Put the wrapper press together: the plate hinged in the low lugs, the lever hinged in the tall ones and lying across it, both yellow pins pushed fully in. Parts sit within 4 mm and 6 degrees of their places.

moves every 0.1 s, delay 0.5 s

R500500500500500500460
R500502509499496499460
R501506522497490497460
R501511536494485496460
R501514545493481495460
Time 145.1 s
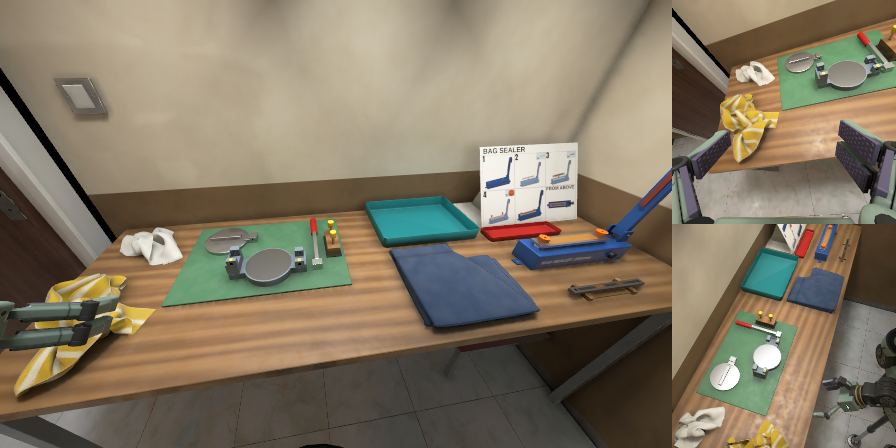C534 R406564297479568570597525505120e419592197

R502515548493479494460
R502517551493477494460
R502517552495477492460
R502517552498477490466
R502517552504477488500
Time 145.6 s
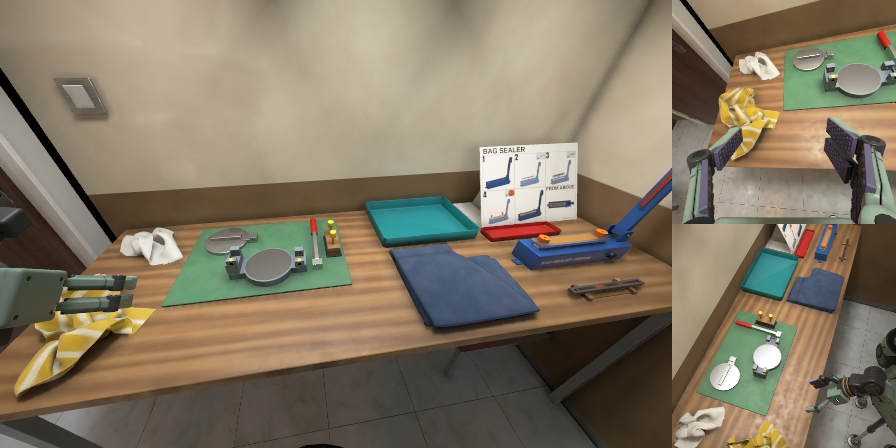C534 R406568310471575560596520522090e414580205

R503517552509477486500
R503517551512477484500
R503518552513476483500e495514544
R502519553511476487500
R502520553505477492500
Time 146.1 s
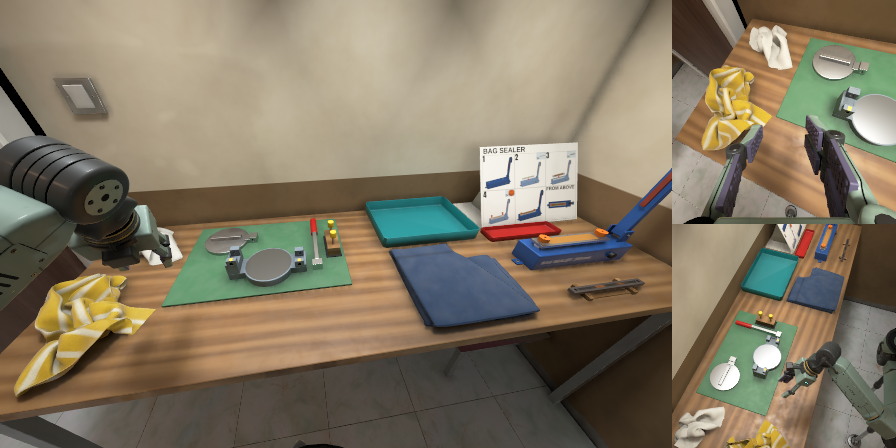C534 R408577337464584541581507558045e407561232

R502519552500478497500
R502519550496480500500
R501520550494480502500
R501521551493480503500
R502521550493480503500
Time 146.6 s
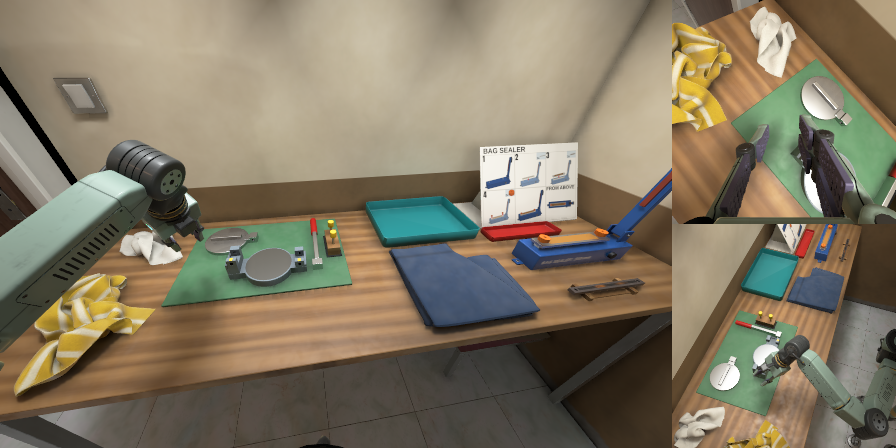C534 R409586364466585540548479585038e407564258

R501520545493481502500
R501519541494483502500
R501519535495486502500
R501517528497489502500
R500516521498492502500
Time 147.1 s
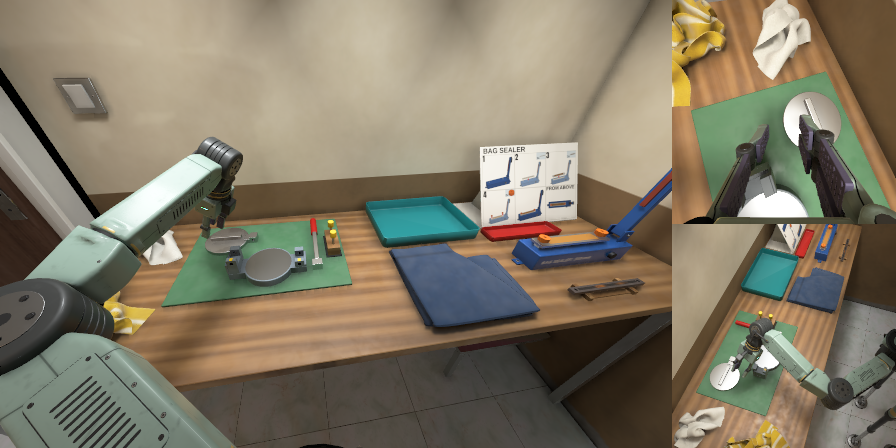C534 R409597390454588515515490598038e421560294

R500512514498495501500
hold
hold
R499500500
hold
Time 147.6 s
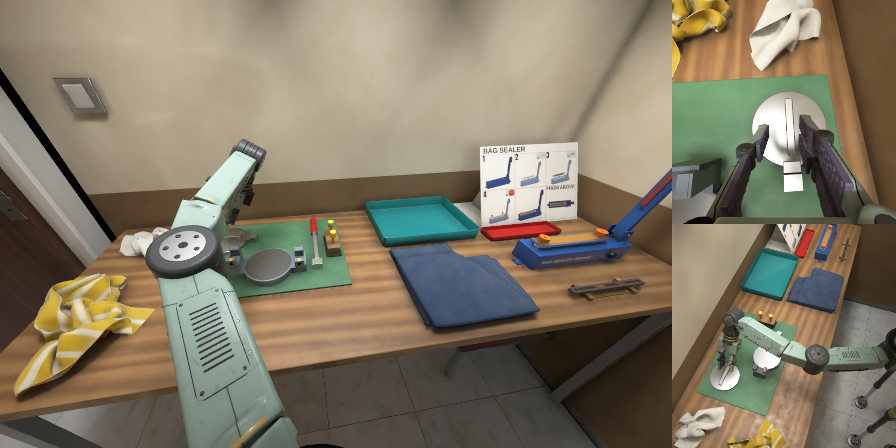C534 R410606407451587496490499600038e446565320

hold
R497507500
R493518499
R491524499500500501500
R493521499500500501462
R495514499
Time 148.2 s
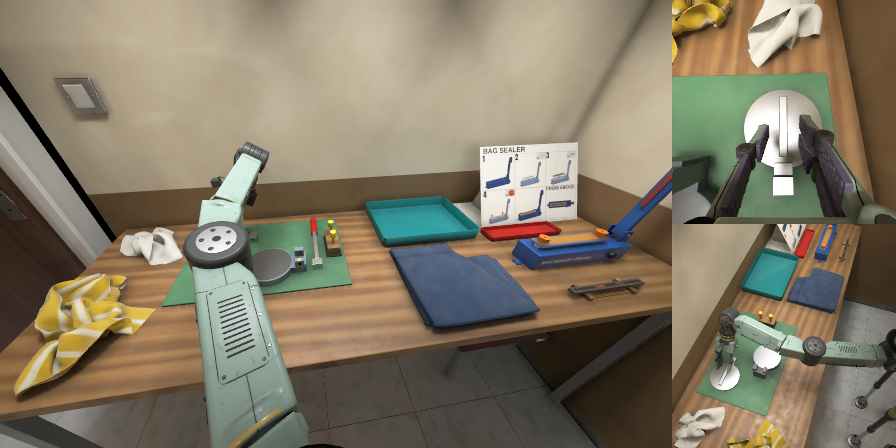C534 R410607409451587494489500599038e450566323

hold
R499501500
hold
hold
R501499501
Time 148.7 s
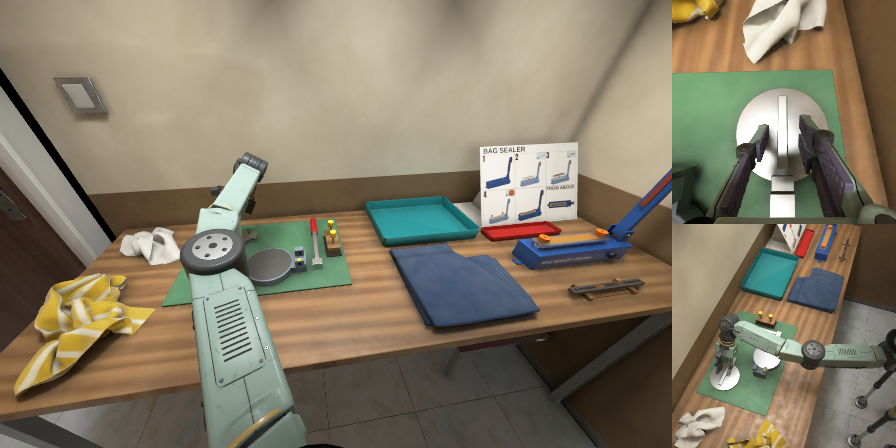C534 R407616408450586494489500599036e447571322

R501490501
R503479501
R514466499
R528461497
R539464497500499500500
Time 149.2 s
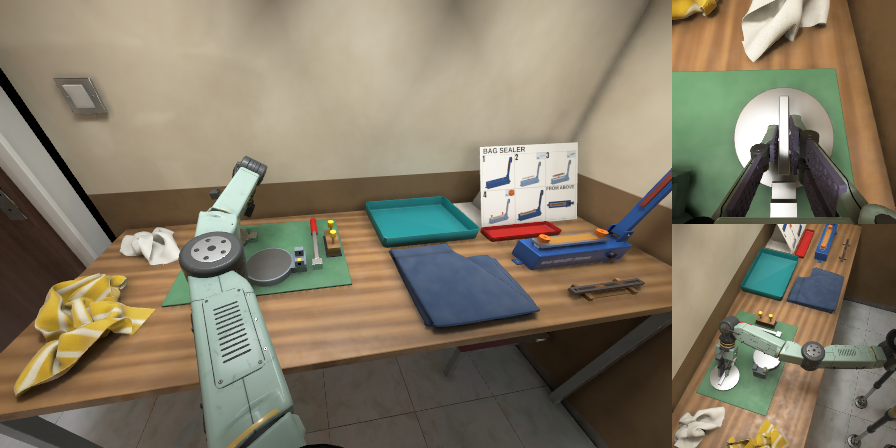C534 R406617408450586494489500599014e447571322

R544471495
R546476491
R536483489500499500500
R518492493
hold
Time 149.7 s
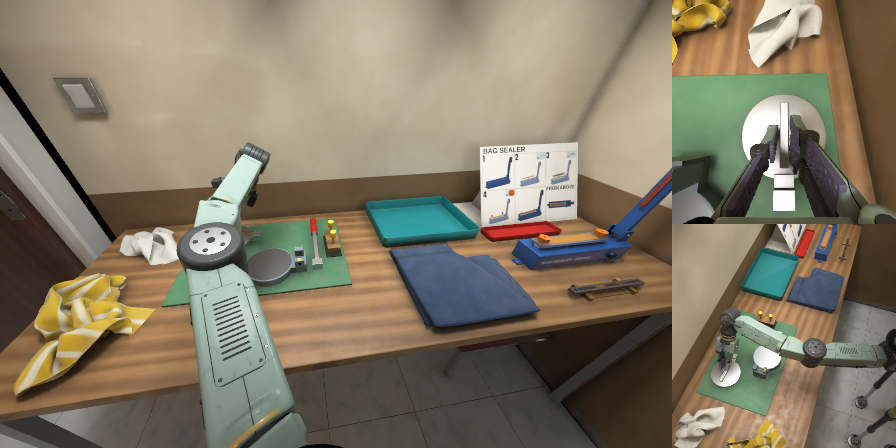C534 R414603408450586495489499599012e448563322

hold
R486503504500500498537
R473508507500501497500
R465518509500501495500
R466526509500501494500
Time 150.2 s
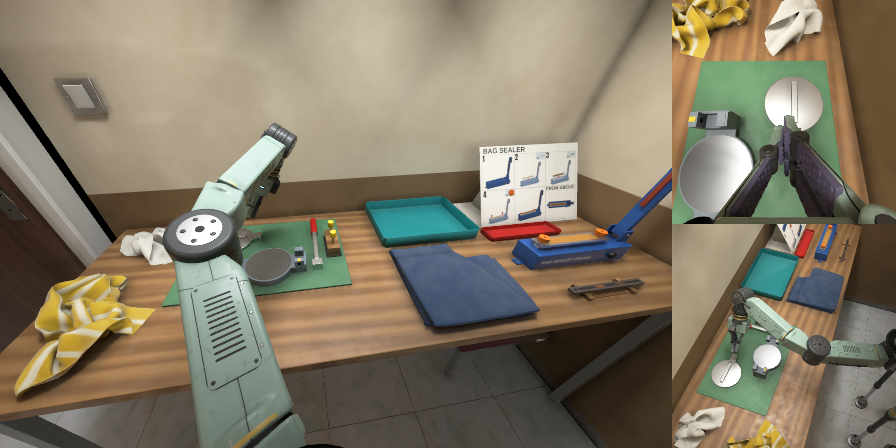C534 R430594404449586495488499599000e448558320

R473529507500500495500
R482527504500500497500
R491517502
hold
R500501500
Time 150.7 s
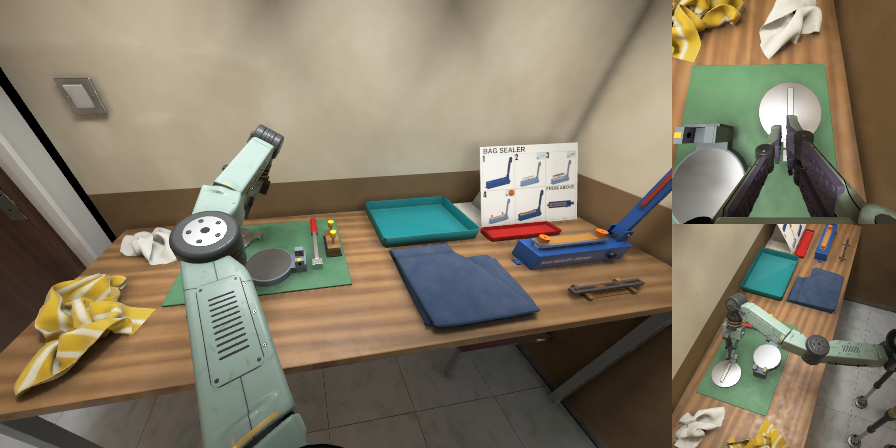C534 R419599407455589495488500599014e450562322

hold
hold
R497510500500501500500
R494520500
R493523500500501500500
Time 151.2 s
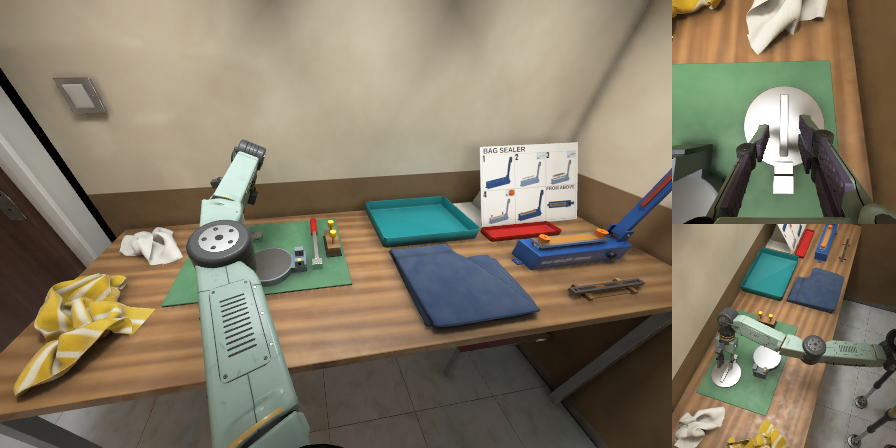C534 R413608409458591494488501599037e450566324

R496517500501501500463
R497509500
R498504500
hold
hold
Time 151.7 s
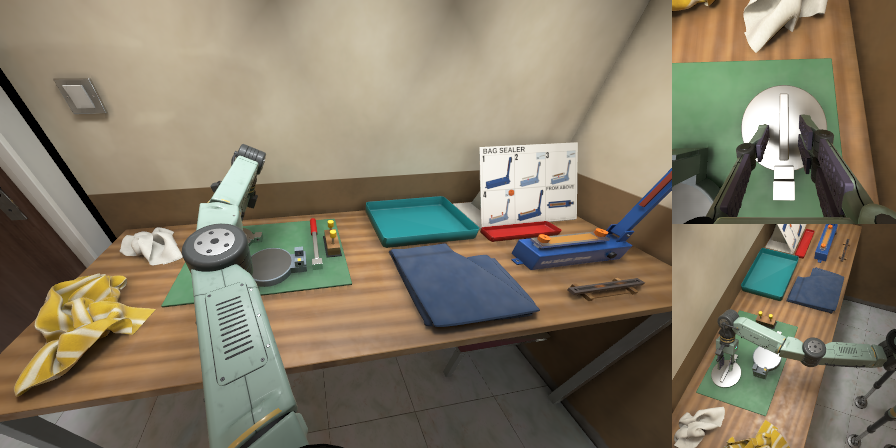C534 R411613409458591495489501599037e448569323

hold
R500490500
R502480500
R509467499500499500500
R519459498
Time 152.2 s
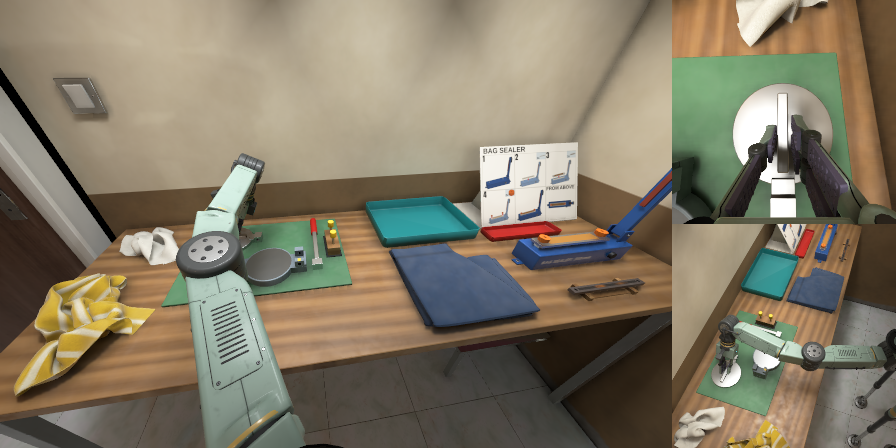C534 R410617408458591496490500599014e446570322

R531458497
R539464494500499500500
R543471488
R544476481500499500500
R541483472e480485480
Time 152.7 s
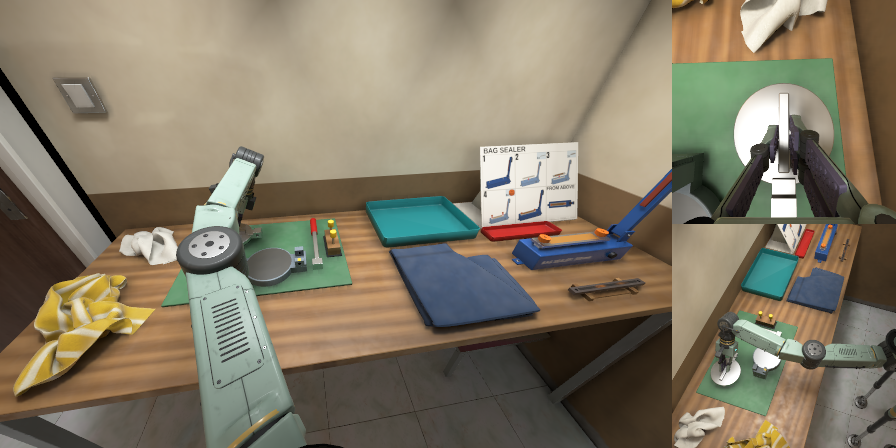C534 R413608408458591495489500599014e449565322

R539489465500499500500e479478476
R533497459e478479473
R531502455499498499500e478486474
R524510458499498499500e479496478
R518515464e483496480
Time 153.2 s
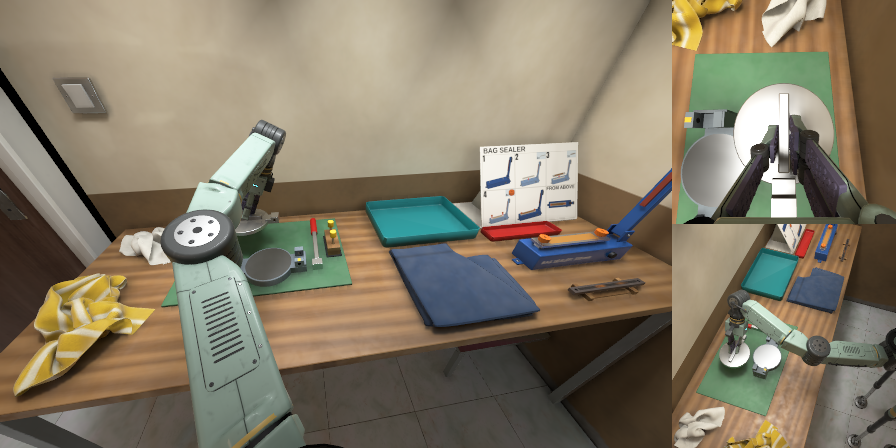C534 R433593402458591496488499599014e444556316

R511521472e488494484
R505521481e491496488
R501513490
R500505496500499500500
hold
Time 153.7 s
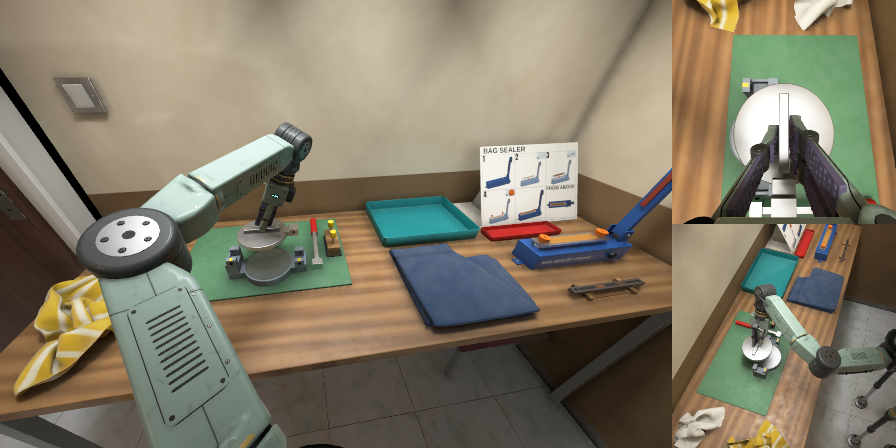C534 R449594382457590495487499599014e433550304

hold
R500501500
R500505500499500500500
R500511500
R501514500
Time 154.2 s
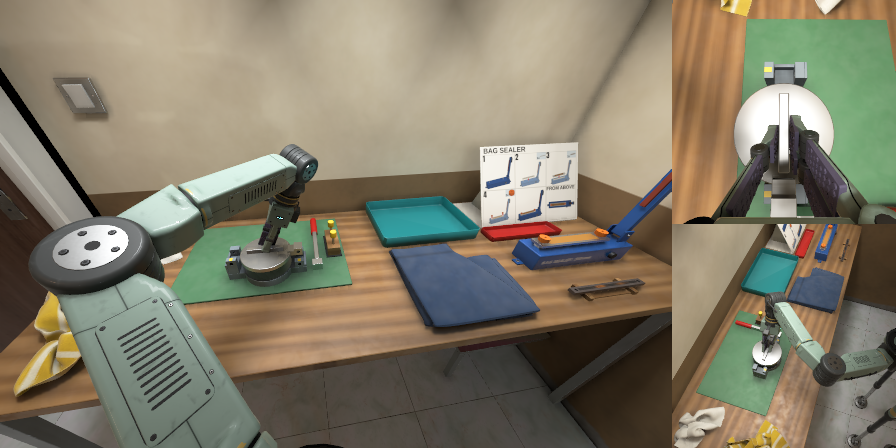C534 R450602375458590495486499599014e430549300

R501514500
R500512499
R500506500
R500500500
R501498500
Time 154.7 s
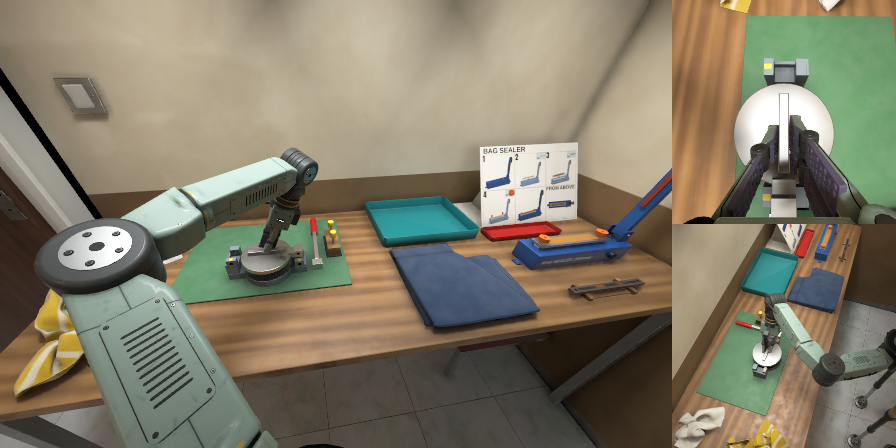C534 R450606375458590494485500599014e430551301

hold
R500500500500500500523
hold
hold
hold
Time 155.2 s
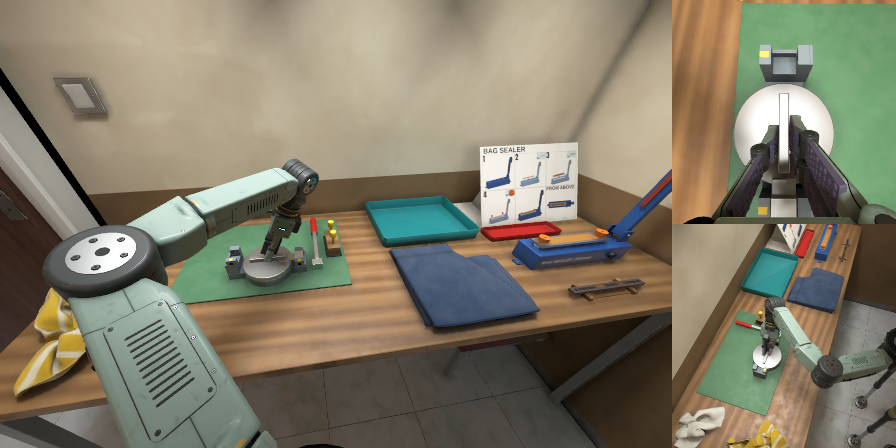C534 R450610375458590494486500599014e429553302

hold
hold
R501498500
R503488501500502500500
R507479503501507501500
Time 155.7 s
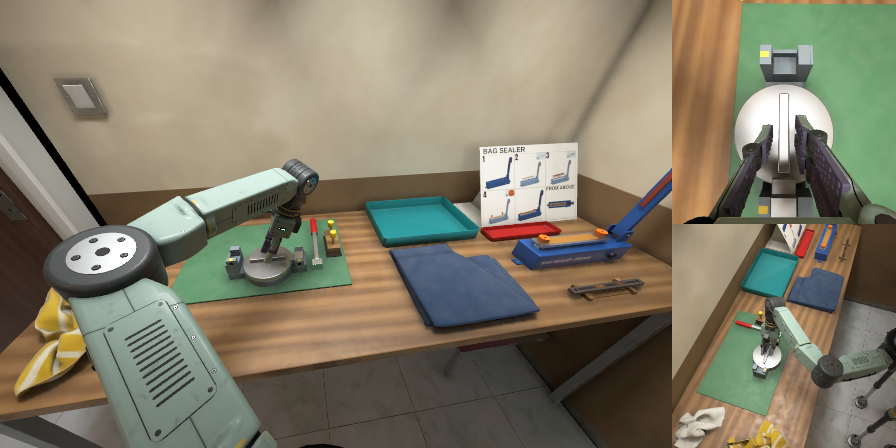C534 R450610375458590494486500599036e429553302

R514481510501519501500
R520489516501531501500
R524495520501537502500
R524498519501537502487
R525501520501537501500
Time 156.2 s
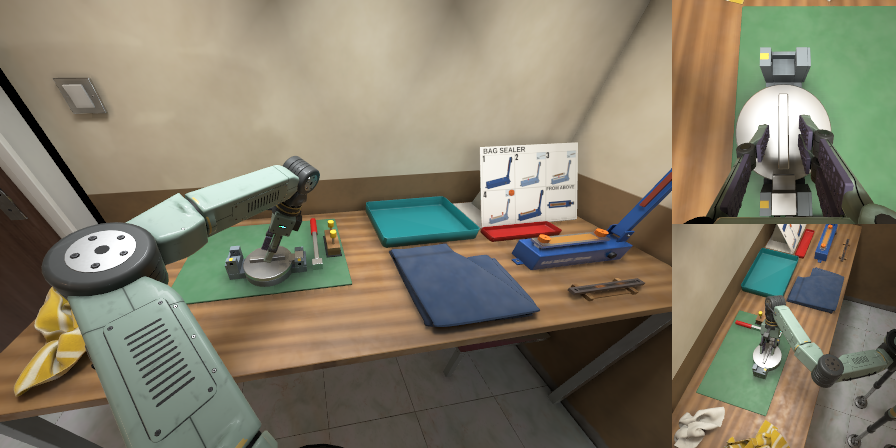C534 R451607375457590495488500599037e430552302

R525502520501537501500
R525503520502537501500
R525505520502537501500
R525507520501538501500
R523509519501537501500
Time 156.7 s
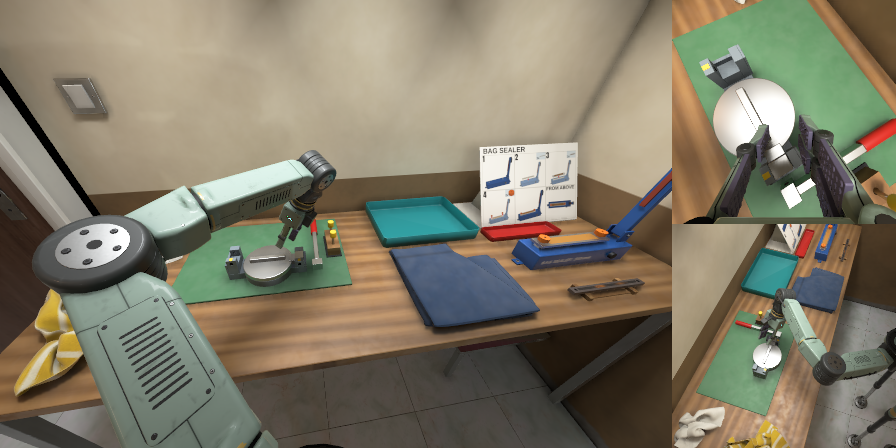C534 R462603384459589521544499590036e430549301

R519513516502532501500
R515515514502525501500
R508511508501515500500
hold
R500500500
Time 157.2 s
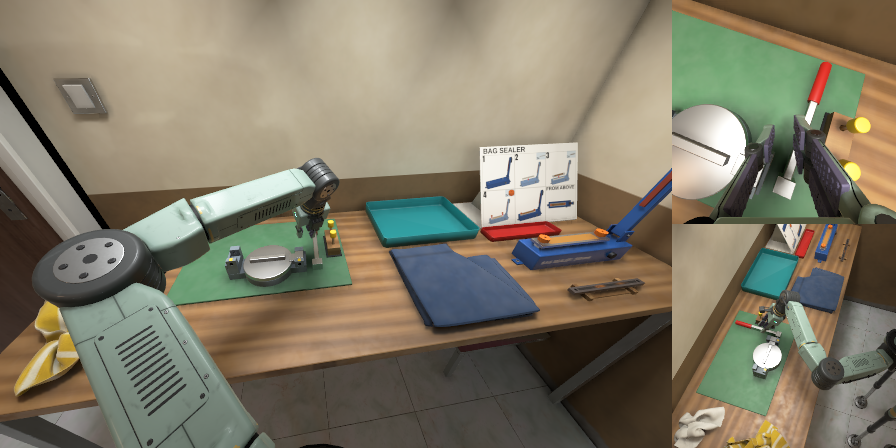C534 R477606395483588545593500536024e427556301

hold
R500502501
R499511504
R499520507
R499522508
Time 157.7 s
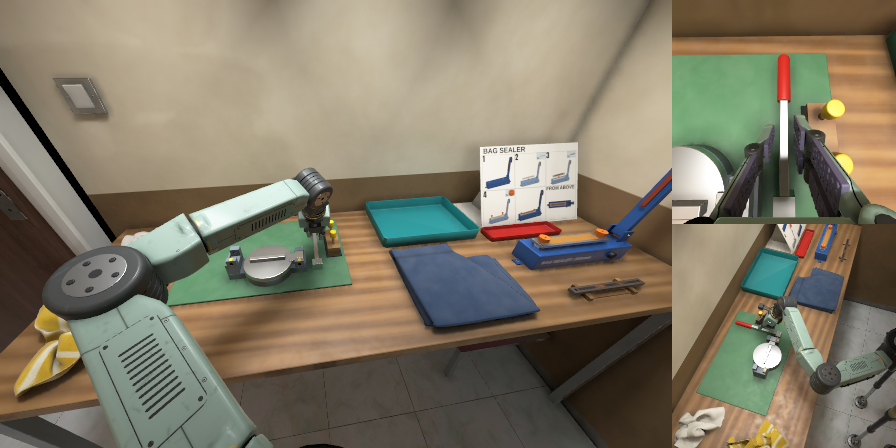C534 R481610399494587549599500513024e426561301

R499518506500499500476
R499510504
hold
hold
hold
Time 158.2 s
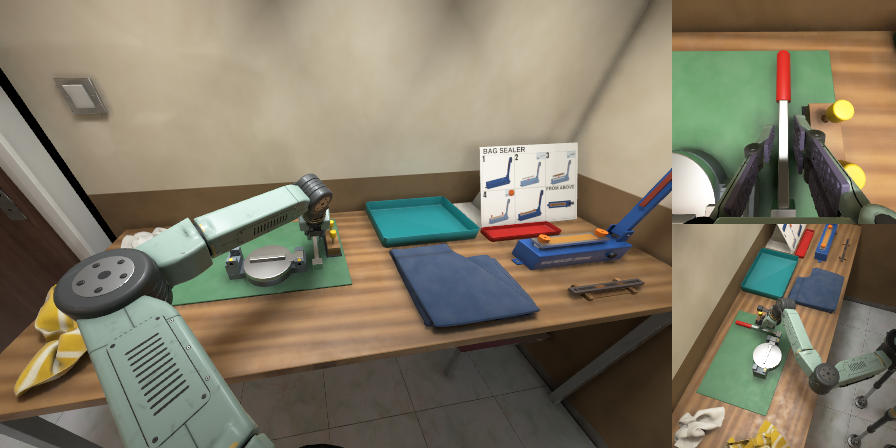C534 R481616401494587549599500513024e426564302

hold
R500489499
R499476499
R498460498
R496450497500502500500
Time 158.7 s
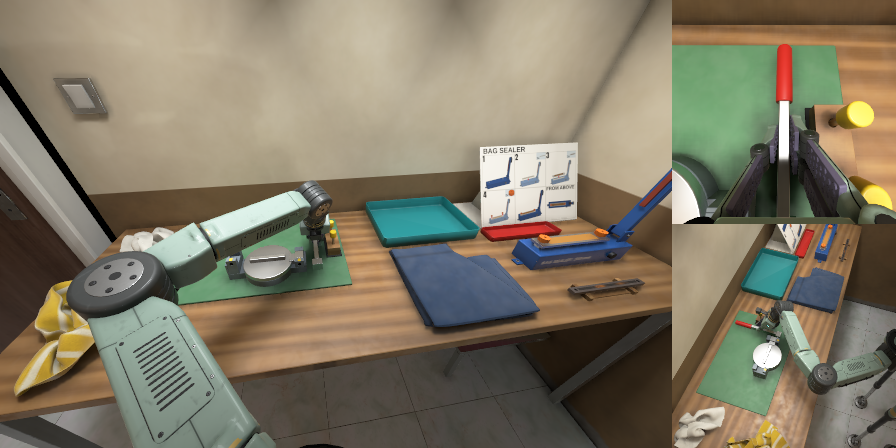C534 R480619403493587549599500514014e426565303

R493448494500512500500
R490453491500523500500
R486464488500528500500
R484472486500530500500
R482481483500530499500e484518483
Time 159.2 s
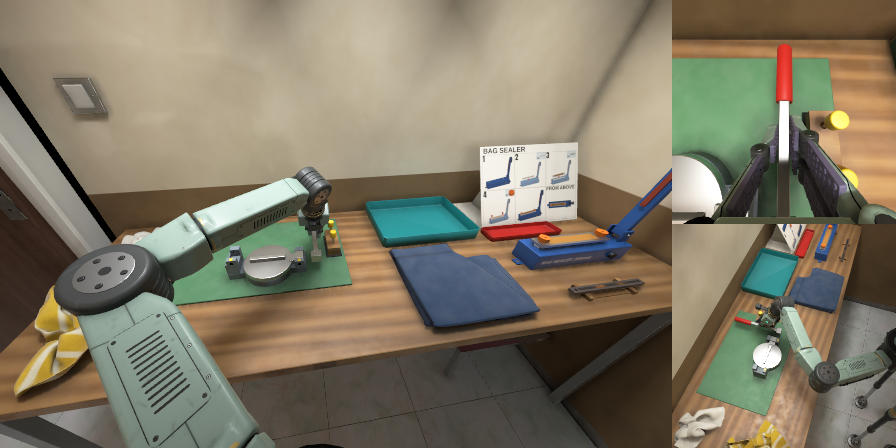C534 R480605402494587549599500513014e427559301

R480487482501530499500e485522485
R477494479501531500500e487523487
R476499478500531500500
R476505477500533500500
R476510478500533500500
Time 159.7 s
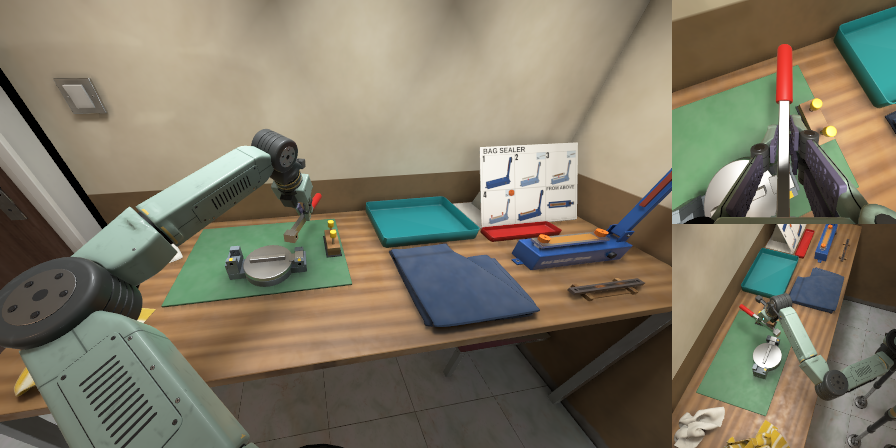C534 R473587395518587546594500465014e419561292

R476516478500533500500
R477521478499534500500
R481525481499531500500
R487524486500525500500
R493516493500515501500
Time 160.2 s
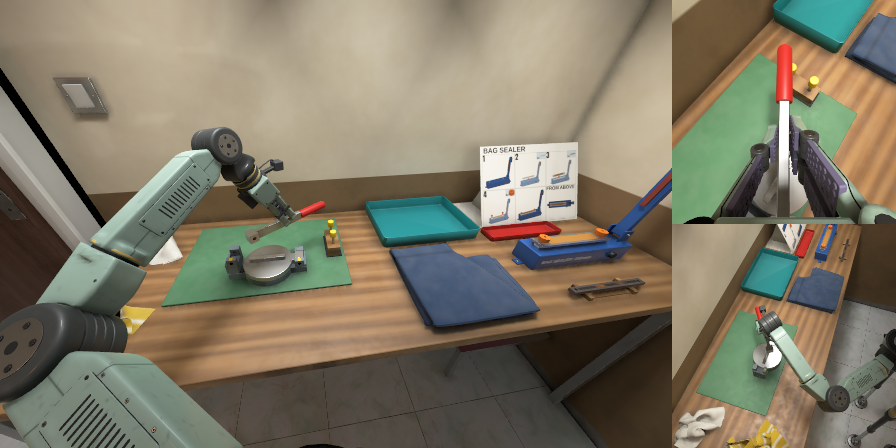C534 R460587384541586530559500419014e414572286

hold
hold
hold
R500503499501499500500
R499507499
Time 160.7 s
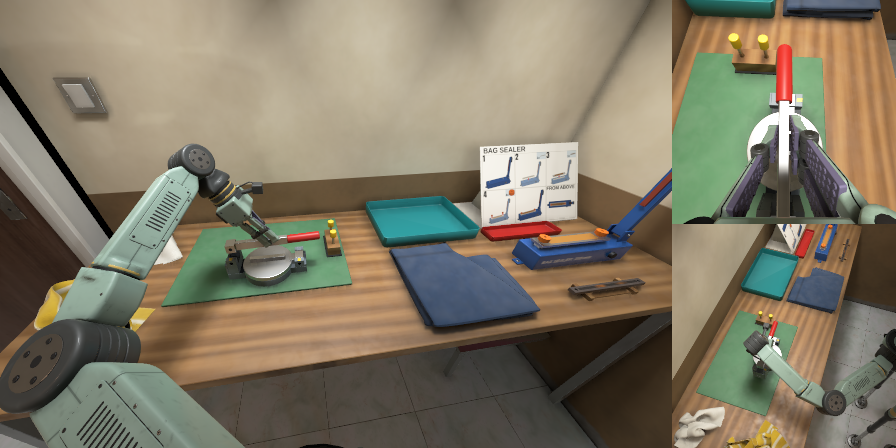C534 R452597375550586508515500401014e414580288

R499512499501499500500
R500515499
R501515500
R500513500
R499508500
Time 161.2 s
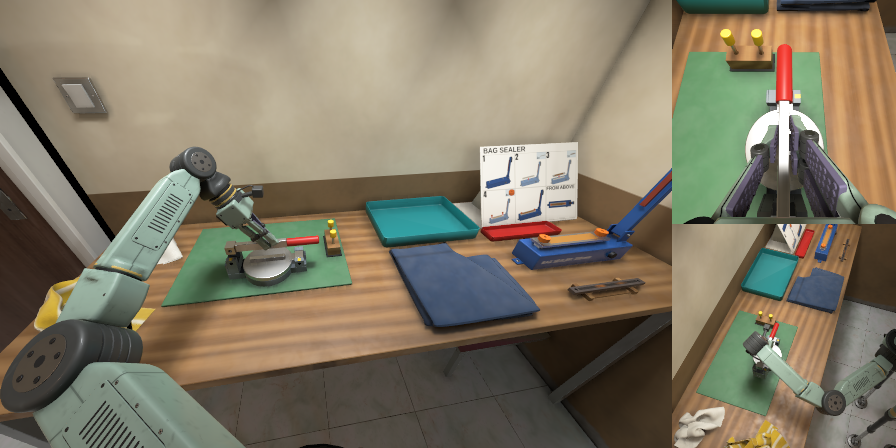C534 R452599375549587508515501401014e414581287

hold
hold
hold
R501501500500500500524
hold
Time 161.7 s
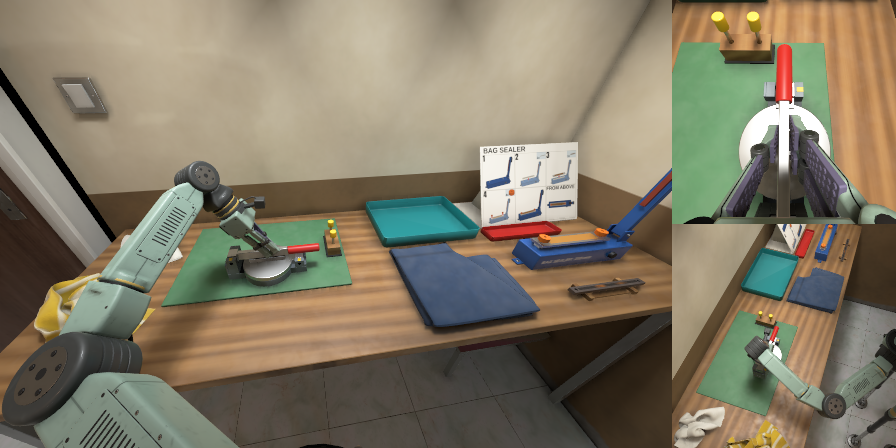C534 R452606375549587509515501401014e413584286

hold
hold
hold
hold
R499493500500499500500
R497481500501497499500
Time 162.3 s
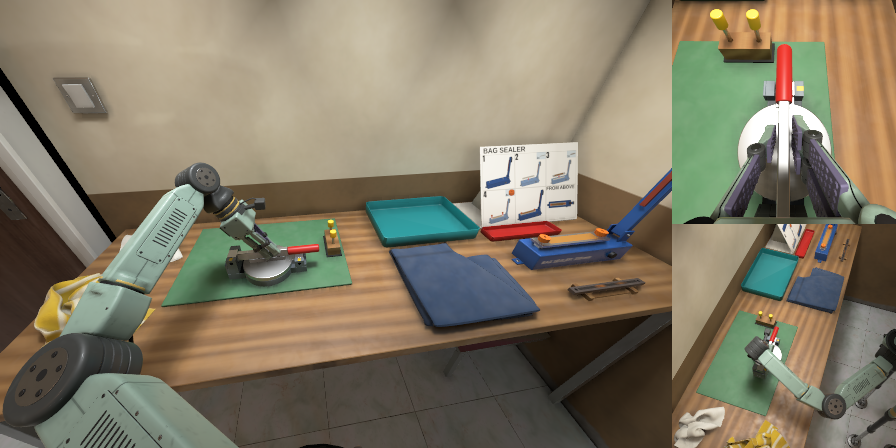C534 R452606375549587509516501401027e413585286

R501474501503491497500
R509474503505484495500
R518478505507480494500
R523482507507478493500
R525487508507477492500
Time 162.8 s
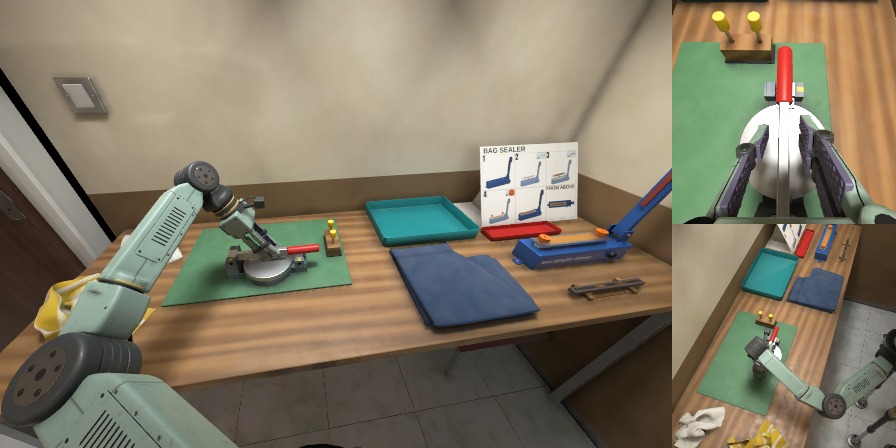C534 R451603375550586510517502402038e413583286

R527491508508477492500
R529494508508477492500
R529495508507477493500
R528497509507478493500
R527498508508479493500
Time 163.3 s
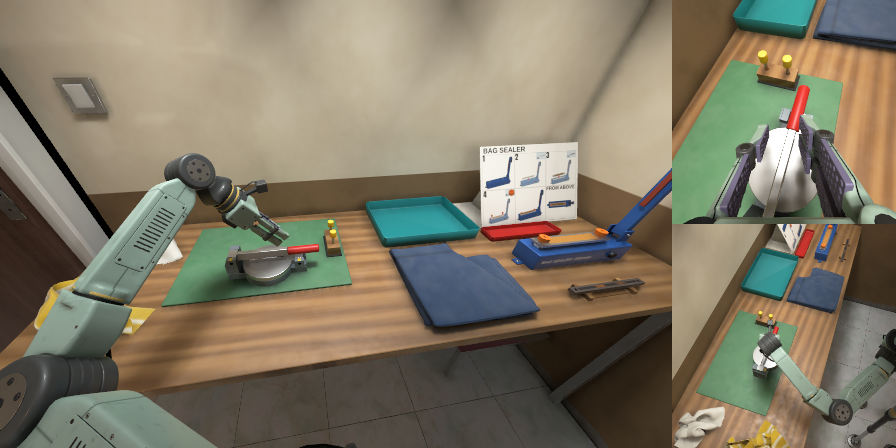C534 R460592378550578537551508414038e410584277

R525499508507480493500e501500502
R524500507507480493500
R523502507506482494500
R522502507506482494500
R523503508506481494500
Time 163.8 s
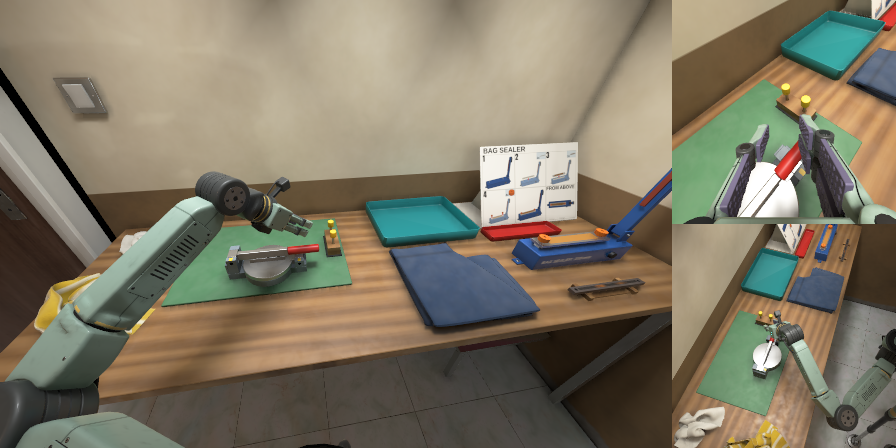C534 R475590382538566564581509442038e408585272

R522504508506481494500
R521507508506482494500
R521511509506482494500
R515510508504487496500
R507505504502494498500
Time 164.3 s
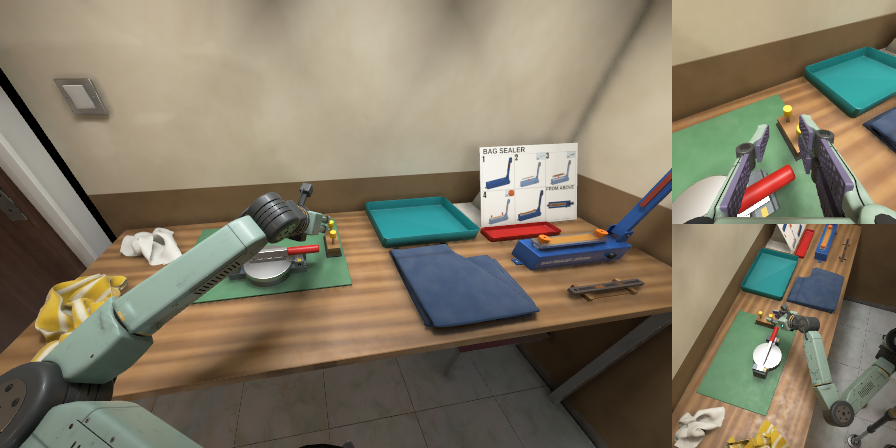C534 R487591386520554582597504474038e410585279

hold
hold
hold
R500512503
R500522506500500501500
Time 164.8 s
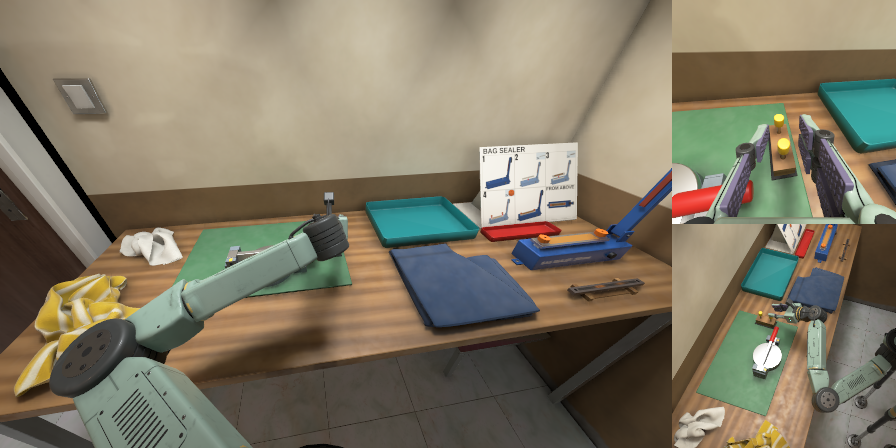C534 R495595390502547588600497499038e417589293

R500524508
R500518506500500500462
R500510503
hold
R500501501
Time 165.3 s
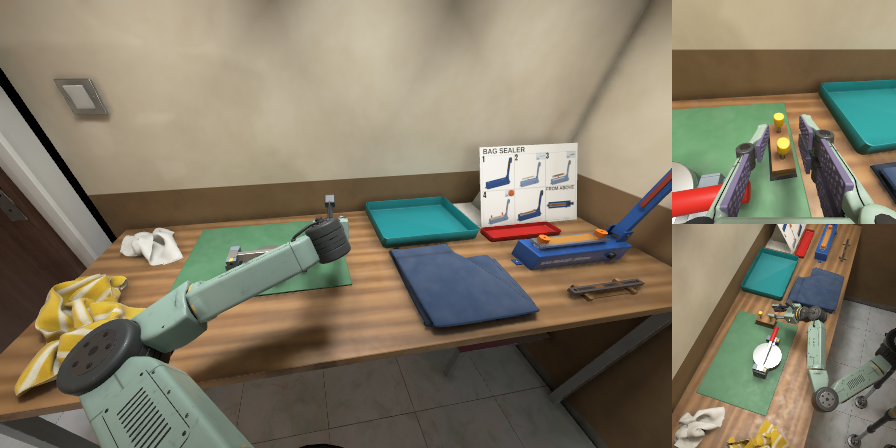C534 R495599391502547588600497499038e418592293

hold
hold
hold
R500490500e500489502
R500479499499501501500
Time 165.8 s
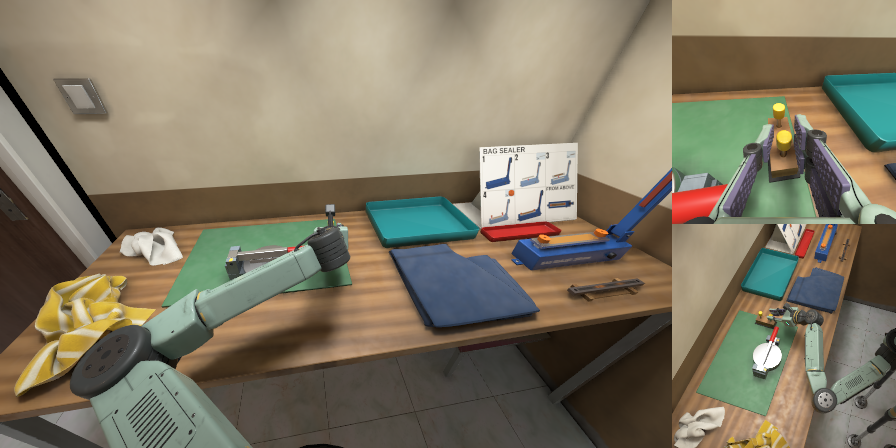C534 R495604393502547588600497499019e418595293

R499467498499504505500
R497463497498509509500
R491466493497515514500
R486473487496520518500
R482481483496522521500
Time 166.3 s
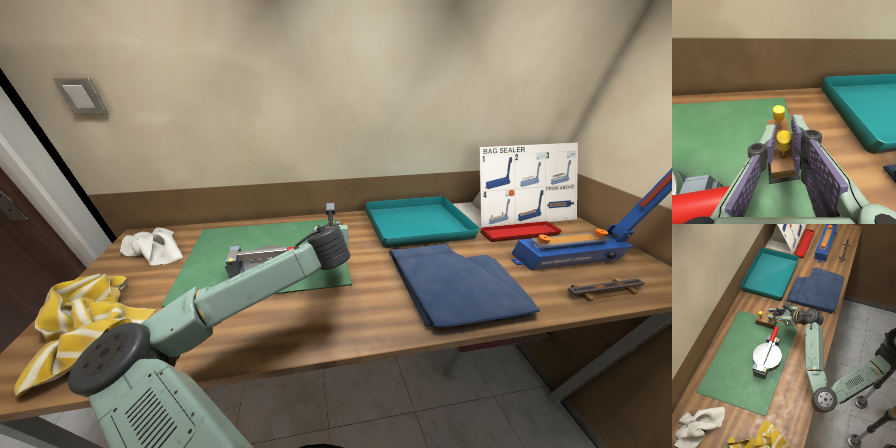C534 R496600393502547588600498499018e418591294

R481488482496521521500
R480492482496521520500
R479495482496521519500
R479498482496520520500
R479500481495520520500
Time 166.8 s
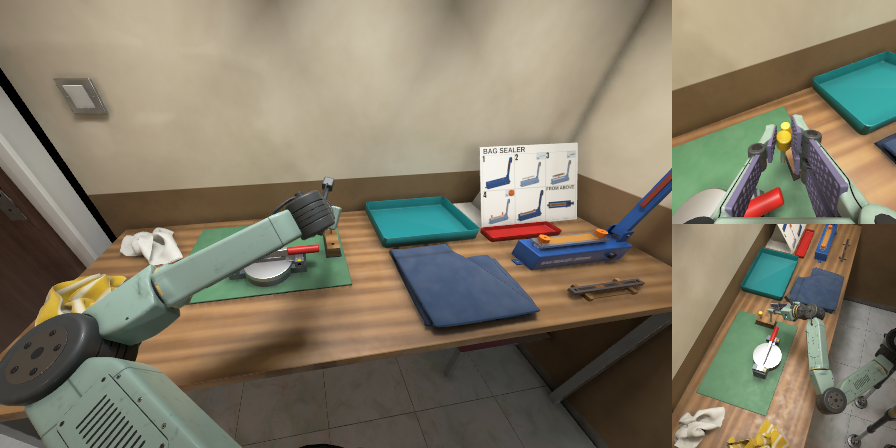C534 R490585388512554583593524471018e413574284

R478501480495521521500
R477503480495521520500
R476505480496521521500
R476506480495522522500
R475507478495524524500
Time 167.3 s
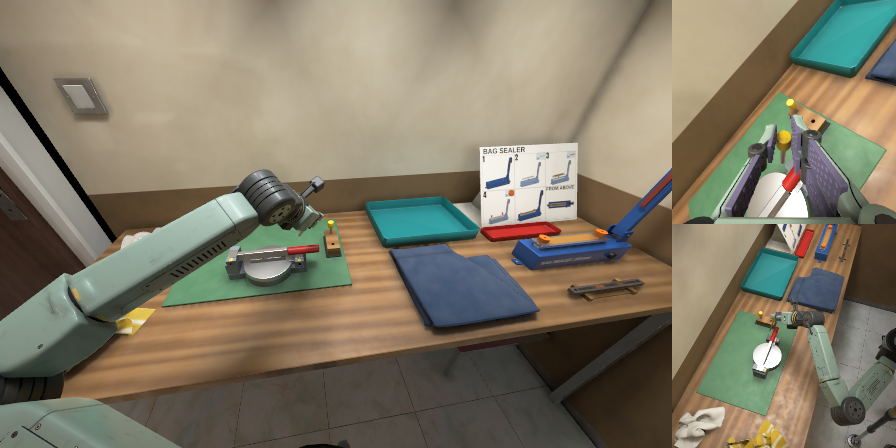C534 R479582378520565573562549439018e408566269

R474508478495525525500
R472509477495525526500
R471510476494526527500
R471512476494527527500
R471513477494527527500
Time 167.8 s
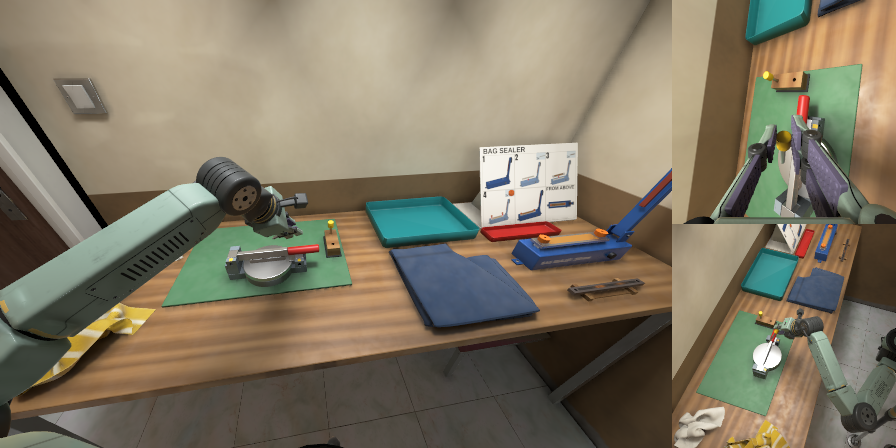C534 R467585367518578559512558420018e407565260

R471514477494527527500
R471515478494526527500
R471517479494527527500
R473519480494527526500
R474521481494526526500
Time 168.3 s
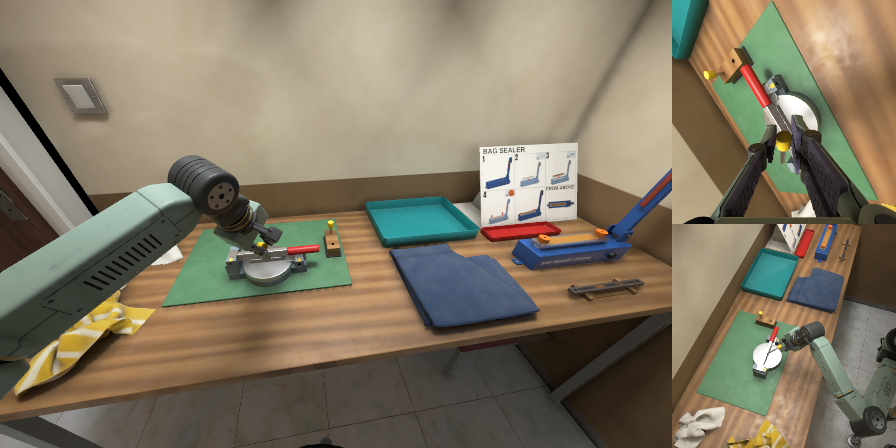C534 R452590355504588546448541425018e406563252

R476523484495525525500
R480524490495522522500
R486523495496517518500
R493515498498510510500
hold
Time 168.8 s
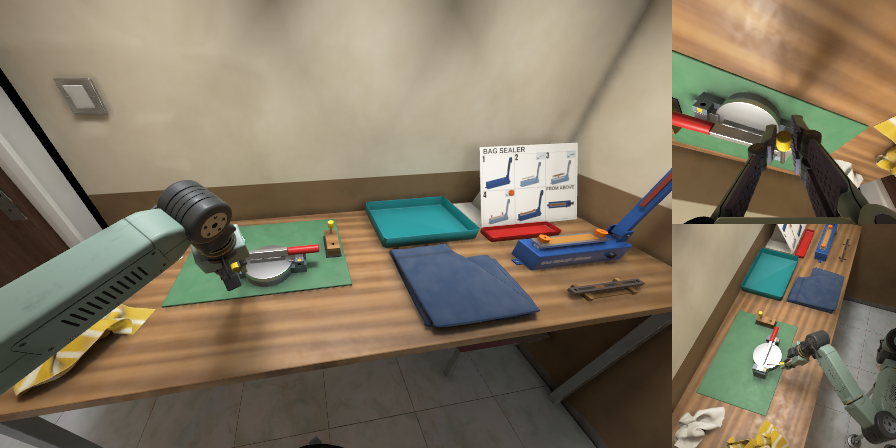C534 R437600344481589541409500459018e406563241

hold
R500499500500500500500
hold
R500500501
R501500503500499500500
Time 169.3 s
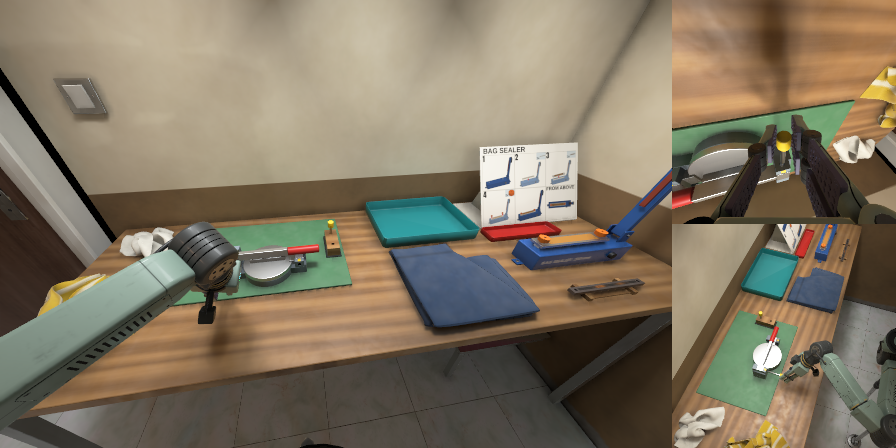C534 R431609341470585543405474484018e407564235

R501501506500498500500
R500501509
R499501512e499501513
R498500517e498503516
R496500521
R496500524
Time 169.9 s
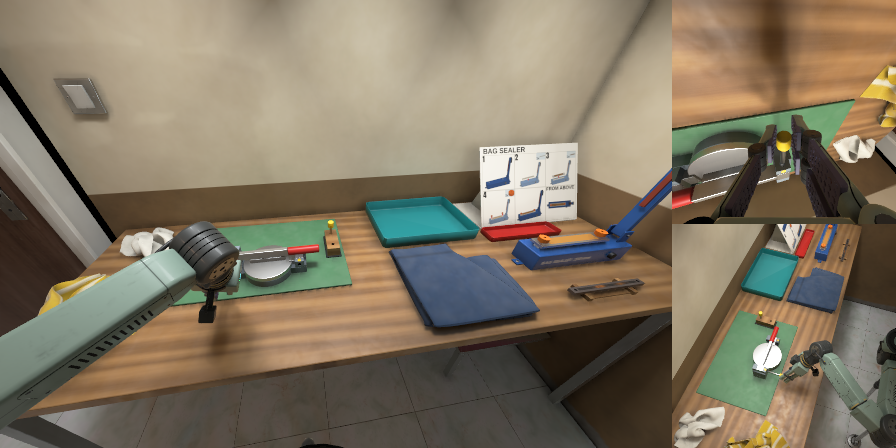C534 R431609342469585542405474483018e406563237

R497499522
R498499519
R498500514
R499500508
hold
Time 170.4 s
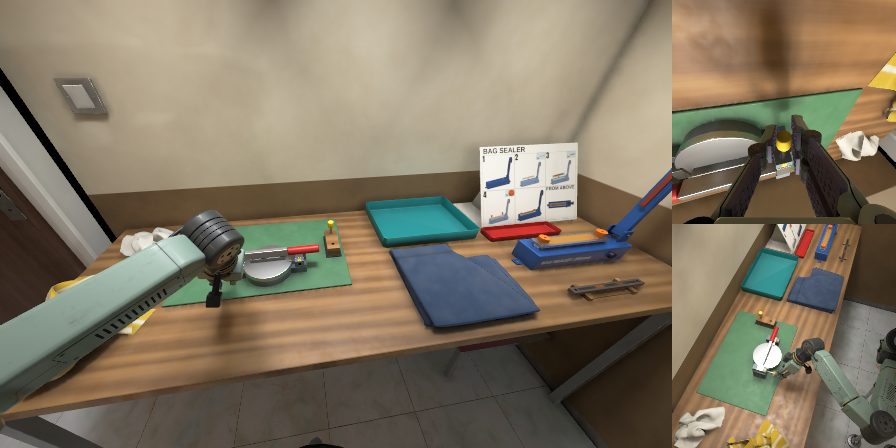C534 R430609352469585542405474483018e406563246

hold
R499500502501500500519
hold
hold
hold
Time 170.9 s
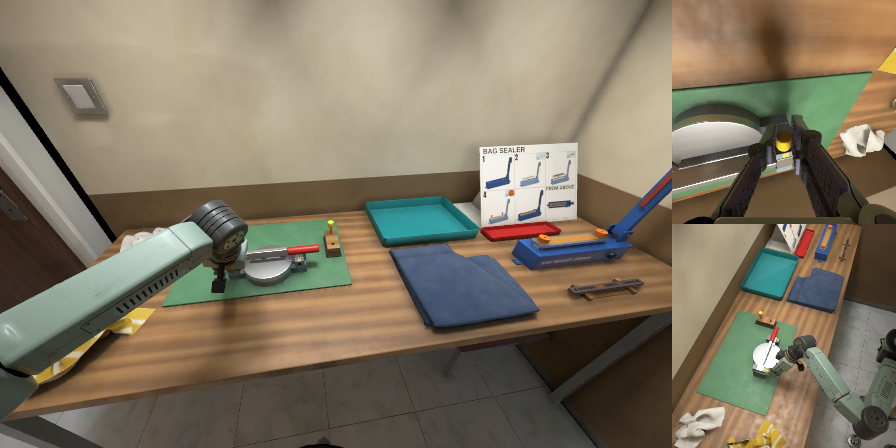C534 R429609357469585542405474483018e406563252

hold
hold
R503494497500499499500
R507483492500497498500
R514475494499492492500
R520475502499483482500
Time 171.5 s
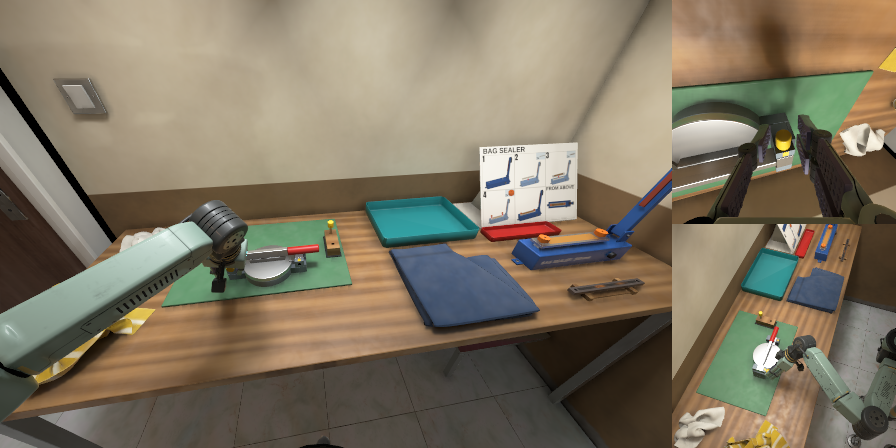C534 R429609358469585542405474483037e406563252

R525480511498476475500
R528484517498473472500
R529488520498474473500
R530490522498474473500
R529493523498474473500
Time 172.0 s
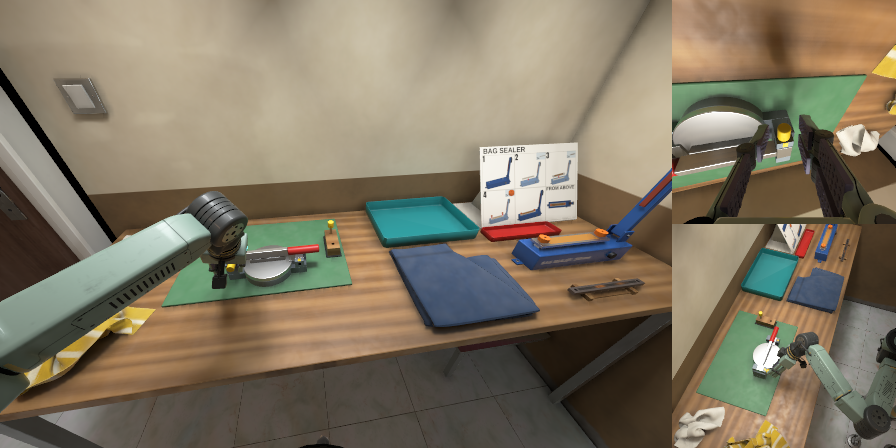C534 R433602356473588540405482475037e407560254

R529494523499474473500
R529495524499474473500
R530496524499473472500
R530497525499473472500
R529497525499473472500
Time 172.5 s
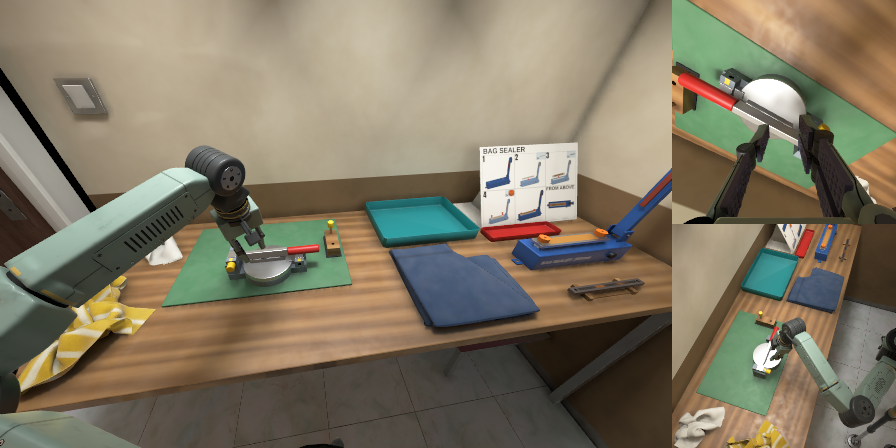C534 R448594365502596529429522433037e410561270

R529497526499473472500
R528498525499474473500
R528499525499474473500
R528500526499473473500
R527501526499473473500
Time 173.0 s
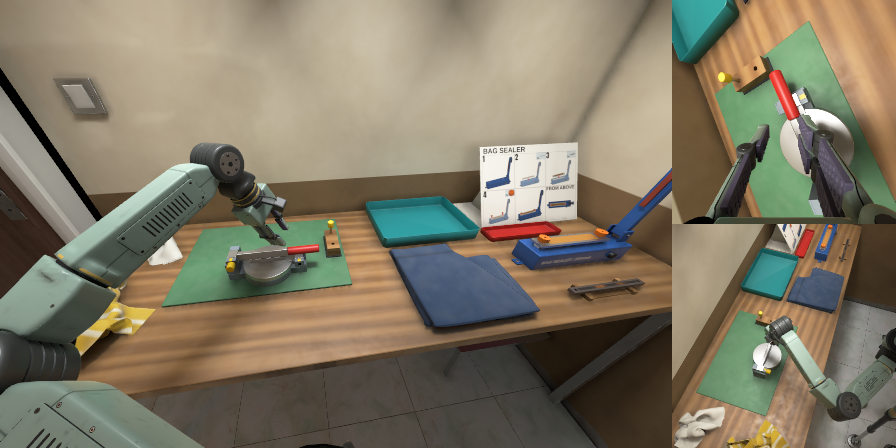C534 R463592378533588535485542410037e411569278

R525502524499475474500
R523503521500478477500
R520505519500480480500
R518506518500482482500
R515507516500485485500
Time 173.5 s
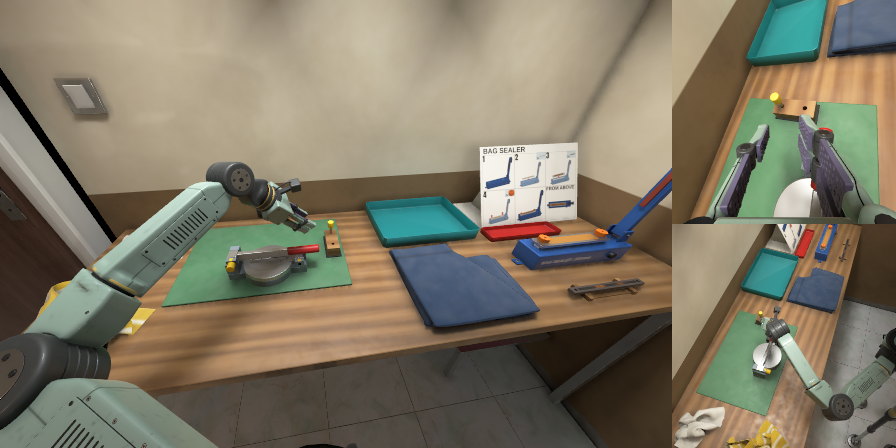C534 R478591392550568553548530417037e411578281

R511506510500490490500
R505504504
R501501501501499499500
hold
hold
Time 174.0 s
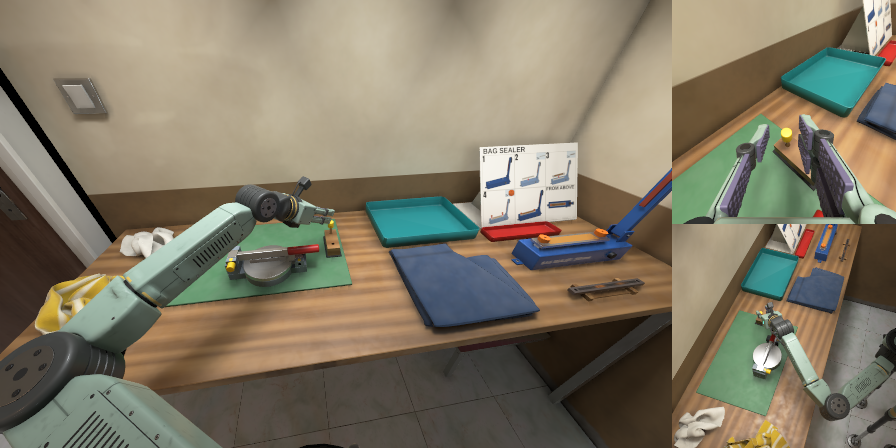C534 R489593402550550571581503441037e412581284

R501511502
R503521505
R504523507
R503517506500500500463
R501509503
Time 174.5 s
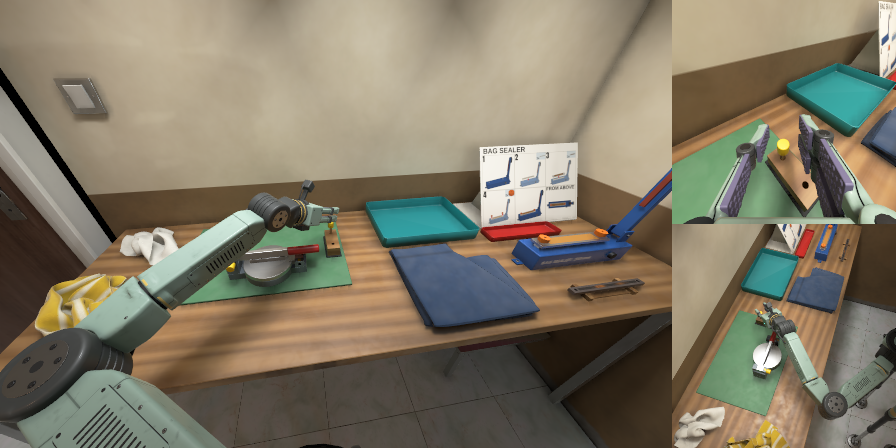C534 R491595404548546574584498446037e413582284

R500504500
hold
hold
hold
R500489500
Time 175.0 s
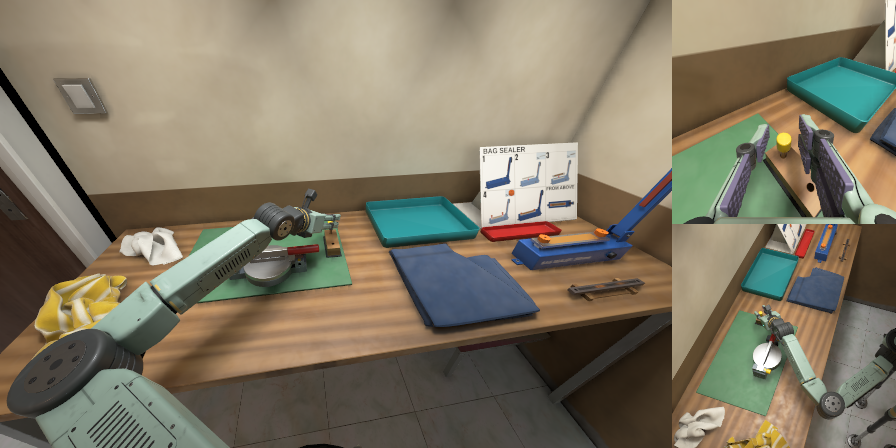C534 R492603407548546574584498446036e414586286

R500477500499501500500
R500466498499505504500
R499464495499509509500
R498471486499516516500
R497480478498522521500
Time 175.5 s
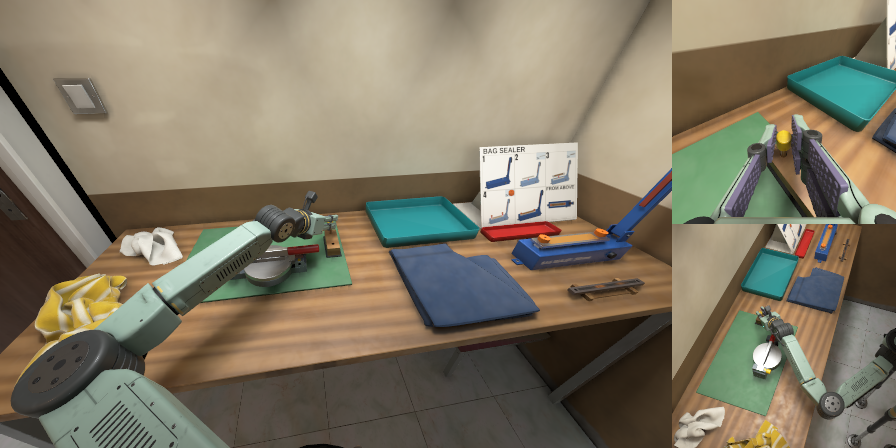C534 R492604407548546574584498446019e414587286

R496489473498524524500
R495494471498525524500
R494498470497525524500
R493501469497525525500
R493502469497524525500
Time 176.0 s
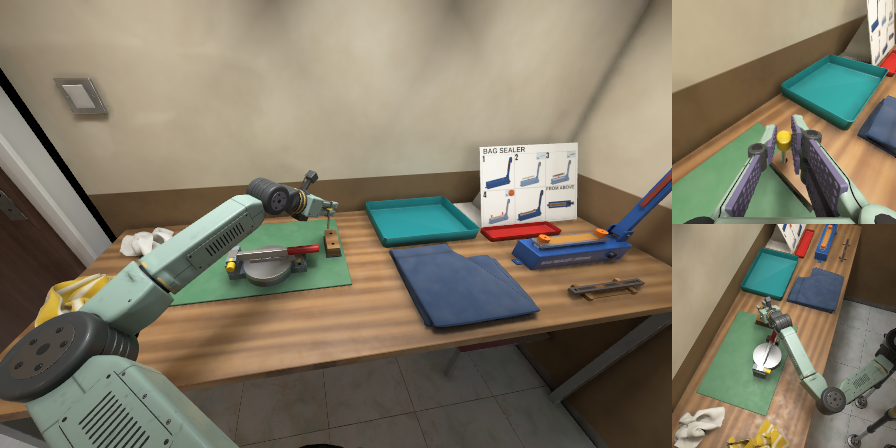C534 R492588403552556564573510433018e415574288

R493504469497525525500
R493506469497525525500
R493507470497525525500
R492508470497525526500
R492509471497524525500
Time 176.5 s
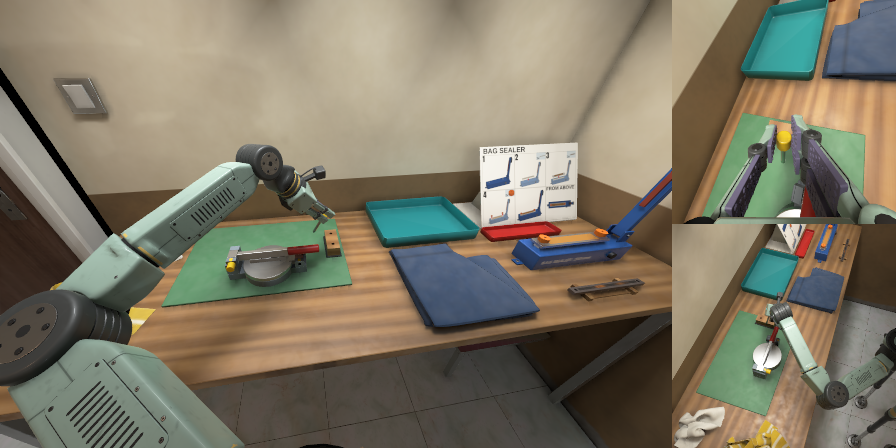C534 R489586387545580540528530409018e417564289

R492511471497525525500
R492511472497525525500
R492512473498524525500
R492514474498524525500
R491516475497524525500
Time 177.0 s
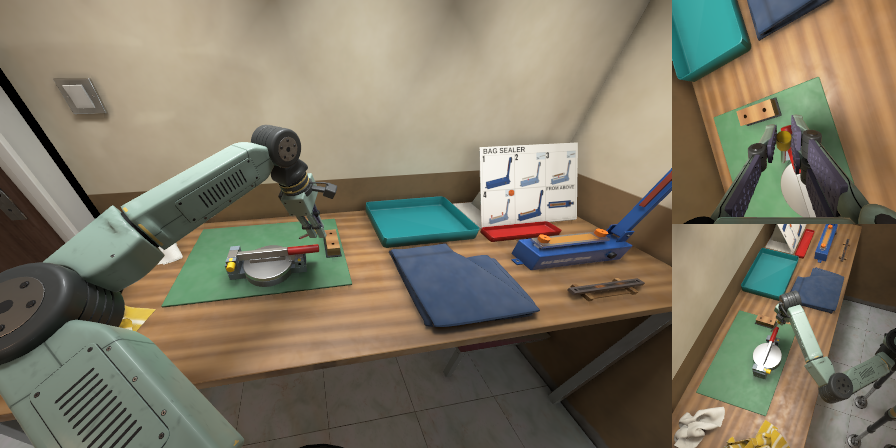C534 R485589371519596522472527408018e420553289

R492518477497525525500
R493520479497524524500
R494523481497525524500e505500507
R494524487498524524500e504509514
R495527491498524524500e507506516
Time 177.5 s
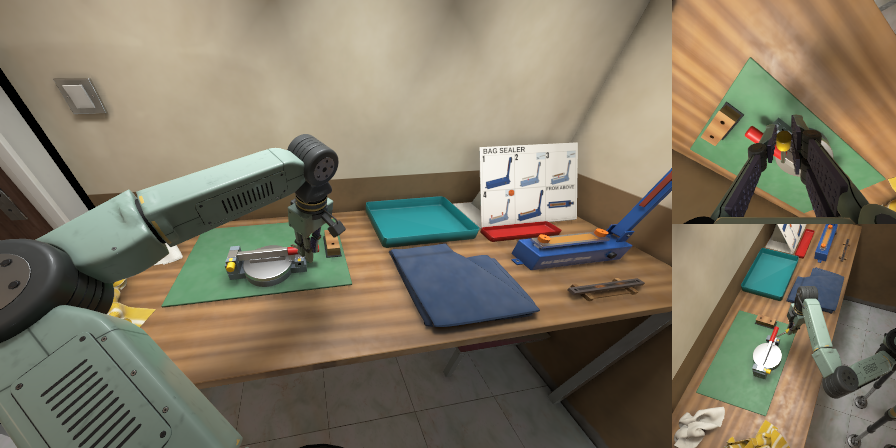C534 R481595357483597518428501430018e423545288

R496527497498522522500e512498516
R498526500498519519500e513497516
R499516501499511511500
hold
hold
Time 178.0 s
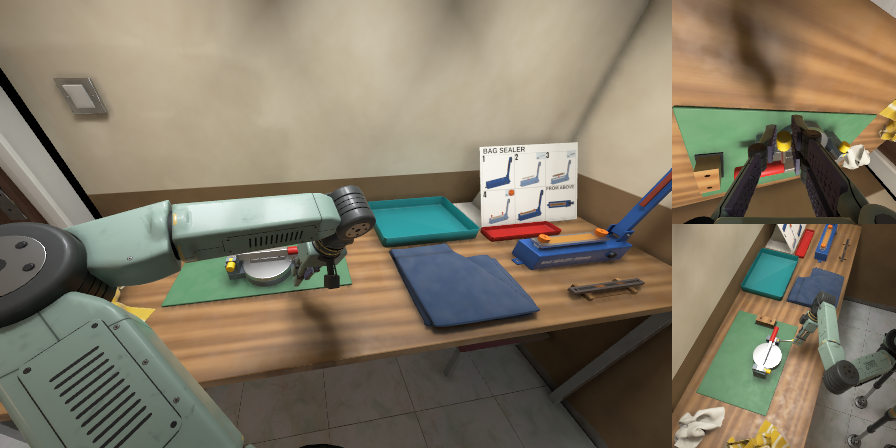C534 R477607348453583529413462468018e426544292

hold
R500501502
R500502504501499500500
R500501508
R499500512501499500500
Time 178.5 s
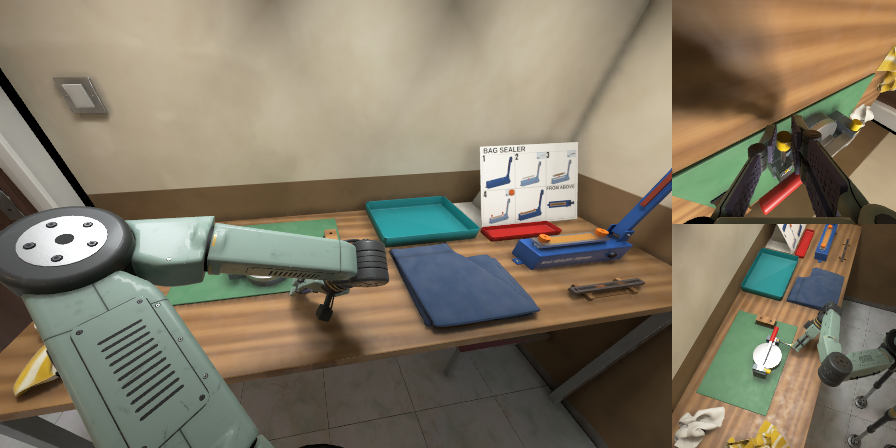C534 R476615348443572539419443487018e430543296

R498500518
R497500522
R496500523
R496500522
R497500519
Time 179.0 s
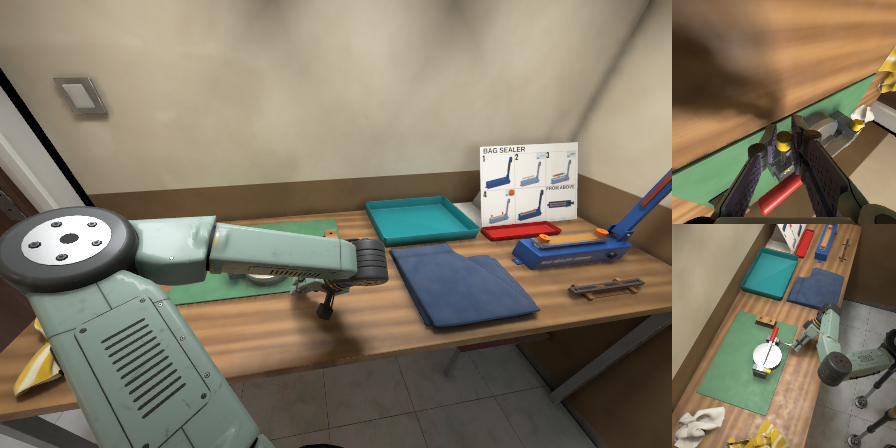C534 R476616350442572539419443486018e430544297

R498500515
R499500508
hold
hold
R500500501500500500519
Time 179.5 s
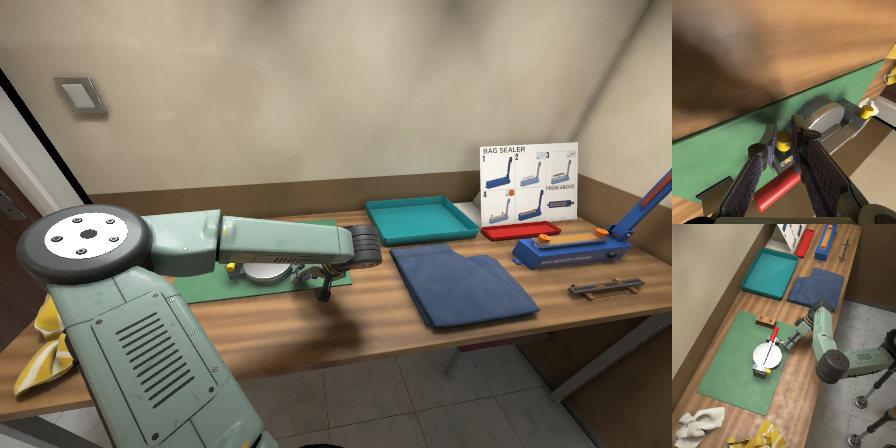C534 R474615361442572539419443485018e432545300

hold
hold
hold
hold
hold
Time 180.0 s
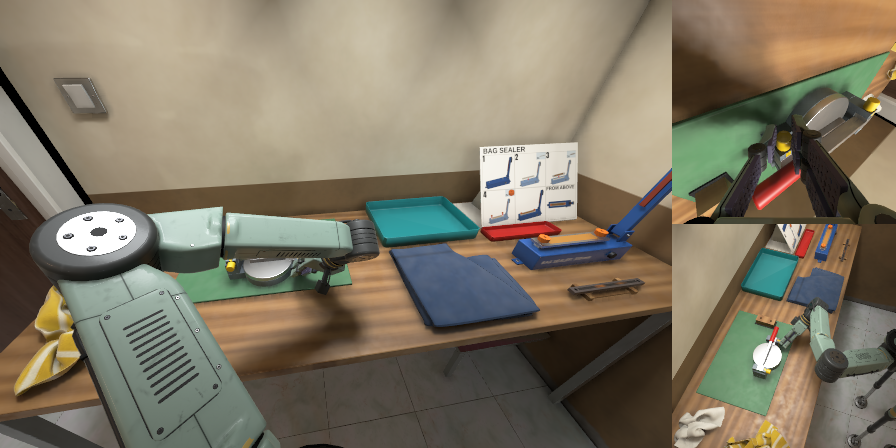C534 R474615364442572539419443485018e432545301

R503496498
R509489493
R515481488
R519474483e506488499
R518469483e506487497
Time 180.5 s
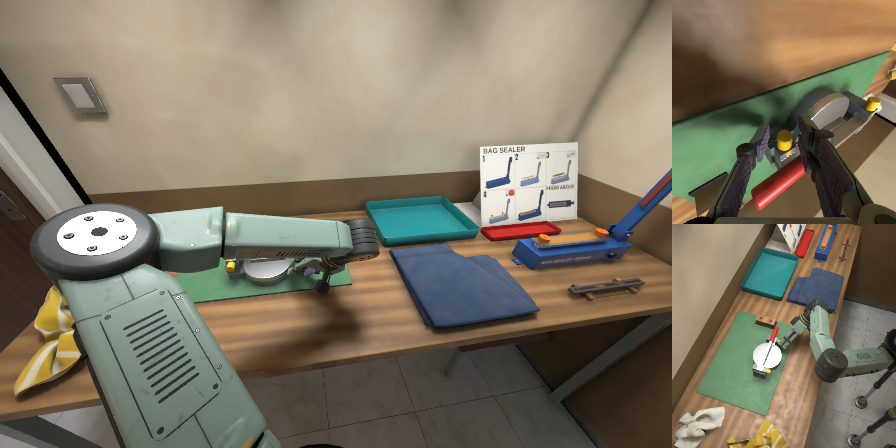C534 R474615364442572539419443485037e432545301

R514468485500500500500e505486495
R510469488
R507472491
R504480494
hold
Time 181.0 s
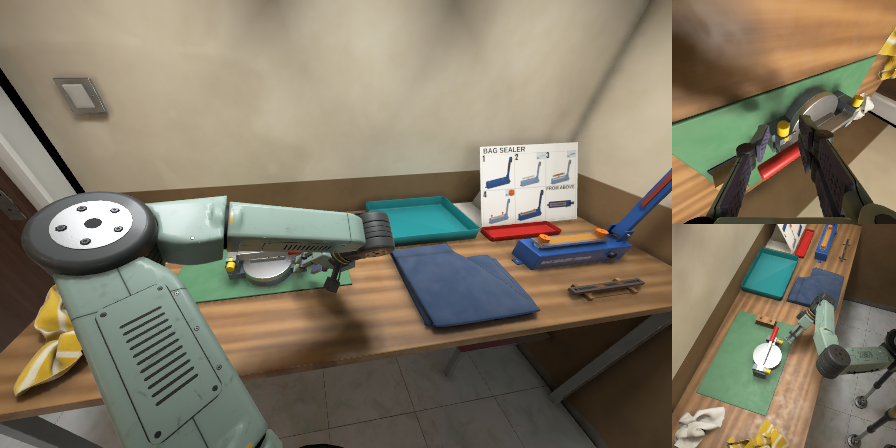C534 R481605358443572539419443485037e435540300

hold
hold
R500500500
hold
hold
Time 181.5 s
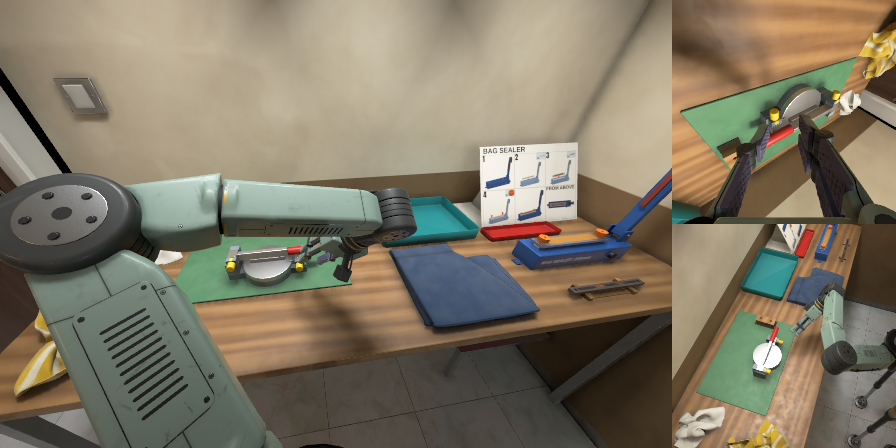C534 R485593353443572539419443485037e437534297

hold
hold
hold
hold
hold
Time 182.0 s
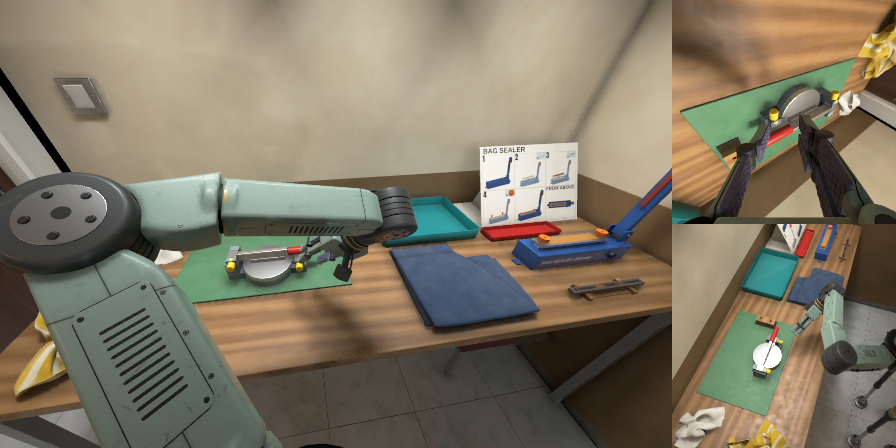C534 R485593353442572539419443485037e437535297

hold
hold
hold
hold
hold
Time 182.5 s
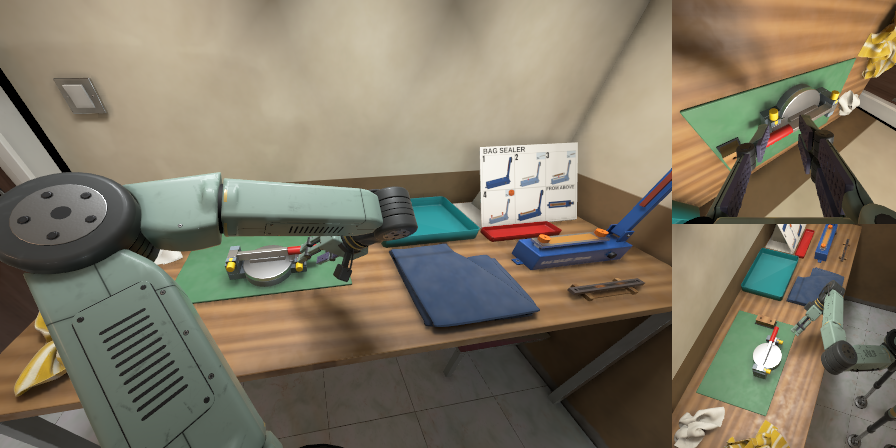C534 R485593353442572539419443485037e437534297

done
